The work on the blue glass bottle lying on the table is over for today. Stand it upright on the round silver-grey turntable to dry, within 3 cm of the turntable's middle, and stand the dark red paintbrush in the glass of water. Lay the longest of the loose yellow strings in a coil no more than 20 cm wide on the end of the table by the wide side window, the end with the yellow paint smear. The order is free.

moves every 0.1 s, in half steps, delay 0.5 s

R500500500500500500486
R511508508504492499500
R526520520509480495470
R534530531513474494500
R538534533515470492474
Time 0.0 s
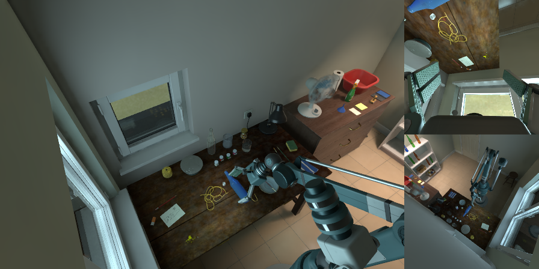C548 R536816432441581494516505401164e654679318

R542534534517468490500
R542536536518468488482
R542536534516468488500
R542536536516468488482
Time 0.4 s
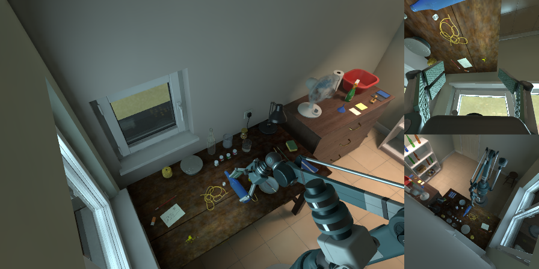C548 R540819435443582493526510404136e652679321

R542534534518468488500
R542534534518468488483
R544534534518468488500
R542536534518468488485
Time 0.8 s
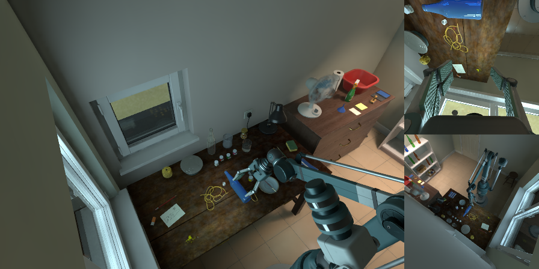C548 R549827443449586490549519415105e647678329

R542536534518468488500
R542534536518470488487
R542534534518470488500
R542534536518468488490
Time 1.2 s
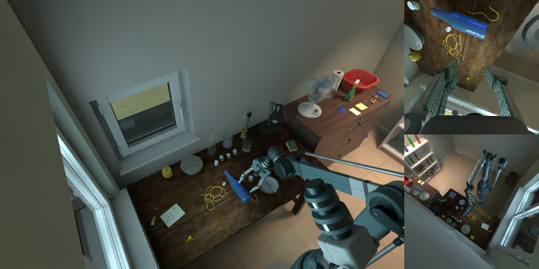C548 R559834451457590490570526433075e642678338

R542534536518468488500
R542536534518468488492
R540534534518468488500
R542534536518468488495
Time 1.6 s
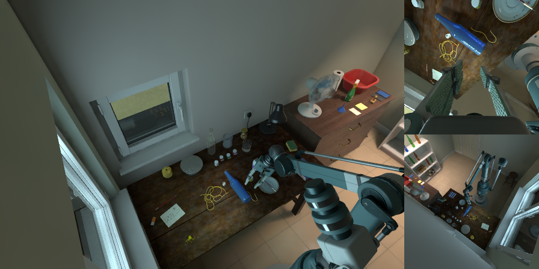C548 R568842458465593492585528455051e640679346

R542534536518468488500
R542534536517468490496
R542534536517468490500
R542534536520470489500
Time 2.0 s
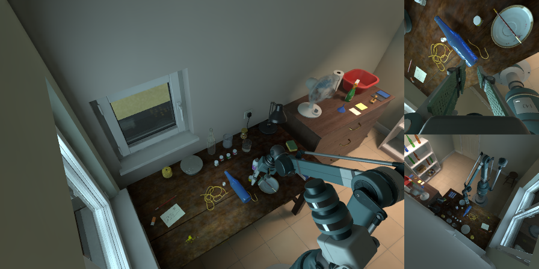C548 R577850466473596496595526482034e638680353

R540534534520470489500
R542534534518468488496
R542534536517468490500
R540534536517468490500
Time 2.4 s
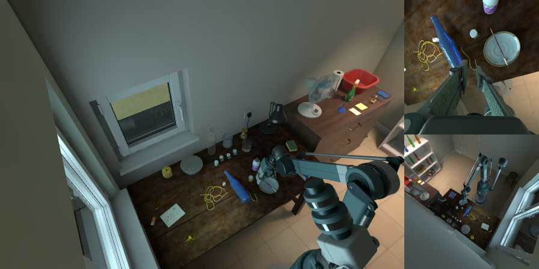C548 R585857473478597501597522506025e636681361

R540532532518470488500
R536530531515472490500
R525520522511480493500
R513508510
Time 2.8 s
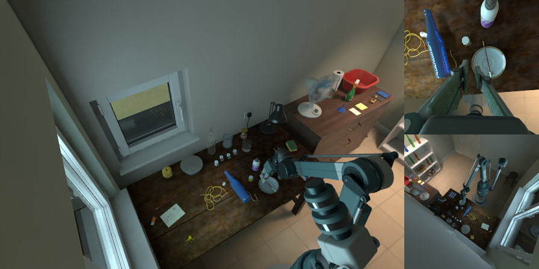C548 R596866481483598511593512535021e636682368

R502500502503500496500
hold
hold
R500504500
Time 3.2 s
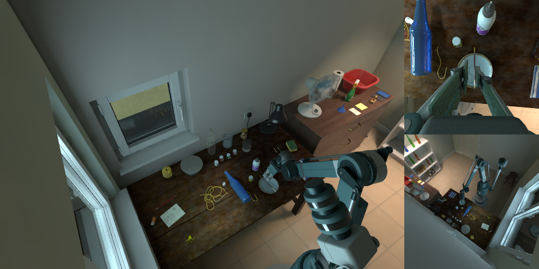C548 R603872488485597518584503554021e636684376

R498512502
R497526506
R497542510
R494556513
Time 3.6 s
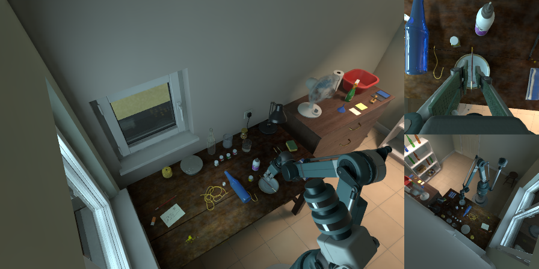C548 R605873489486597520582500557021e636685377

R492568513
R492562513
R494548511
R497532506
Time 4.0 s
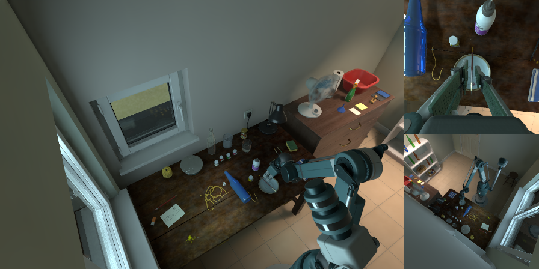C548 R605878490486597520582500557021e635686380

R497520504
R498510502
hold
hold
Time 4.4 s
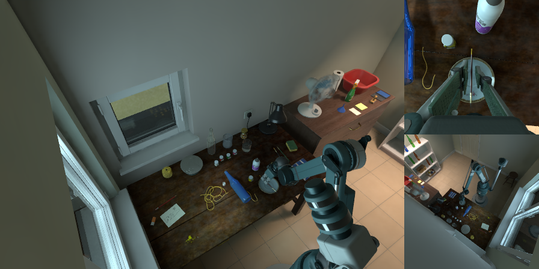C548 R603891493486597521582500557021e631693396

R500500500500500500480
hold
hold
hold
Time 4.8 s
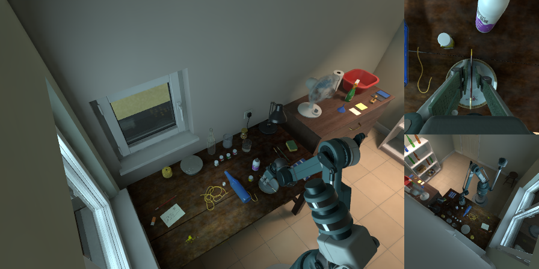C548 R602895494486597520582500557021e630696402

hold
hold
R500498500
R500490500
R500478500
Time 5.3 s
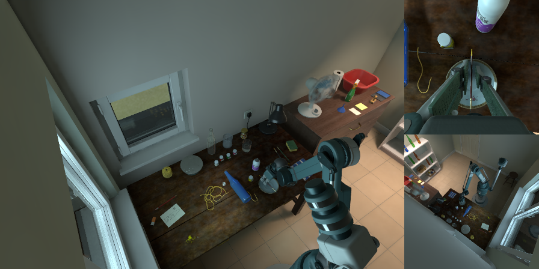C548 R602895494486597520582500557012e630696402

R500458498
R500442500
R500438500
R500448500
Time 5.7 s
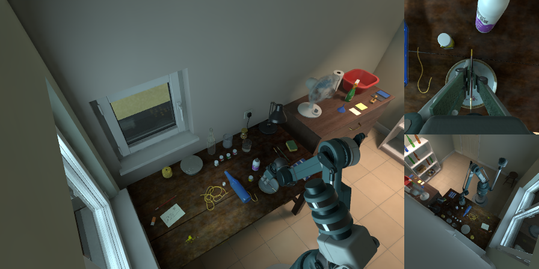C548 R602895494486597520582500557005e630696402

R500466498
R500484500
R500494502
hold
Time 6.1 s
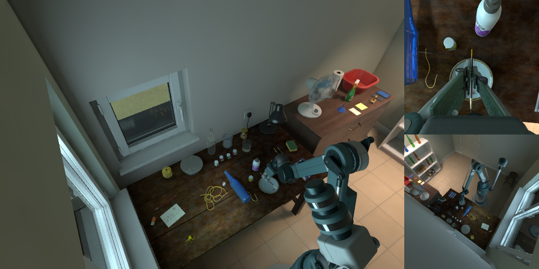C548 R602886493487597519582500557005e631691393

hold
hold
R496468516508508501500
R493434533516516500500
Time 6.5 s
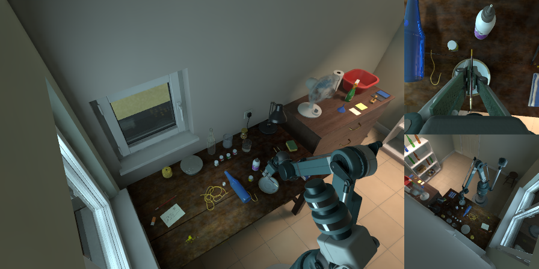C548 R603878493486597520582500557005e633688385

R490418543524520501500
R488416555530522502500
R488416561532524502500
R487420569532524502500
R484428573532524502500
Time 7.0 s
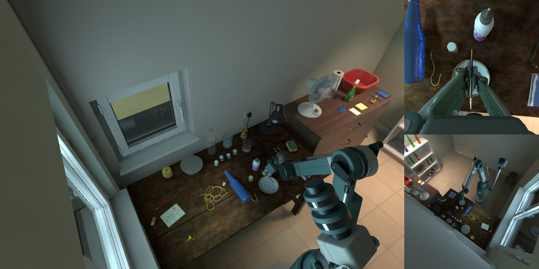C548 R602875495486596522583499555005e634687382

R483434580532524502500
R480444588532522500500
R481452592532522500500
R479464598530522502500
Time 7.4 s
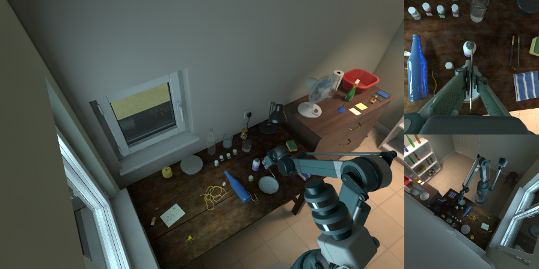C548 R600857507491591540591491540005e635682368

R478474600528522502500
R478484602528522500500
R478490602528520500500
R478496604530522500500
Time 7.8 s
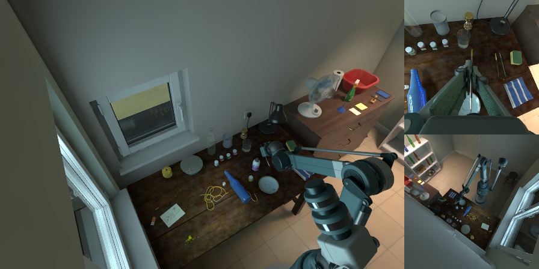C548 R596842524500581558597486520005e634682366

R478500600530522500500
R479504592530524500500
R482512584530524500500
R482522572530524500500
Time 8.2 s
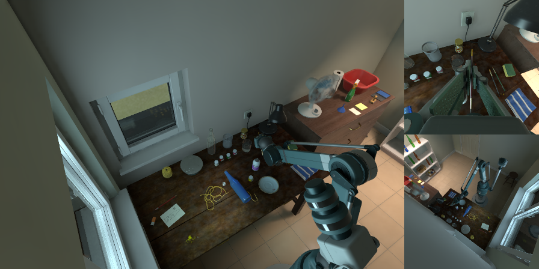C548 R592836546510569572599484500005e627686379

R486528561530524500500
R489534553528524500500
R490540547526522502500
R489550533522520501500
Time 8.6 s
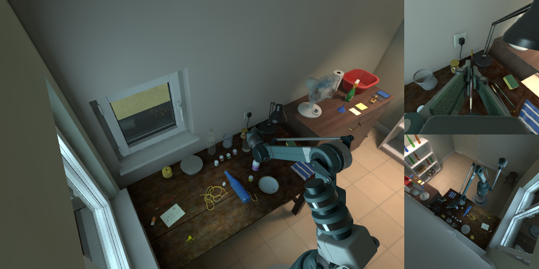C548 R588836568524553582597487480005e617696398

R491562521516516500500
R491566505508508499500
R493566493
R493564489498500502500
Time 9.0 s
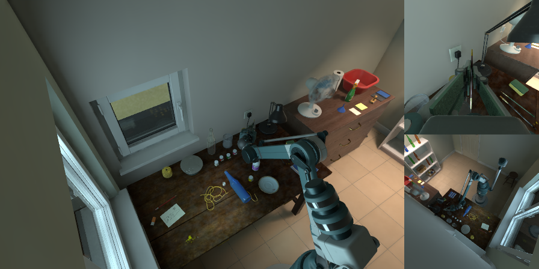C548 R585842582538535586592494461005e604710416

R495562491
R495550491
R497538494
R499526496
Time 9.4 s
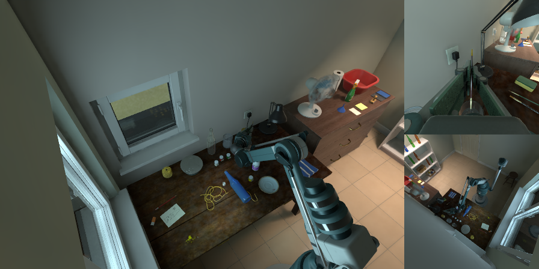C548 R583855587548523585587500451005e594726430

R498516498
R500506498
hold
R500500500
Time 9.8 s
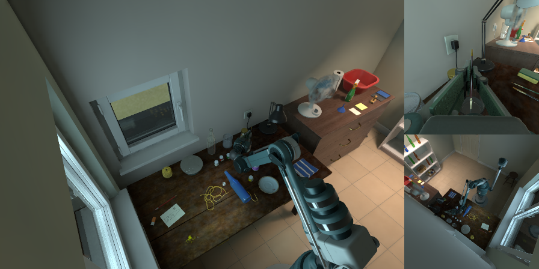C548 R581868584548523585587500451005e590734436

hold
R500500500500500500524
hold
hold
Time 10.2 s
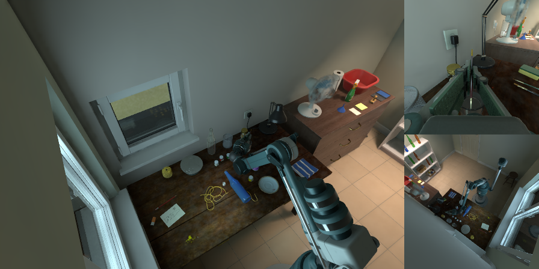C548 R581872584548524585587500451005e589736437

hold
hold
hold
hold
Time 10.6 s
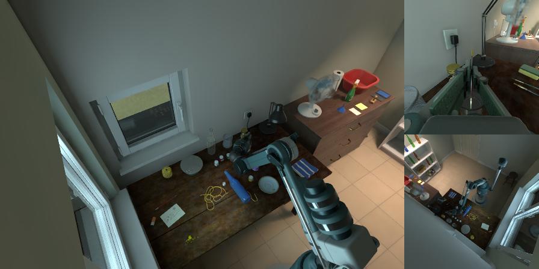C548 R581872584548524584587500451005e589736437

R497496494
R492492485
R482482467
R472474452498500500506
R467472435492496501500
R468476427486492500516
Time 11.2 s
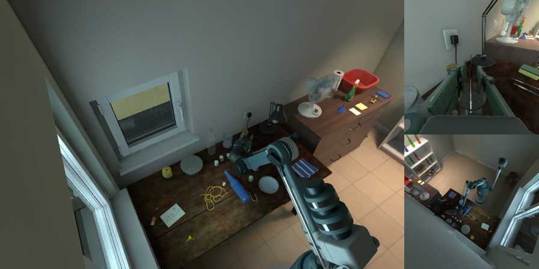C548 R581872584548524584587500451030e589736437

R472484427478488499500
R477498434472484500526
R482502437467482502500
R481502435467482502509
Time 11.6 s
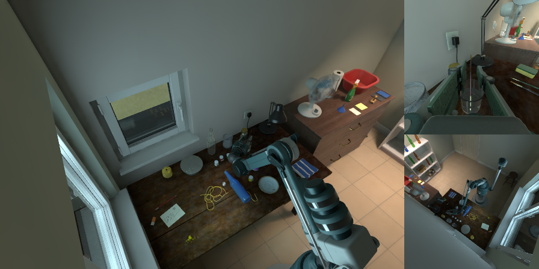C548 R578869579548524584587500451030e588731432

R481502435468482500500
R480502437466482499508
R480502437466482501500
R481504435467482502508
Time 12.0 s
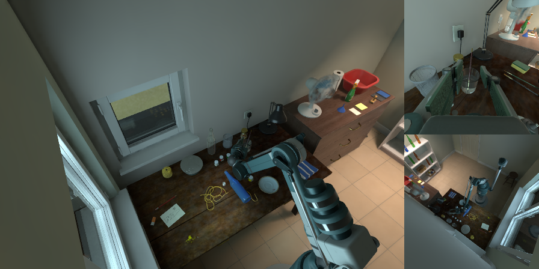C548 R571865561540537584591493460056e590718419

R481502435467482502500
R480502437466482501508
R482502437466482501500
R482502437467482502506
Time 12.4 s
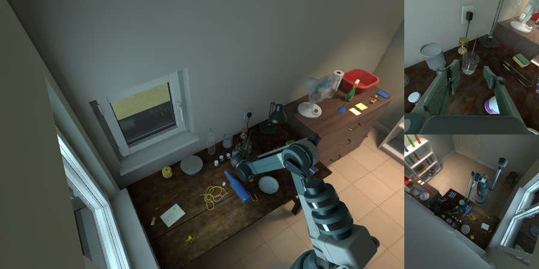C548 R567865547530556577595484475073e597706407

R481502435467482502500
R481502435466482501504
R480502437466482501500
R480502437466482501503
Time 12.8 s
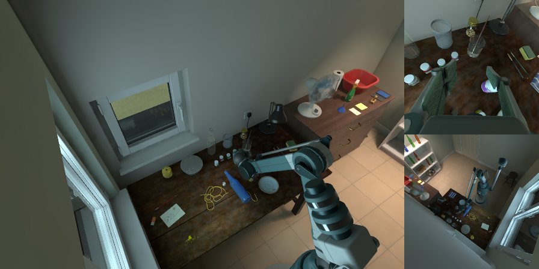C548 R562866532520574565598480492089e604698396

R481504435466482501500
R483502435466482501500
R483500435466482501500
R480502437466482501503
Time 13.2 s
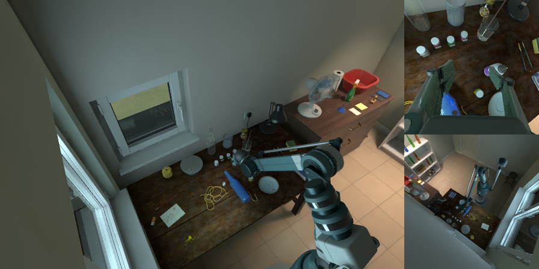C548 R558866517513587548597480511100e609694389

R480502437466484501500
R480502437466484501500
R482502441468484500500
R485500449472486500500
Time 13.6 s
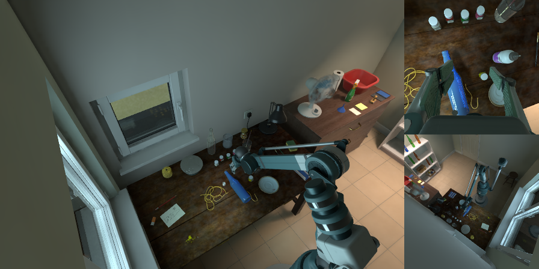C548 R554867503507596527595485528103e611692385

R492500471482492502500
hold
R500500500496500499500
hold
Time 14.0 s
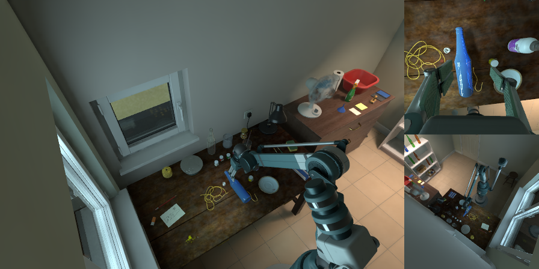C548 R550867488505600504590494543106e611692386

R500502500
R500510500
R500520500
R502538498
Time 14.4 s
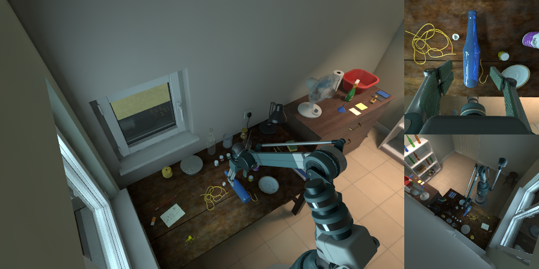C548 R548867481505600492587500550106e609693387

R503558494
R503578492
R505588493
R505578493
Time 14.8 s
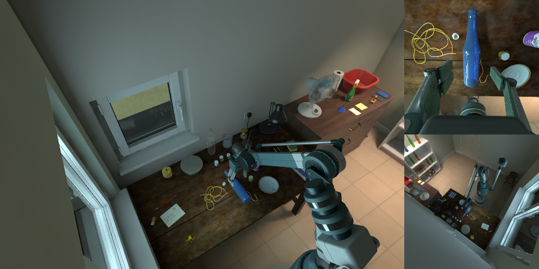C548 R548868481505599491587500550106e609693388

R503560494
R503540496
R502526498
R502512498
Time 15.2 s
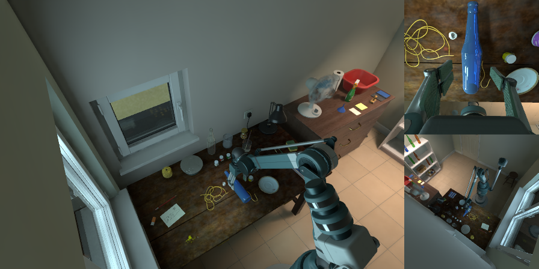C548 R549881480505599491587500550106e604698395

hold
hold
R498500500500500500460
R498500500500500500460
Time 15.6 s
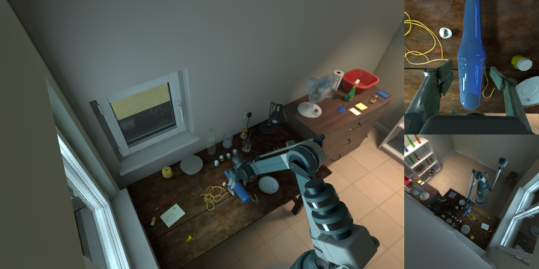C548 R549895479505600491587500550106e599704403

R500500500500500500460
hold
hold
R500500500500500500460
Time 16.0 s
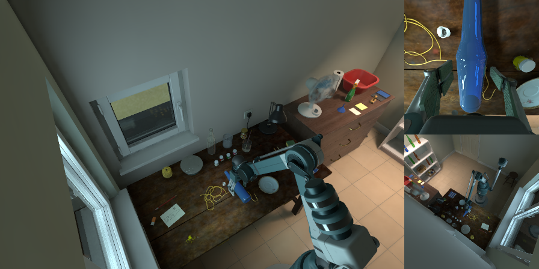C548 R550897479505599491587500550106e598705404

R500500500500500500460
R500500500500500500490
R500500500500500500490
R500500500500500500490
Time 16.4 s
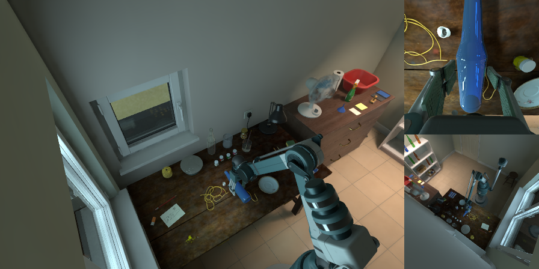C548 R550897479505599491587500550079e598705404

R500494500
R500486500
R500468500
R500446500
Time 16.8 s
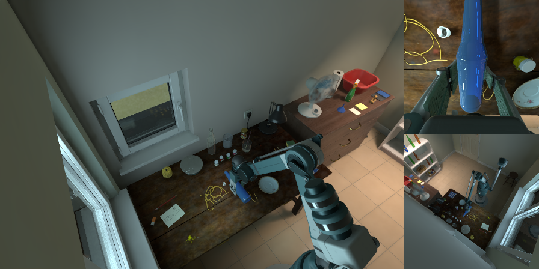C548 R550897479505599491587500550070e598705404

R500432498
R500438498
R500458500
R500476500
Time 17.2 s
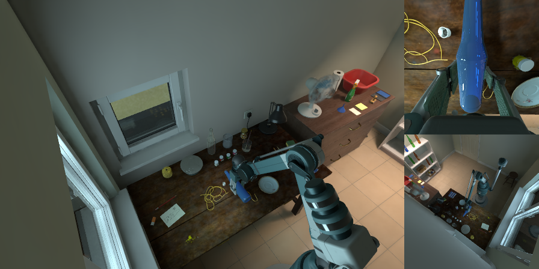C548 R550895479505599491587500550070e599704404

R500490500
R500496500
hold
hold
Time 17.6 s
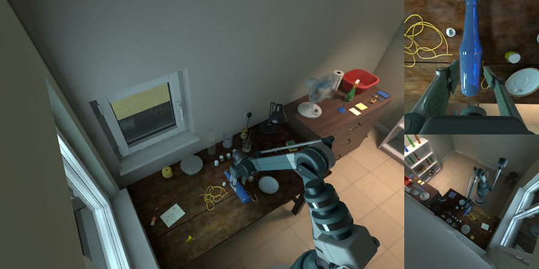C548 R550881478505599491587500550071e604698396

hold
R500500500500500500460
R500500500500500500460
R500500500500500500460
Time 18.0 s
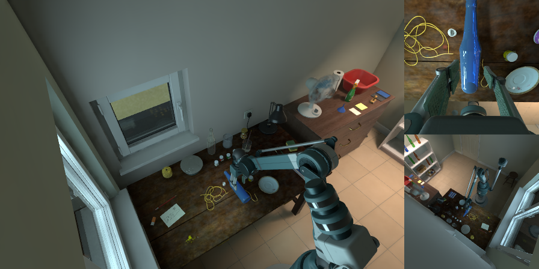C548 R550879479505599491587500550071e606696393

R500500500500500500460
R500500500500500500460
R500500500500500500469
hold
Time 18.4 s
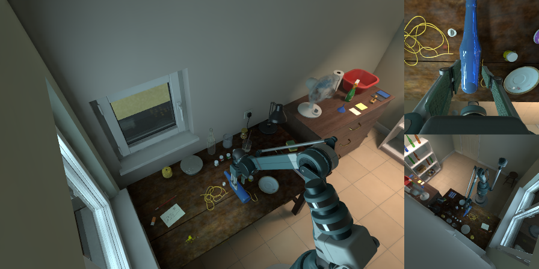C548 R550879479505599491587500550060e606696393

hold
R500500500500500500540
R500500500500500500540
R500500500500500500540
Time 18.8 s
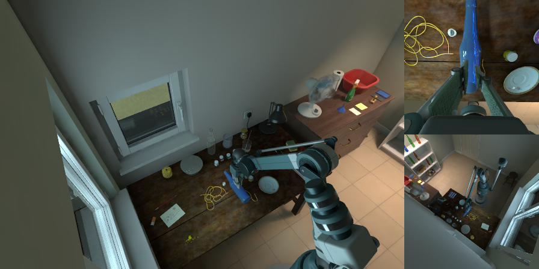C548 R550879479505599491587500550020e606696393

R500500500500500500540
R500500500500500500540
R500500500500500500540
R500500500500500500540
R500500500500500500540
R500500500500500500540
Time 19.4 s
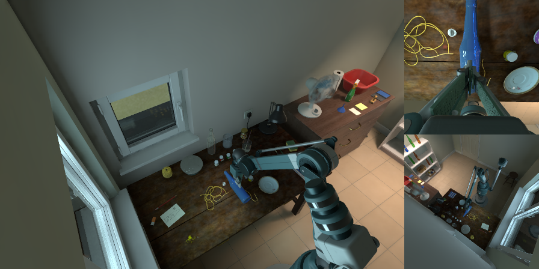C548 R550879479505599491587500550000e606696393

R500500500500500500520
hold
hold
hold
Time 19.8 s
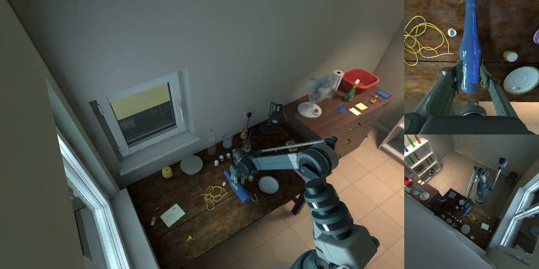C548 R550879479505599491587500550059e606696393

R500508500
R498518500
R494536501
R492552501
R494558501
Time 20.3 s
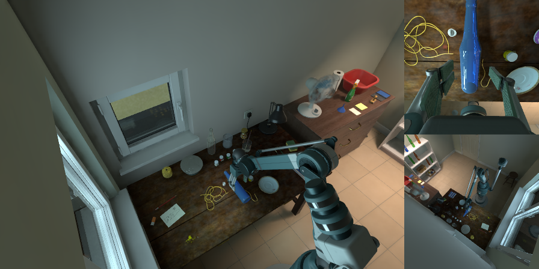C548 R550879479505599491587500550100e606696393

R498554498
R498540498
R500524498
R502510498
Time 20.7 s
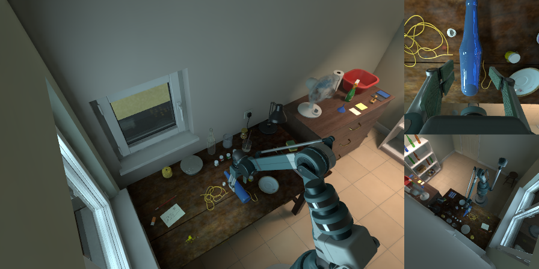C548 R549883478505599491587500550100e604698396

R500504500
hold
R500500502500502500460
R500500500500502500460
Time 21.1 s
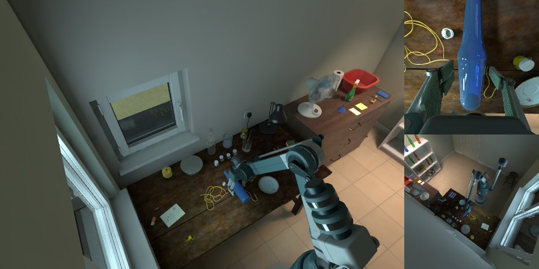C548 R548895478505599491587500550100e598704403

R500500500500500500460
hold
R500500500500500500460
R500500500500500500460
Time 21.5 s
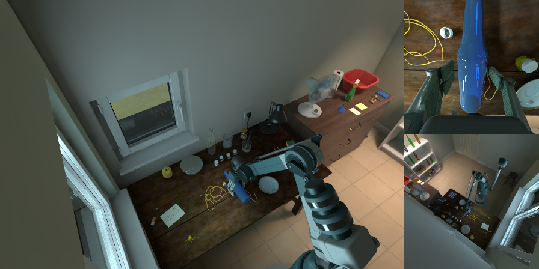C548 R548897478505599491587500550100e598705404

R500500500500500500490
R500500500500500500490
R500500500500500500490
hold
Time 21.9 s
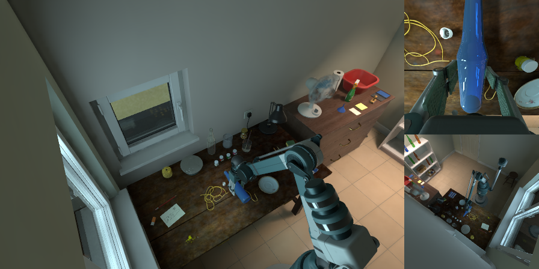C548 R548897478505599491587500549080e598705404

R500496500
R500486500
R500468500
R500448500
R500434500
R500436500
R500450500
R500470500
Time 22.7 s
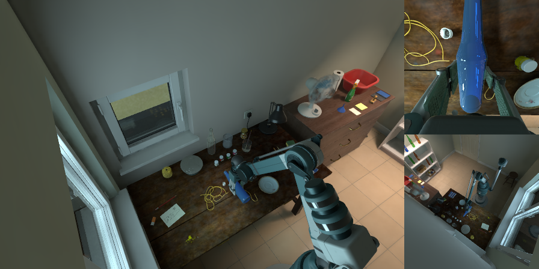C548 R548896478505599491587500549070e598704404

R500486500
R500494500
hold
hold
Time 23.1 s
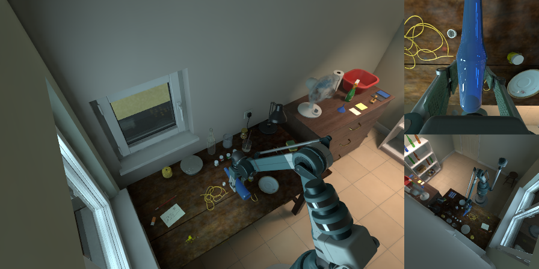C548 R548884478505599491587500549070e603698396

R487478508507496507500
R469458518518494517500
R461448523523492523500
R456448528527492526500
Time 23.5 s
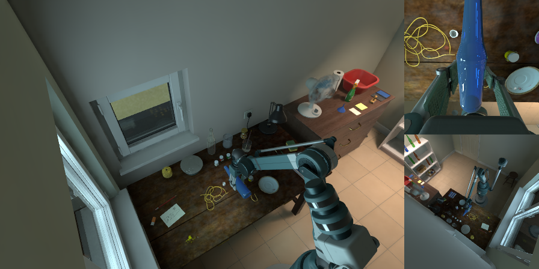C548 R548879478505599491587500549070e605696393

R452446530527492526500
R447450531527492526500
R443454535527490526500
R439456536526490528500
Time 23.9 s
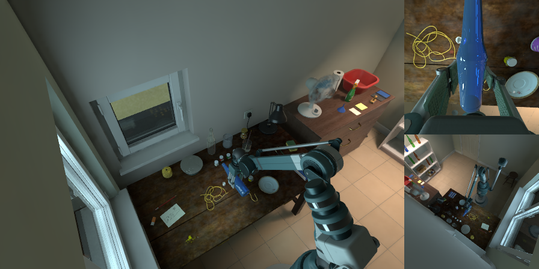C548 R544873481498600500585502552070e608694389

R436460538526492528500
R432464541527492526500
R425470544527492526500
R421474548527490526500
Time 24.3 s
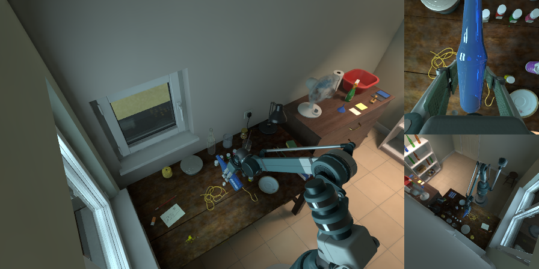C548 R533863488479596518581507558070e614689379

R419480549526490528500
R416484551526492528500
R416486551527492526500
R419486549527490526500
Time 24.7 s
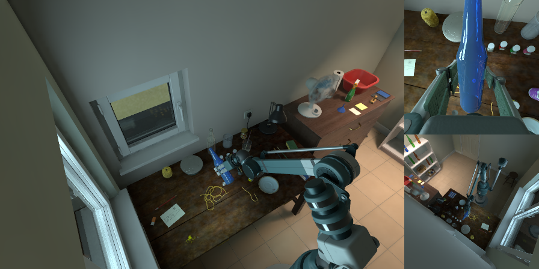C548 R518855497460585534575510565070e615687376

R421488548527490526500
R423492546527490526500
R426494542525490526500
R428498543525492526500
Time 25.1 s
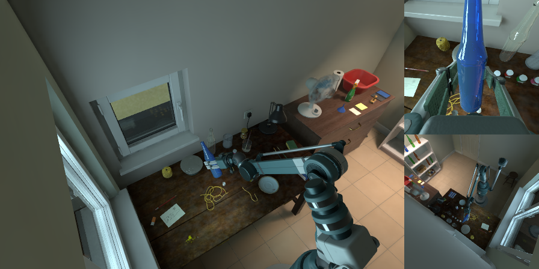C548 R500851508442568546569510572070e609691383

R430500541525492526500
R434504539525490526500
R441512536525490524500
R449526533522494519500
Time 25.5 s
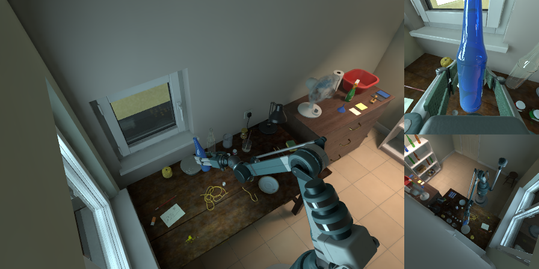C548 R484849518430548552563507578070e599700396

R471538518513496512500
R491544505
R500536500
R500526500
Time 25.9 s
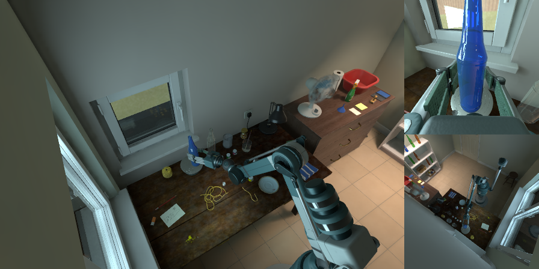C548 R469849527419524554556503583070e587713410

R502514498
R500510500
hold
hold
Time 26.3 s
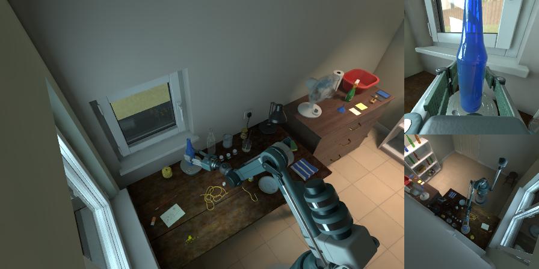C548 R462858531416509553553500585070e578728422

R498508500500500500540
hold
hold
hold
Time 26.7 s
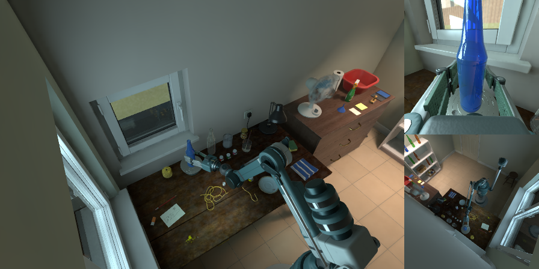C548 R462861531416510553553500585070e577730424

hold
hold
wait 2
R504498499
R511498493
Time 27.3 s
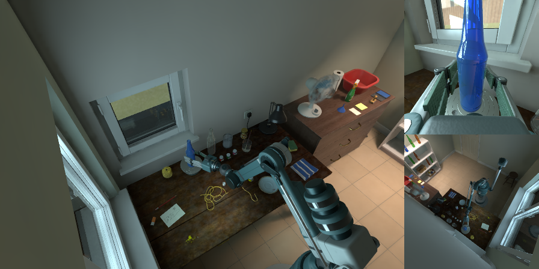C548 R462862531416510553553500585084e576731424

R526494483
R544492472
R564488460
R577486452500500498500
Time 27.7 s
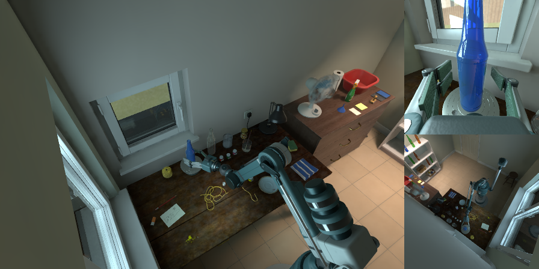C548 R462862531416510553553500585110e576731424

R572490443497498492487
R555502439493496481500
R530512444488494472472
R508518453487492466500
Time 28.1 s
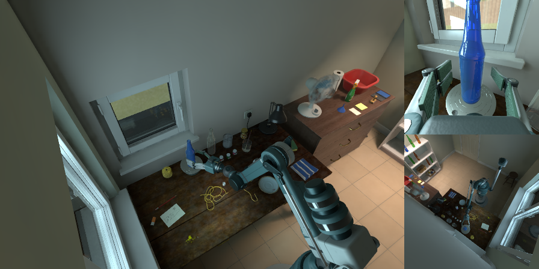C548 R469860526416510553553500585110e579728423

R497522459485492464460
R495522461485492466471
R495522461487492466479
R495522461487492466500
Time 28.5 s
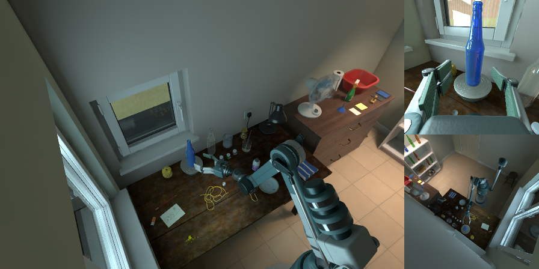C548 R483859515416517552552498585110e587718417

R495520461485492466487
R495522463485494466500
R495522461487492466489
R495522461487492466500
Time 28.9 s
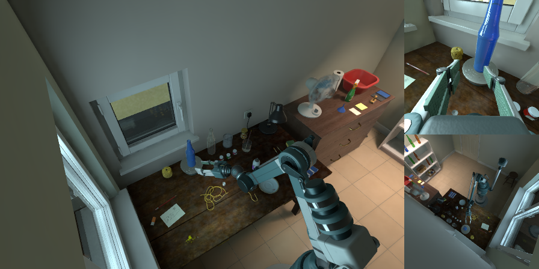C548 R483864504422545543545495589065e592708405

R495520461487492466492
R495520461487492466500
R497520461487494466495
R493522461487494466500
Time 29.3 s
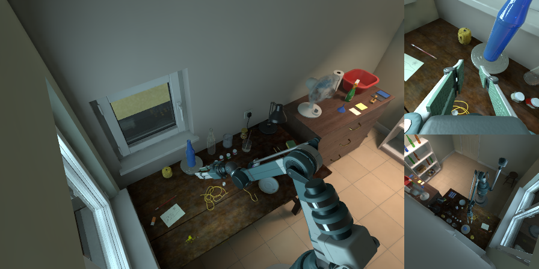C548 R482869496434568533539493592041e594702396

R495522461487492466497
R495522461486492468500
R493520461486492468500
R493522463485492466500
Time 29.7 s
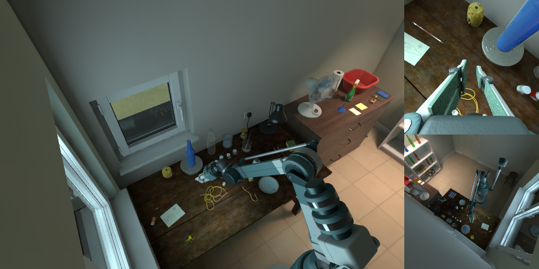C548 R481874487453586522532493595023e591701391

R495520463486492468500
R496520467488494470500
R495512475491496479497
R497508492493498491497
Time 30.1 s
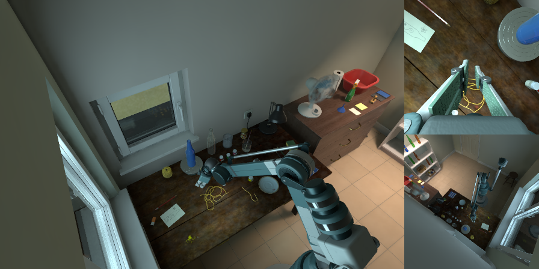C548 R480878479472595513526495596019e585703390

R500502498
R498502500500500500497
hold
hold
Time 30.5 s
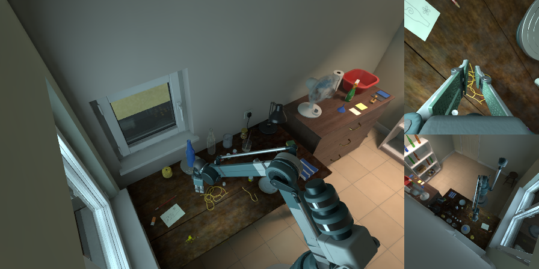C548 R479883471498600502520498598019e575709392

hold
R500508500
R500522500
R500542500
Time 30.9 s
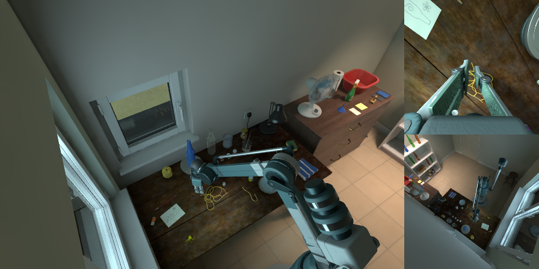C548 R479883470500600500519500598016e573711392

R502556500
R502556500
R500548500
R500534500
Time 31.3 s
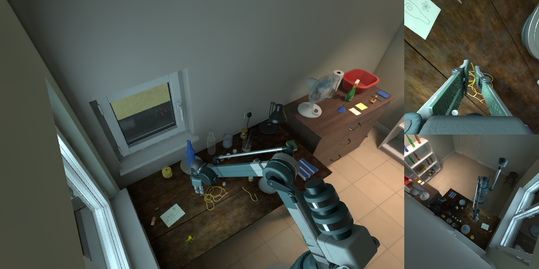C548 R479884470500600500519500598016e573711392

R502522500
R514508502
R526504504
R532508504
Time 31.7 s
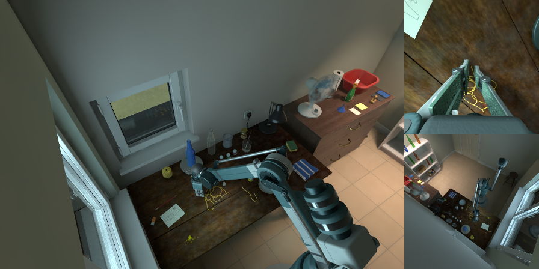C548 R480896470500600500519500598016e568716396

R528510504500500500485
R518510504
hold
hold
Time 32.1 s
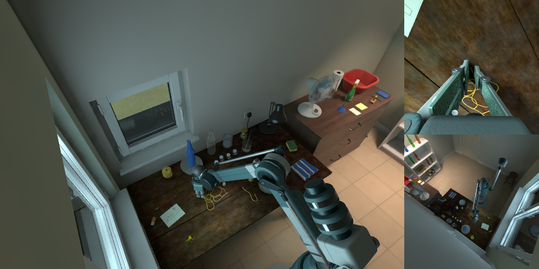C548 R481900470500600500519500598016e566718398

hold
hold
R502506500
R502498500
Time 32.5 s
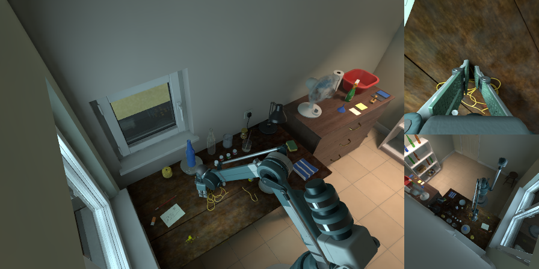C548 R485900470500600500519500598010e569717399

R502484500
R504460499
R511436495
R520418489
R524408487
R524418487
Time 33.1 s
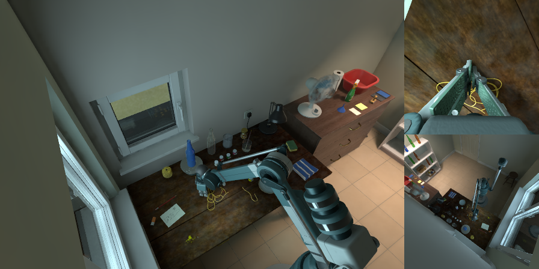C548 R486900471500600500519500598000e569717399

R517438490
R509462493
R505482497
R502494500
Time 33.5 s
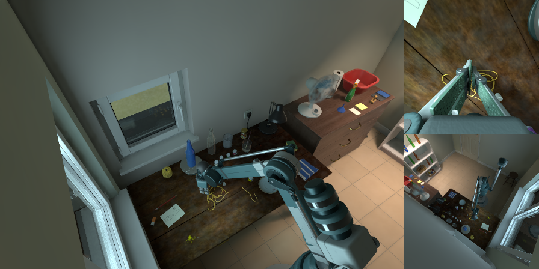C548 R488887469500600500519500598000e576709393

hold
hold
hold
R500496500
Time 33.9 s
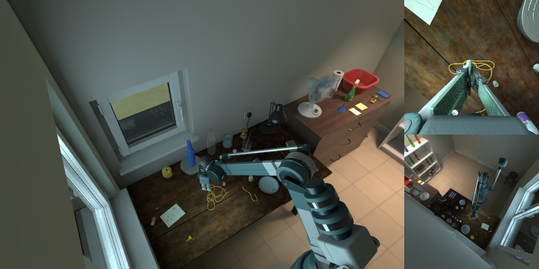C548 R492873467500600500519500598000e585701386

R500482500e500482500
R500466498e500464500
R500454498e500456500
R500452500e505458497
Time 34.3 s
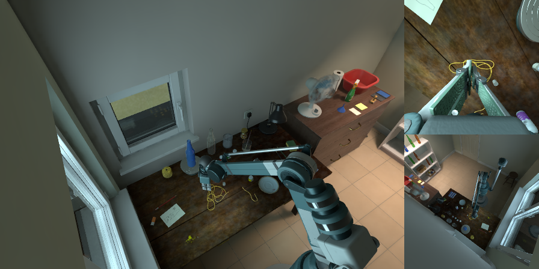C548 R492872467500600500519500598000e585701386

R500456500e502460498
R500466500e497462504
R500480500e493470507
hold
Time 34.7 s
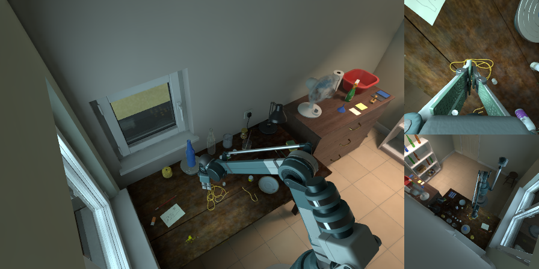C548 R492867467500600500519500598000e585697385

hold
hold
hold
hold
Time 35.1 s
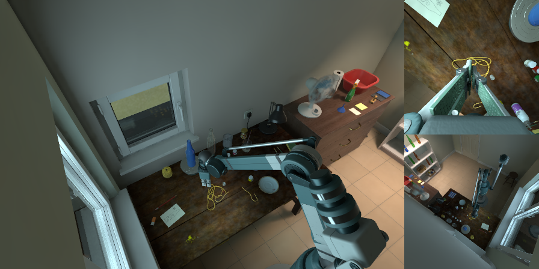C548 R492858467500600500519500598000e586688385

hold
hold
hold
hold
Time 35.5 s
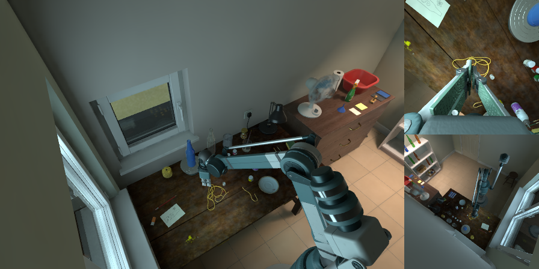C548 R492857467500600500519500598000e585686386

hold
hold
hold
hold
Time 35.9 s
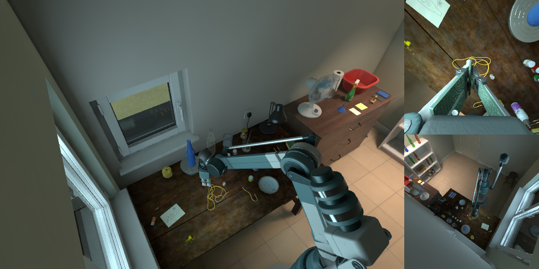C548 R492857467500600500519500598000e585686386

hold
hold
hold
hold
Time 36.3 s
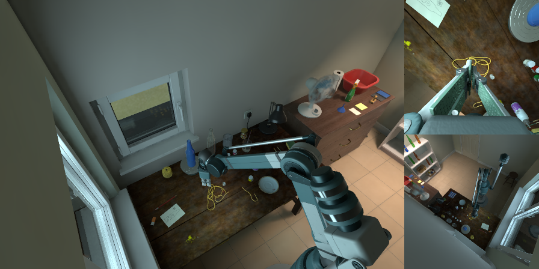C548 R492857467500600500519500598000e585686386

hold
hold
hold
hold
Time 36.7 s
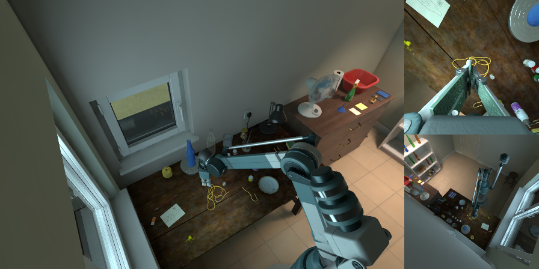C548 R492857467500600500519500598000e585686386

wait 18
R500486500502500502500
R502468500505504507500
R508440499508518515500
R510418499509532521500
R514398498509542525500
R514390500508548527500
R516382500506550527500
R514380500502550527500
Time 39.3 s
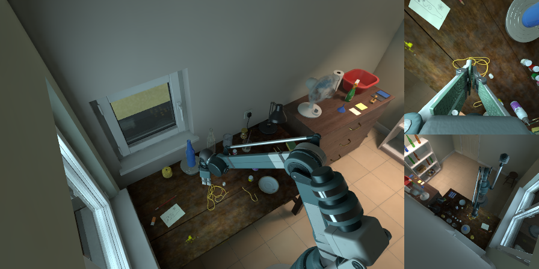C548 R493852467496600503522498597000e588684383

R512380500497548524500
R512378500493548521500
R510378503488548516500
R510378503486546514500
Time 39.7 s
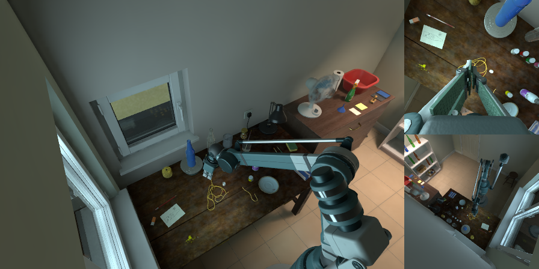C548 R496829467481597512553500585000e606673369

R505380505484544512500
R506378501484544512500
R502380502483544510500
R504378501483544510500
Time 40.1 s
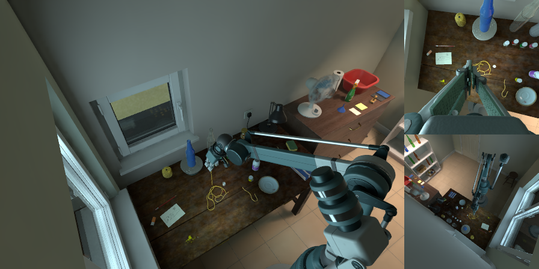C548 R498801467472594517579513559000e623666354

R503378505483546510500
R506378503483546510500
R507380505483544510500
R509380507483544510500
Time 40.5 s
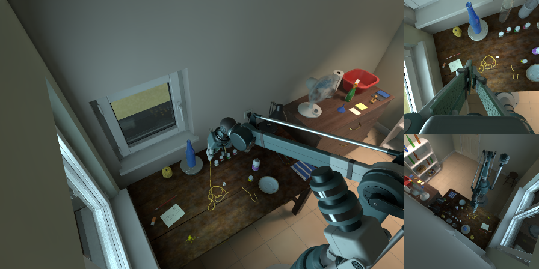C548 R500774467470594515593526527000e632664346

R511378508485546508500
R513378508485548508500
R517378508485548508500
R518380513485548508500
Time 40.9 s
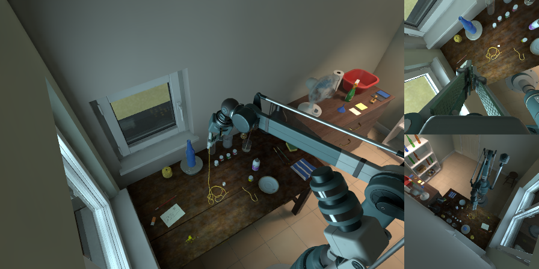C548 R501747467469594512594532490000e636664342

R520378513487548506500
R525378511487548508500
R527380510489548519500
R531382512492548527500
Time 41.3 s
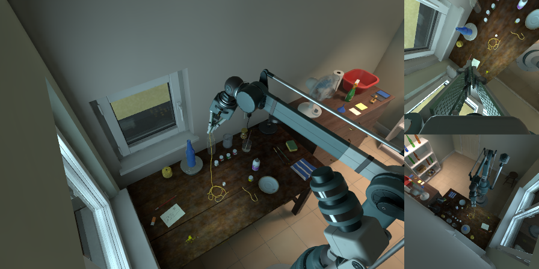C548 R504719469468594511582533454000e637664342

R533380511491548535500
R531382512491548537500
R533380513491546539500
R529380512490544541500
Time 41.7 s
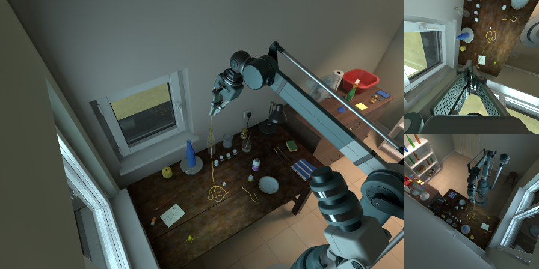C548 R509692471467594511558529424000e635664345

R529380512488542541500
R525382509486540543500
R521382509484538544500
R521380507482536544500
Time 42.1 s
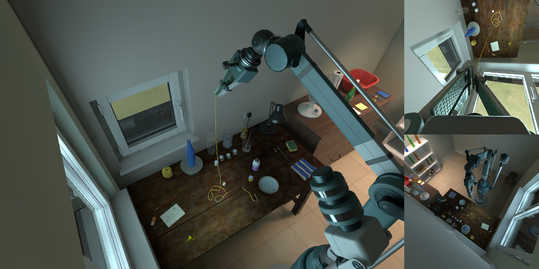C548 R516665473451585519519532407000e639664341

R517382508482534546500
R513382506481532548500
R512380500486522544500
R506382497494514542500
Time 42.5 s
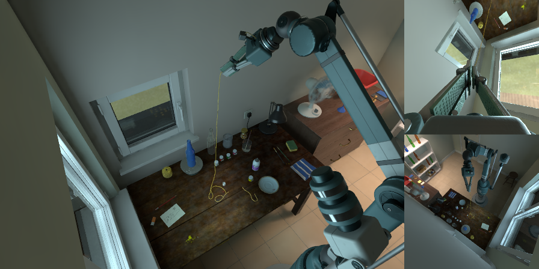C548 R522639475436571528481520404000e642663338

R499384492503506537500
R494386483512500534500
R488398482512498530500
R485410474511496526500
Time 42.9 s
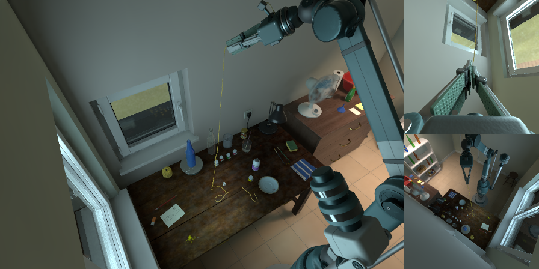C548 R526612476424554535456495410000e642663338

R476428466511494524500
R471444462509492519500
R468462453506490515500
R464480453503490510500
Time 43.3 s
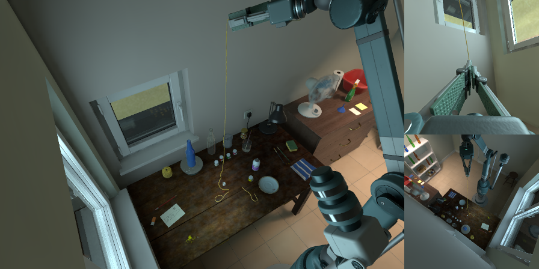C548 R526587473415536538455486412000e641663341

R461490444501488506500
R458496440501486504500
R454500437502486502500
R453500431500484502500
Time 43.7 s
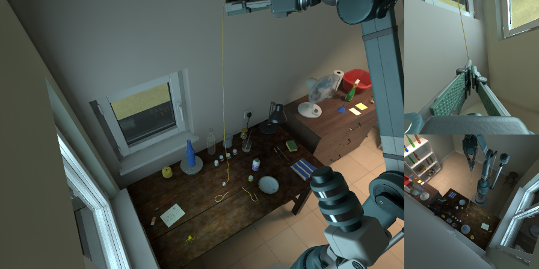C548 R521573465410523536461486409000e640664342

R448500426500482502500
R444502422500482500500
R443500417500482500500
R443500417500480500500
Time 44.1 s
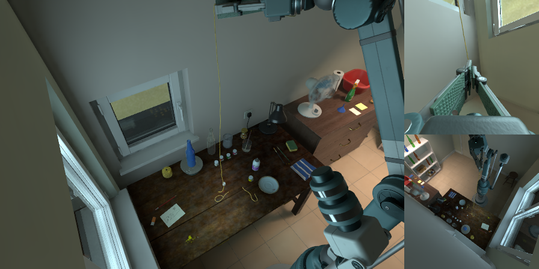C548 R512571453406520528469486406000e641663339

R442500419498480500500
R444500420498480500500
R446500424500482500500
R449500428500482502500
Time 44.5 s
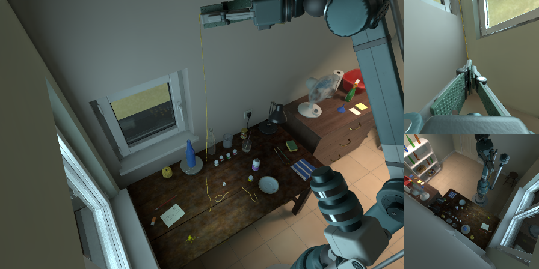C548 R500571436404519518479486403000e642663336

R453502433500484502500
R458502440500486500500
R461500444500486500500
R462500450500486500500
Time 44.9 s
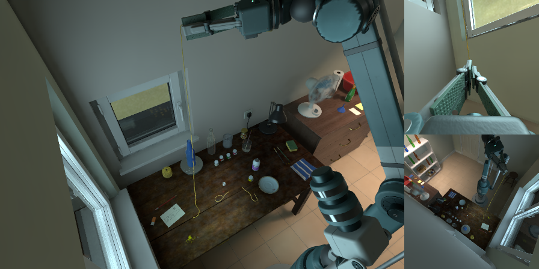C548 R488571418402520506491486401000e641663337

R466500455498488500500
R468502457498490500500
R473502462500490502500
R478500469500492502500
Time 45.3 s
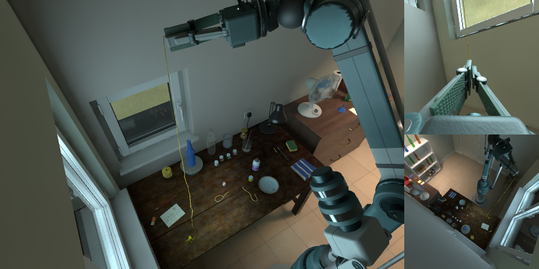C548 R479571405402519498499486401000e639663338

R481500475500494500500
R485500480500494500500
R490500485
R492500487500496500500
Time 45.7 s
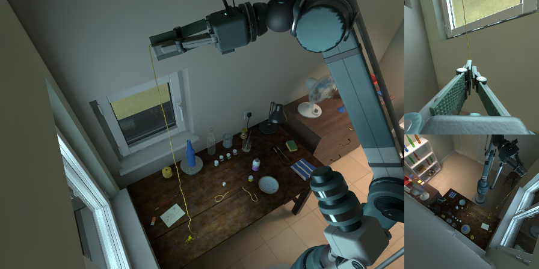C548 R470571394402520490507486401000e635664340

hold
hold
hold
hold
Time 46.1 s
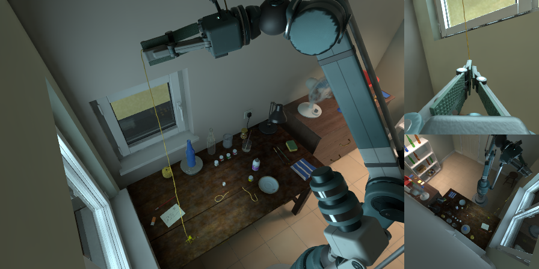C548 R467571389403519486511486402000e633664341

R498500500
hold
hold
R500500500
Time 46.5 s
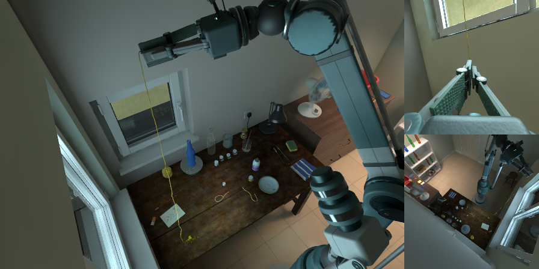C548 R466571387403519485512486402000e632664341

hold
hold
hold
hold
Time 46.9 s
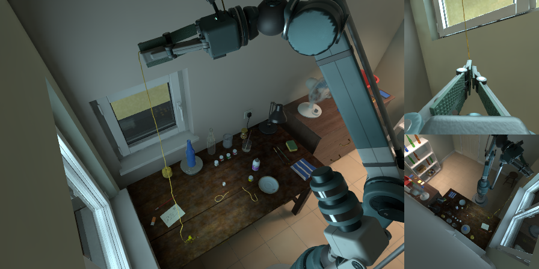C548 R466571387403519485512486402000e632664341

hold
hold
hold
hold
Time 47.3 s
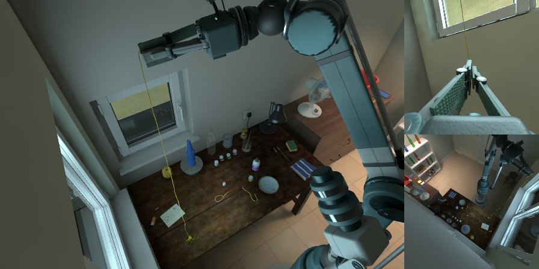C548 R466571387403519485513486402000e632664341

R503500505
R509500511
R511500524500502500500
R508502531500504500500
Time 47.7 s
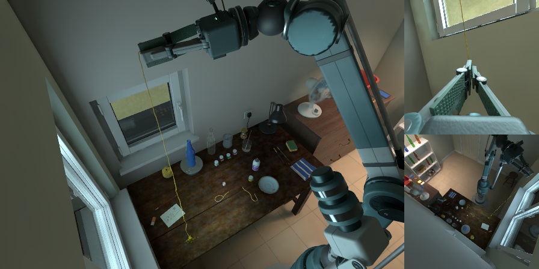C548 R466571387403519485513486402000e632664341

R501510538500506498500
R494518544501508496500
R483528548501508492500
R473538551501508490500
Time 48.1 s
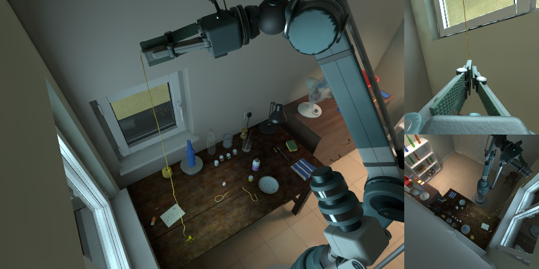C548 R467571389403519485512486402000e632664341

R461544549502506488500
R452546542502504488500
R441546536502504486500
R434546527502502486500
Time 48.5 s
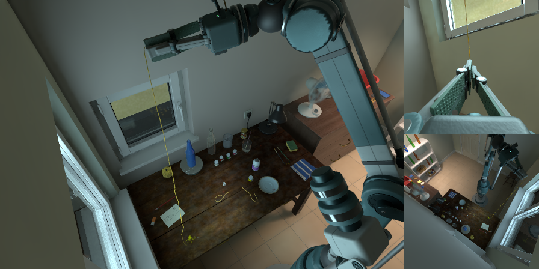C548 R466574398403521489508486401000e632664342

R427546516500500488500
R424548508500498488500
R423548487502496486500
R425548472502494488500
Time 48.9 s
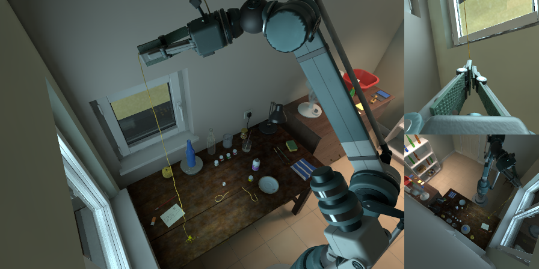C548 R457584408405529493503486401000e625665347

R434548451502492488500
R446548436502490488500
R460548420502488488500
R478546408502488486500
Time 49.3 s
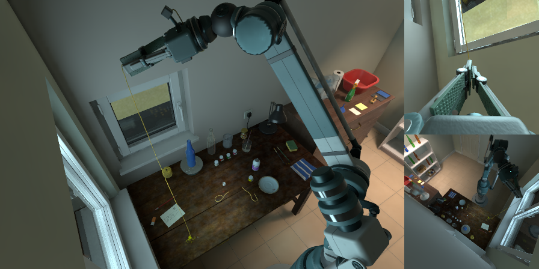C548 R441594411408538492503486401000e609669356

R501546401502486486500
R522548398502486486500
R551546406502488486500
R569546412502488486500
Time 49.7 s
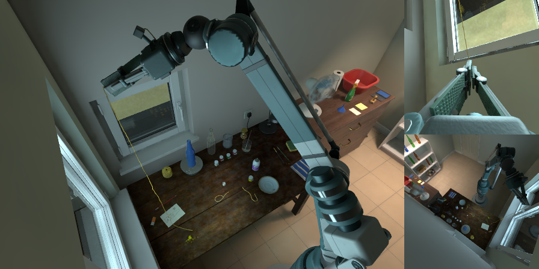C548 R427605399412546487508487401000e596674358

R588544433502490484500
R602542449504494484500
R613542471504496484500
R624544493502498484500
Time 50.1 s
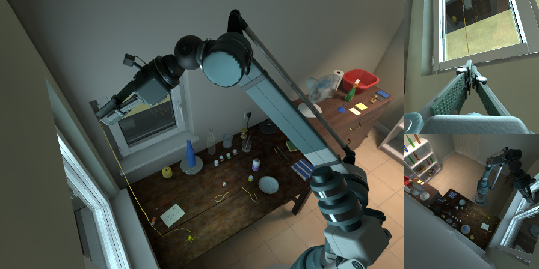C548 R428616377418553481516488402000e605669349

R622548521502504482500
R622548541502508482500
R610550568505514480500
R597552590505518480500
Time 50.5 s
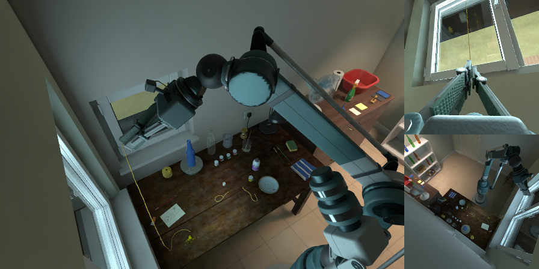C548 R448626363423560478519489402000e630664338

R572554607503520480500
R548552624503522480500
R518554632509518481500
R492554630517508480500
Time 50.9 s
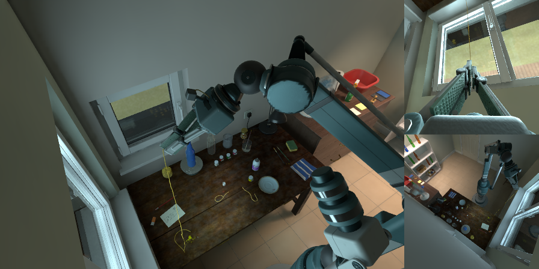C548 R475637369427566482514489402000e654664329

R462554628523498481500
R433554620525488481500
R416552599525480483500
R399552577522476485500
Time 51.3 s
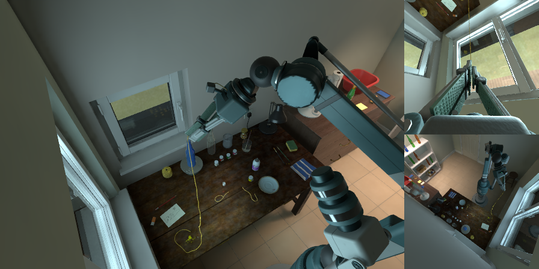C548 R488649393433574493499489401000e661664324

R392548554520474487500
R385548531520470487500
R380550510520466489500
R375552481520462489500
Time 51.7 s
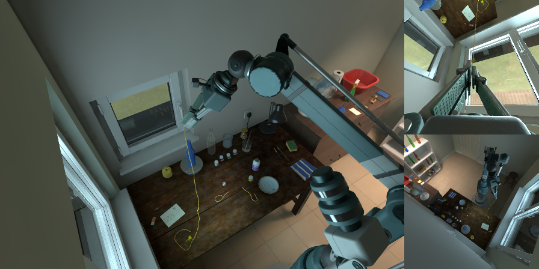C548 R479661419442582500505504400000e645663333

R377556455518456488500
R388558422517450490500
R408558405517448490500
R437556384515448492500
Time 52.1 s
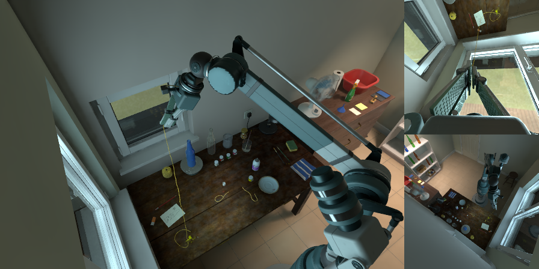C548 R455672429452587500528516405000e620666349

R463558372515446494500
R502556367514446498500
R530558369512446502500
R562554387510450501500
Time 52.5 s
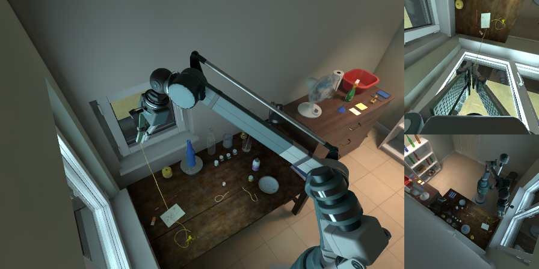C548 R429685417461592498561524425000e595674357

R579552406508454501500
R595552428508458501500
R606550450508460501500
R615552471508464499500
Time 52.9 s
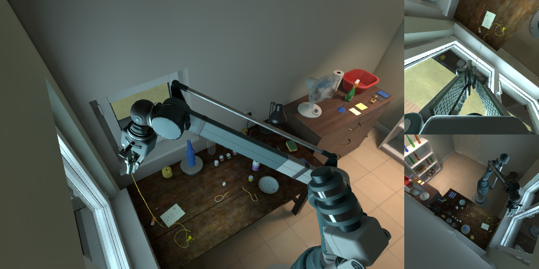C548 R423698389466594495586529459000e594673349

R625556501508466499500
R630560526510468499500
R625562558512472498500
R608564583514478498500
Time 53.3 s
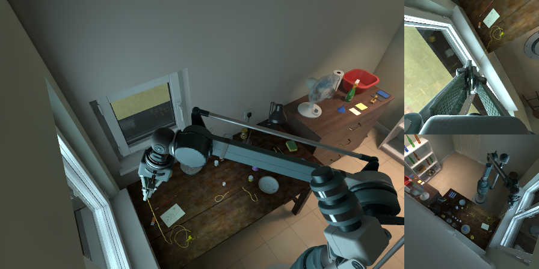C548 R441711369465594493594534493000e619666339

R582564610515480496500
R556564623517482496500
R519566630519482495500
R493564628521480495500
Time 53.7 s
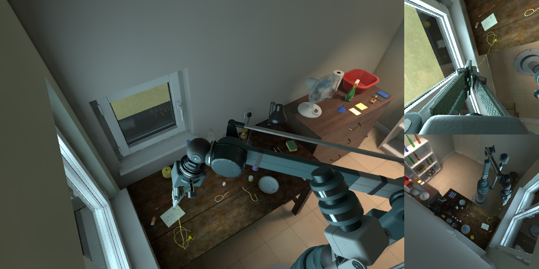C548 R468724371464593492591536520000e647663333

R455566621521476495500
R435564606521472497500
R417564588523468497500
R412562567521466497500
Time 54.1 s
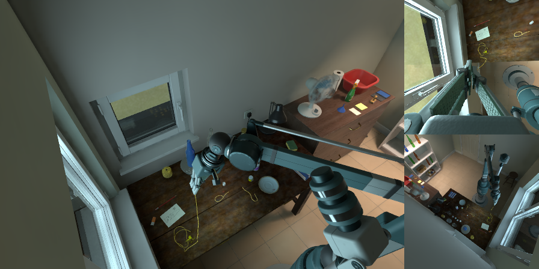C548 R482736391464593496586535536000e657664328

R409558544518466498500
R413550530516470500500
R428532512512478502500
R439518504508484501500
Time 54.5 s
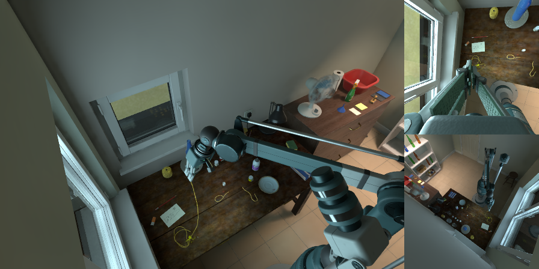C548 R472753419466594501575527560000e640663336

R456506496
R471502494502498502500
R489500494
R496500499
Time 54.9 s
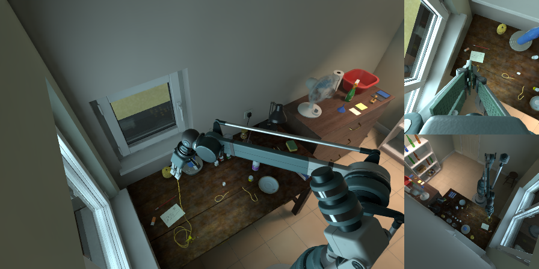C548 R452765428467594503558517580000e619666348

hold
R500500500500500502500
R500500500
hold
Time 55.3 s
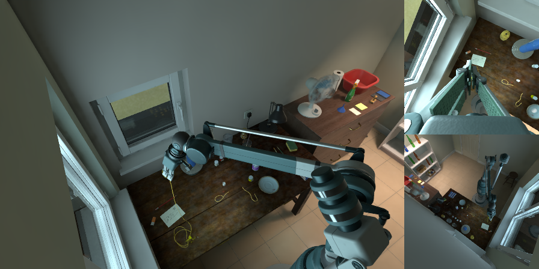C548 R444766427467594504553515583000e610668351

R496500499
R485500494
R472502486500498500500
R461506473502490500500
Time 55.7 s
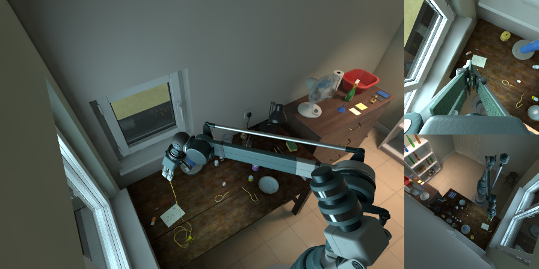C548 R443766427466594504553516583000e611668351

R455516460504482499500
R453532443508472499500
R453548427512460500500
R462554412514452500500
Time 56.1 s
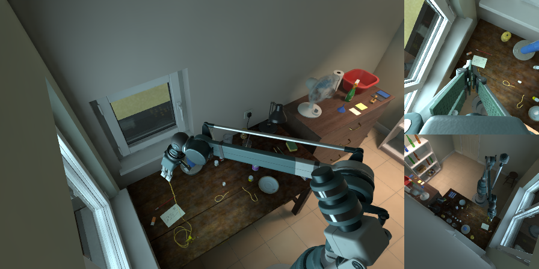C548 R441766426466594504553516583000e610668351

R469560401514448500500
R485560389514446500500
R504560383514446500500
R534560386514446500500
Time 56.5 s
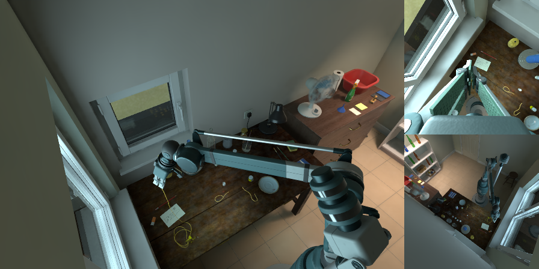C548 R431772416466594503538511592000e603670352

R560562397514448500500
R590560415514452500500
R609562440512454498500
R621562468513458496500
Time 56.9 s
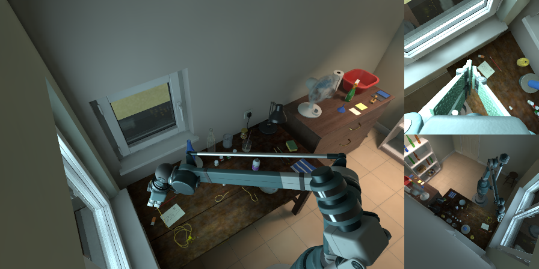C548 R426785392466594501498498600000e600671348

R623562499513464496500
R619560528513468496500
R608562555515472494500
R590564579515478492500
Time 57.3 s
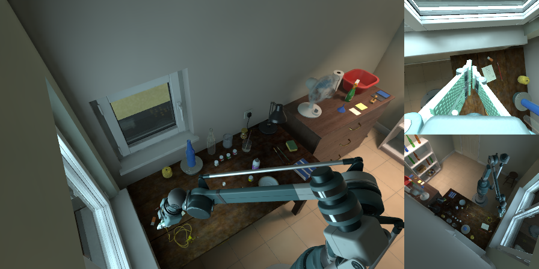C548 R441799371464593501461484591000e610668341

R569562598515480492500
R541562613517480492500
R514562617517482490500
R486562615517480490500
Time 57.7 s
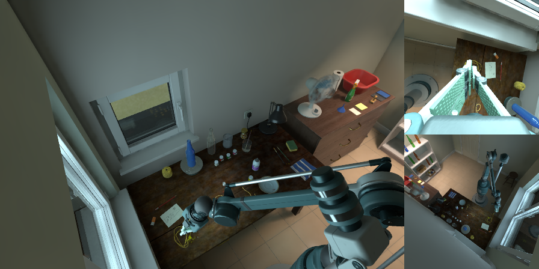C548 R467813373463593502438474574000e626664338

R459560607519476491500
R437558592519474491500
R419558574517472490500
R404558551515466490500
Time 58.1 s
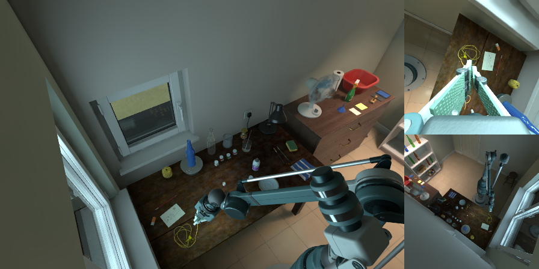C548 R479827394464593506426468559000e625665341

R395558530515462490500
R391560503517458492500
R396560476515454494500
R410558449513452494500
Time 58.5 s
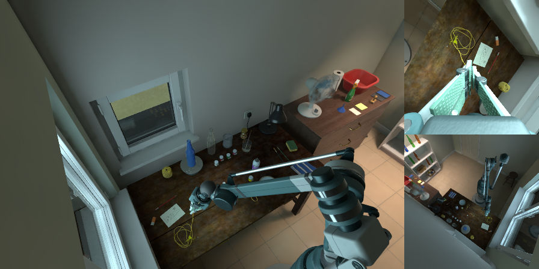C548 R469841415467594510414466539000e604670353

R427558431513452494500
R451556417513450496500
R475558414510450497500
R501556415508452497500
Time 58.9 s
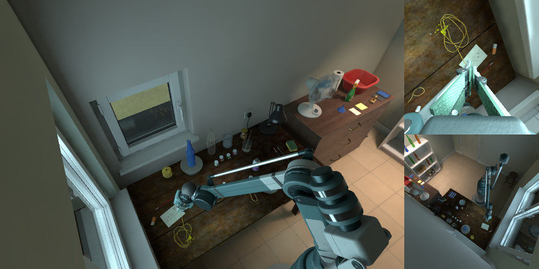C548 R446854419471595511405470506000e580681363

R521556420507454495500
R540556431507456493500
R552558445507458493500
R560556462507460493500
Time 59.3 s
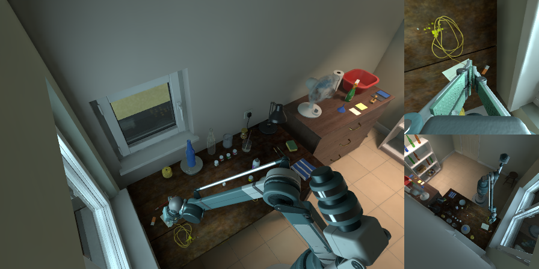C548 R432867403472595510408477467000e563691361

R562554478507462493500
R557552494505466493500
R548546505505472493500
R531534508503482492500
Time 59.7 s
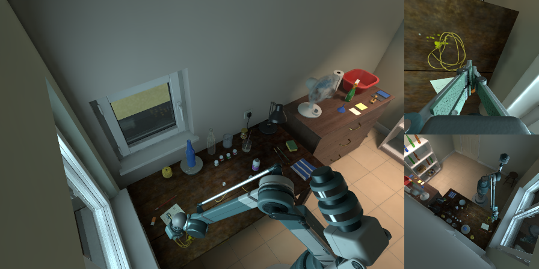C548 R438880386472596508425484436000e557694356

R517518506501490494500
R507506505
hold
hold
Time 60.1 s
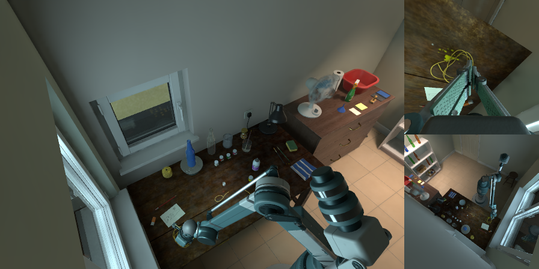C548 R450892382472596507445491417000e554696356

R500500500500500498500
hold
hold
hold
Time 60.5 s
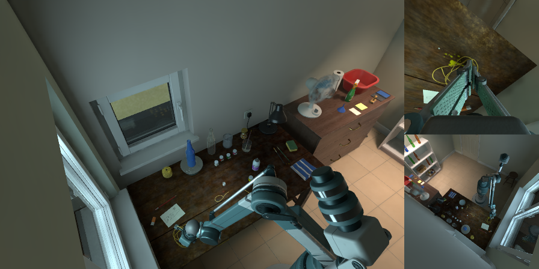C548 R454896383474596507451493413000e552698357

hold
R500500500500500500525
hold
hold
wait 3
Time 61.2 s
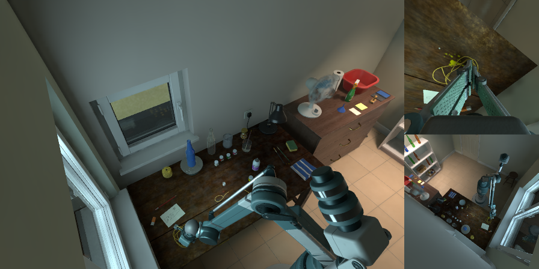C548 R454896383475597507451493413000e552698357

hold
R500492500
R500480500
R502462500
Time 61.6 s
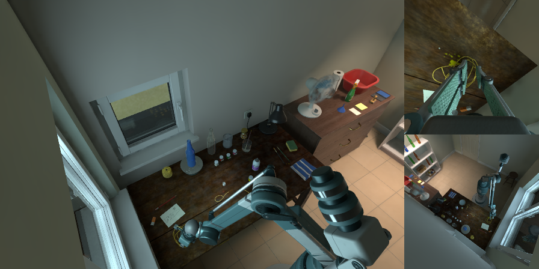C548 R454896383475597507451493413025e552698357

R504448499500500500510
R510434497
R519424495500500502527
R531418492
R538416491500500502530
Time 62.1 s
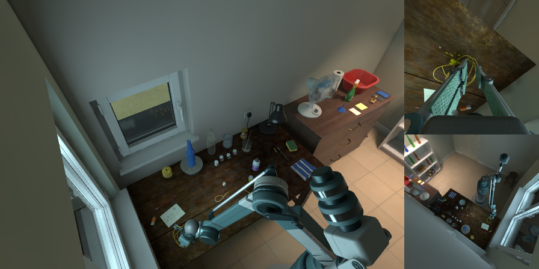C548 R454894383475597507451493413025e553697357

R540416489
R540420489500500502514
R531436492
R523454495
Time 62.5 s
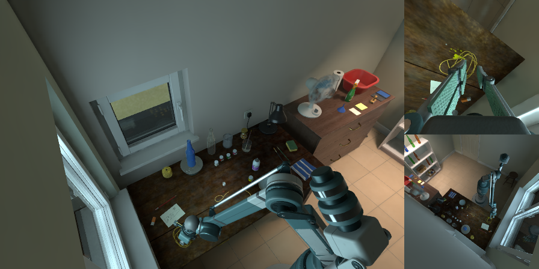C548 R456879382476597506451493413040e565688354

R513474496
R508486497
R502494500
hold
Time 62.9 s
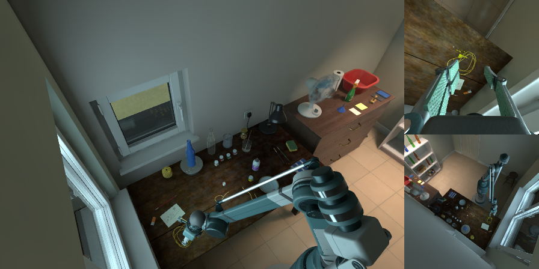C548 R465861380475597506451493413079e585677349

hold
hold
hold
hold
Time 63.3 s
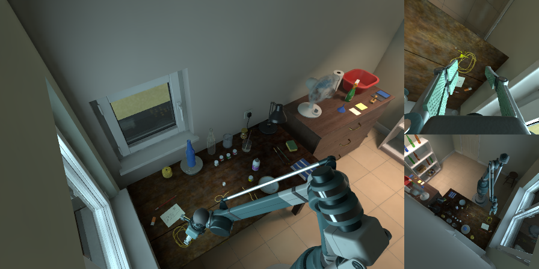C548 R468854379475597506451493413079e593673347

hold
hold
hold
hold
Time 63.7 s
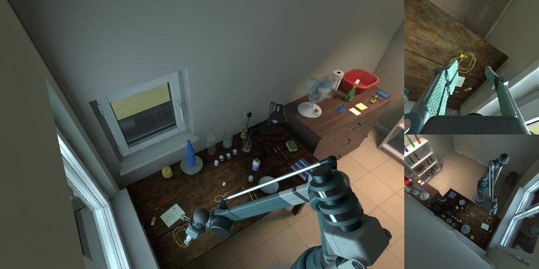C548 R468853379475597506451493413079e594673347

hold
hold
hold
hold
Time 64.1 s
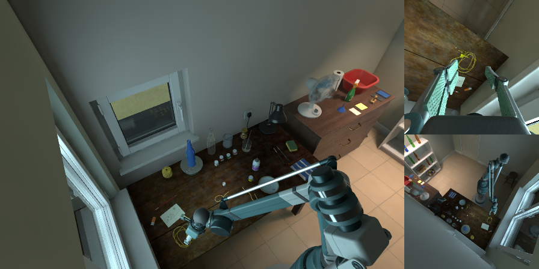C548 R468853379475597506451493413079e594673347

done
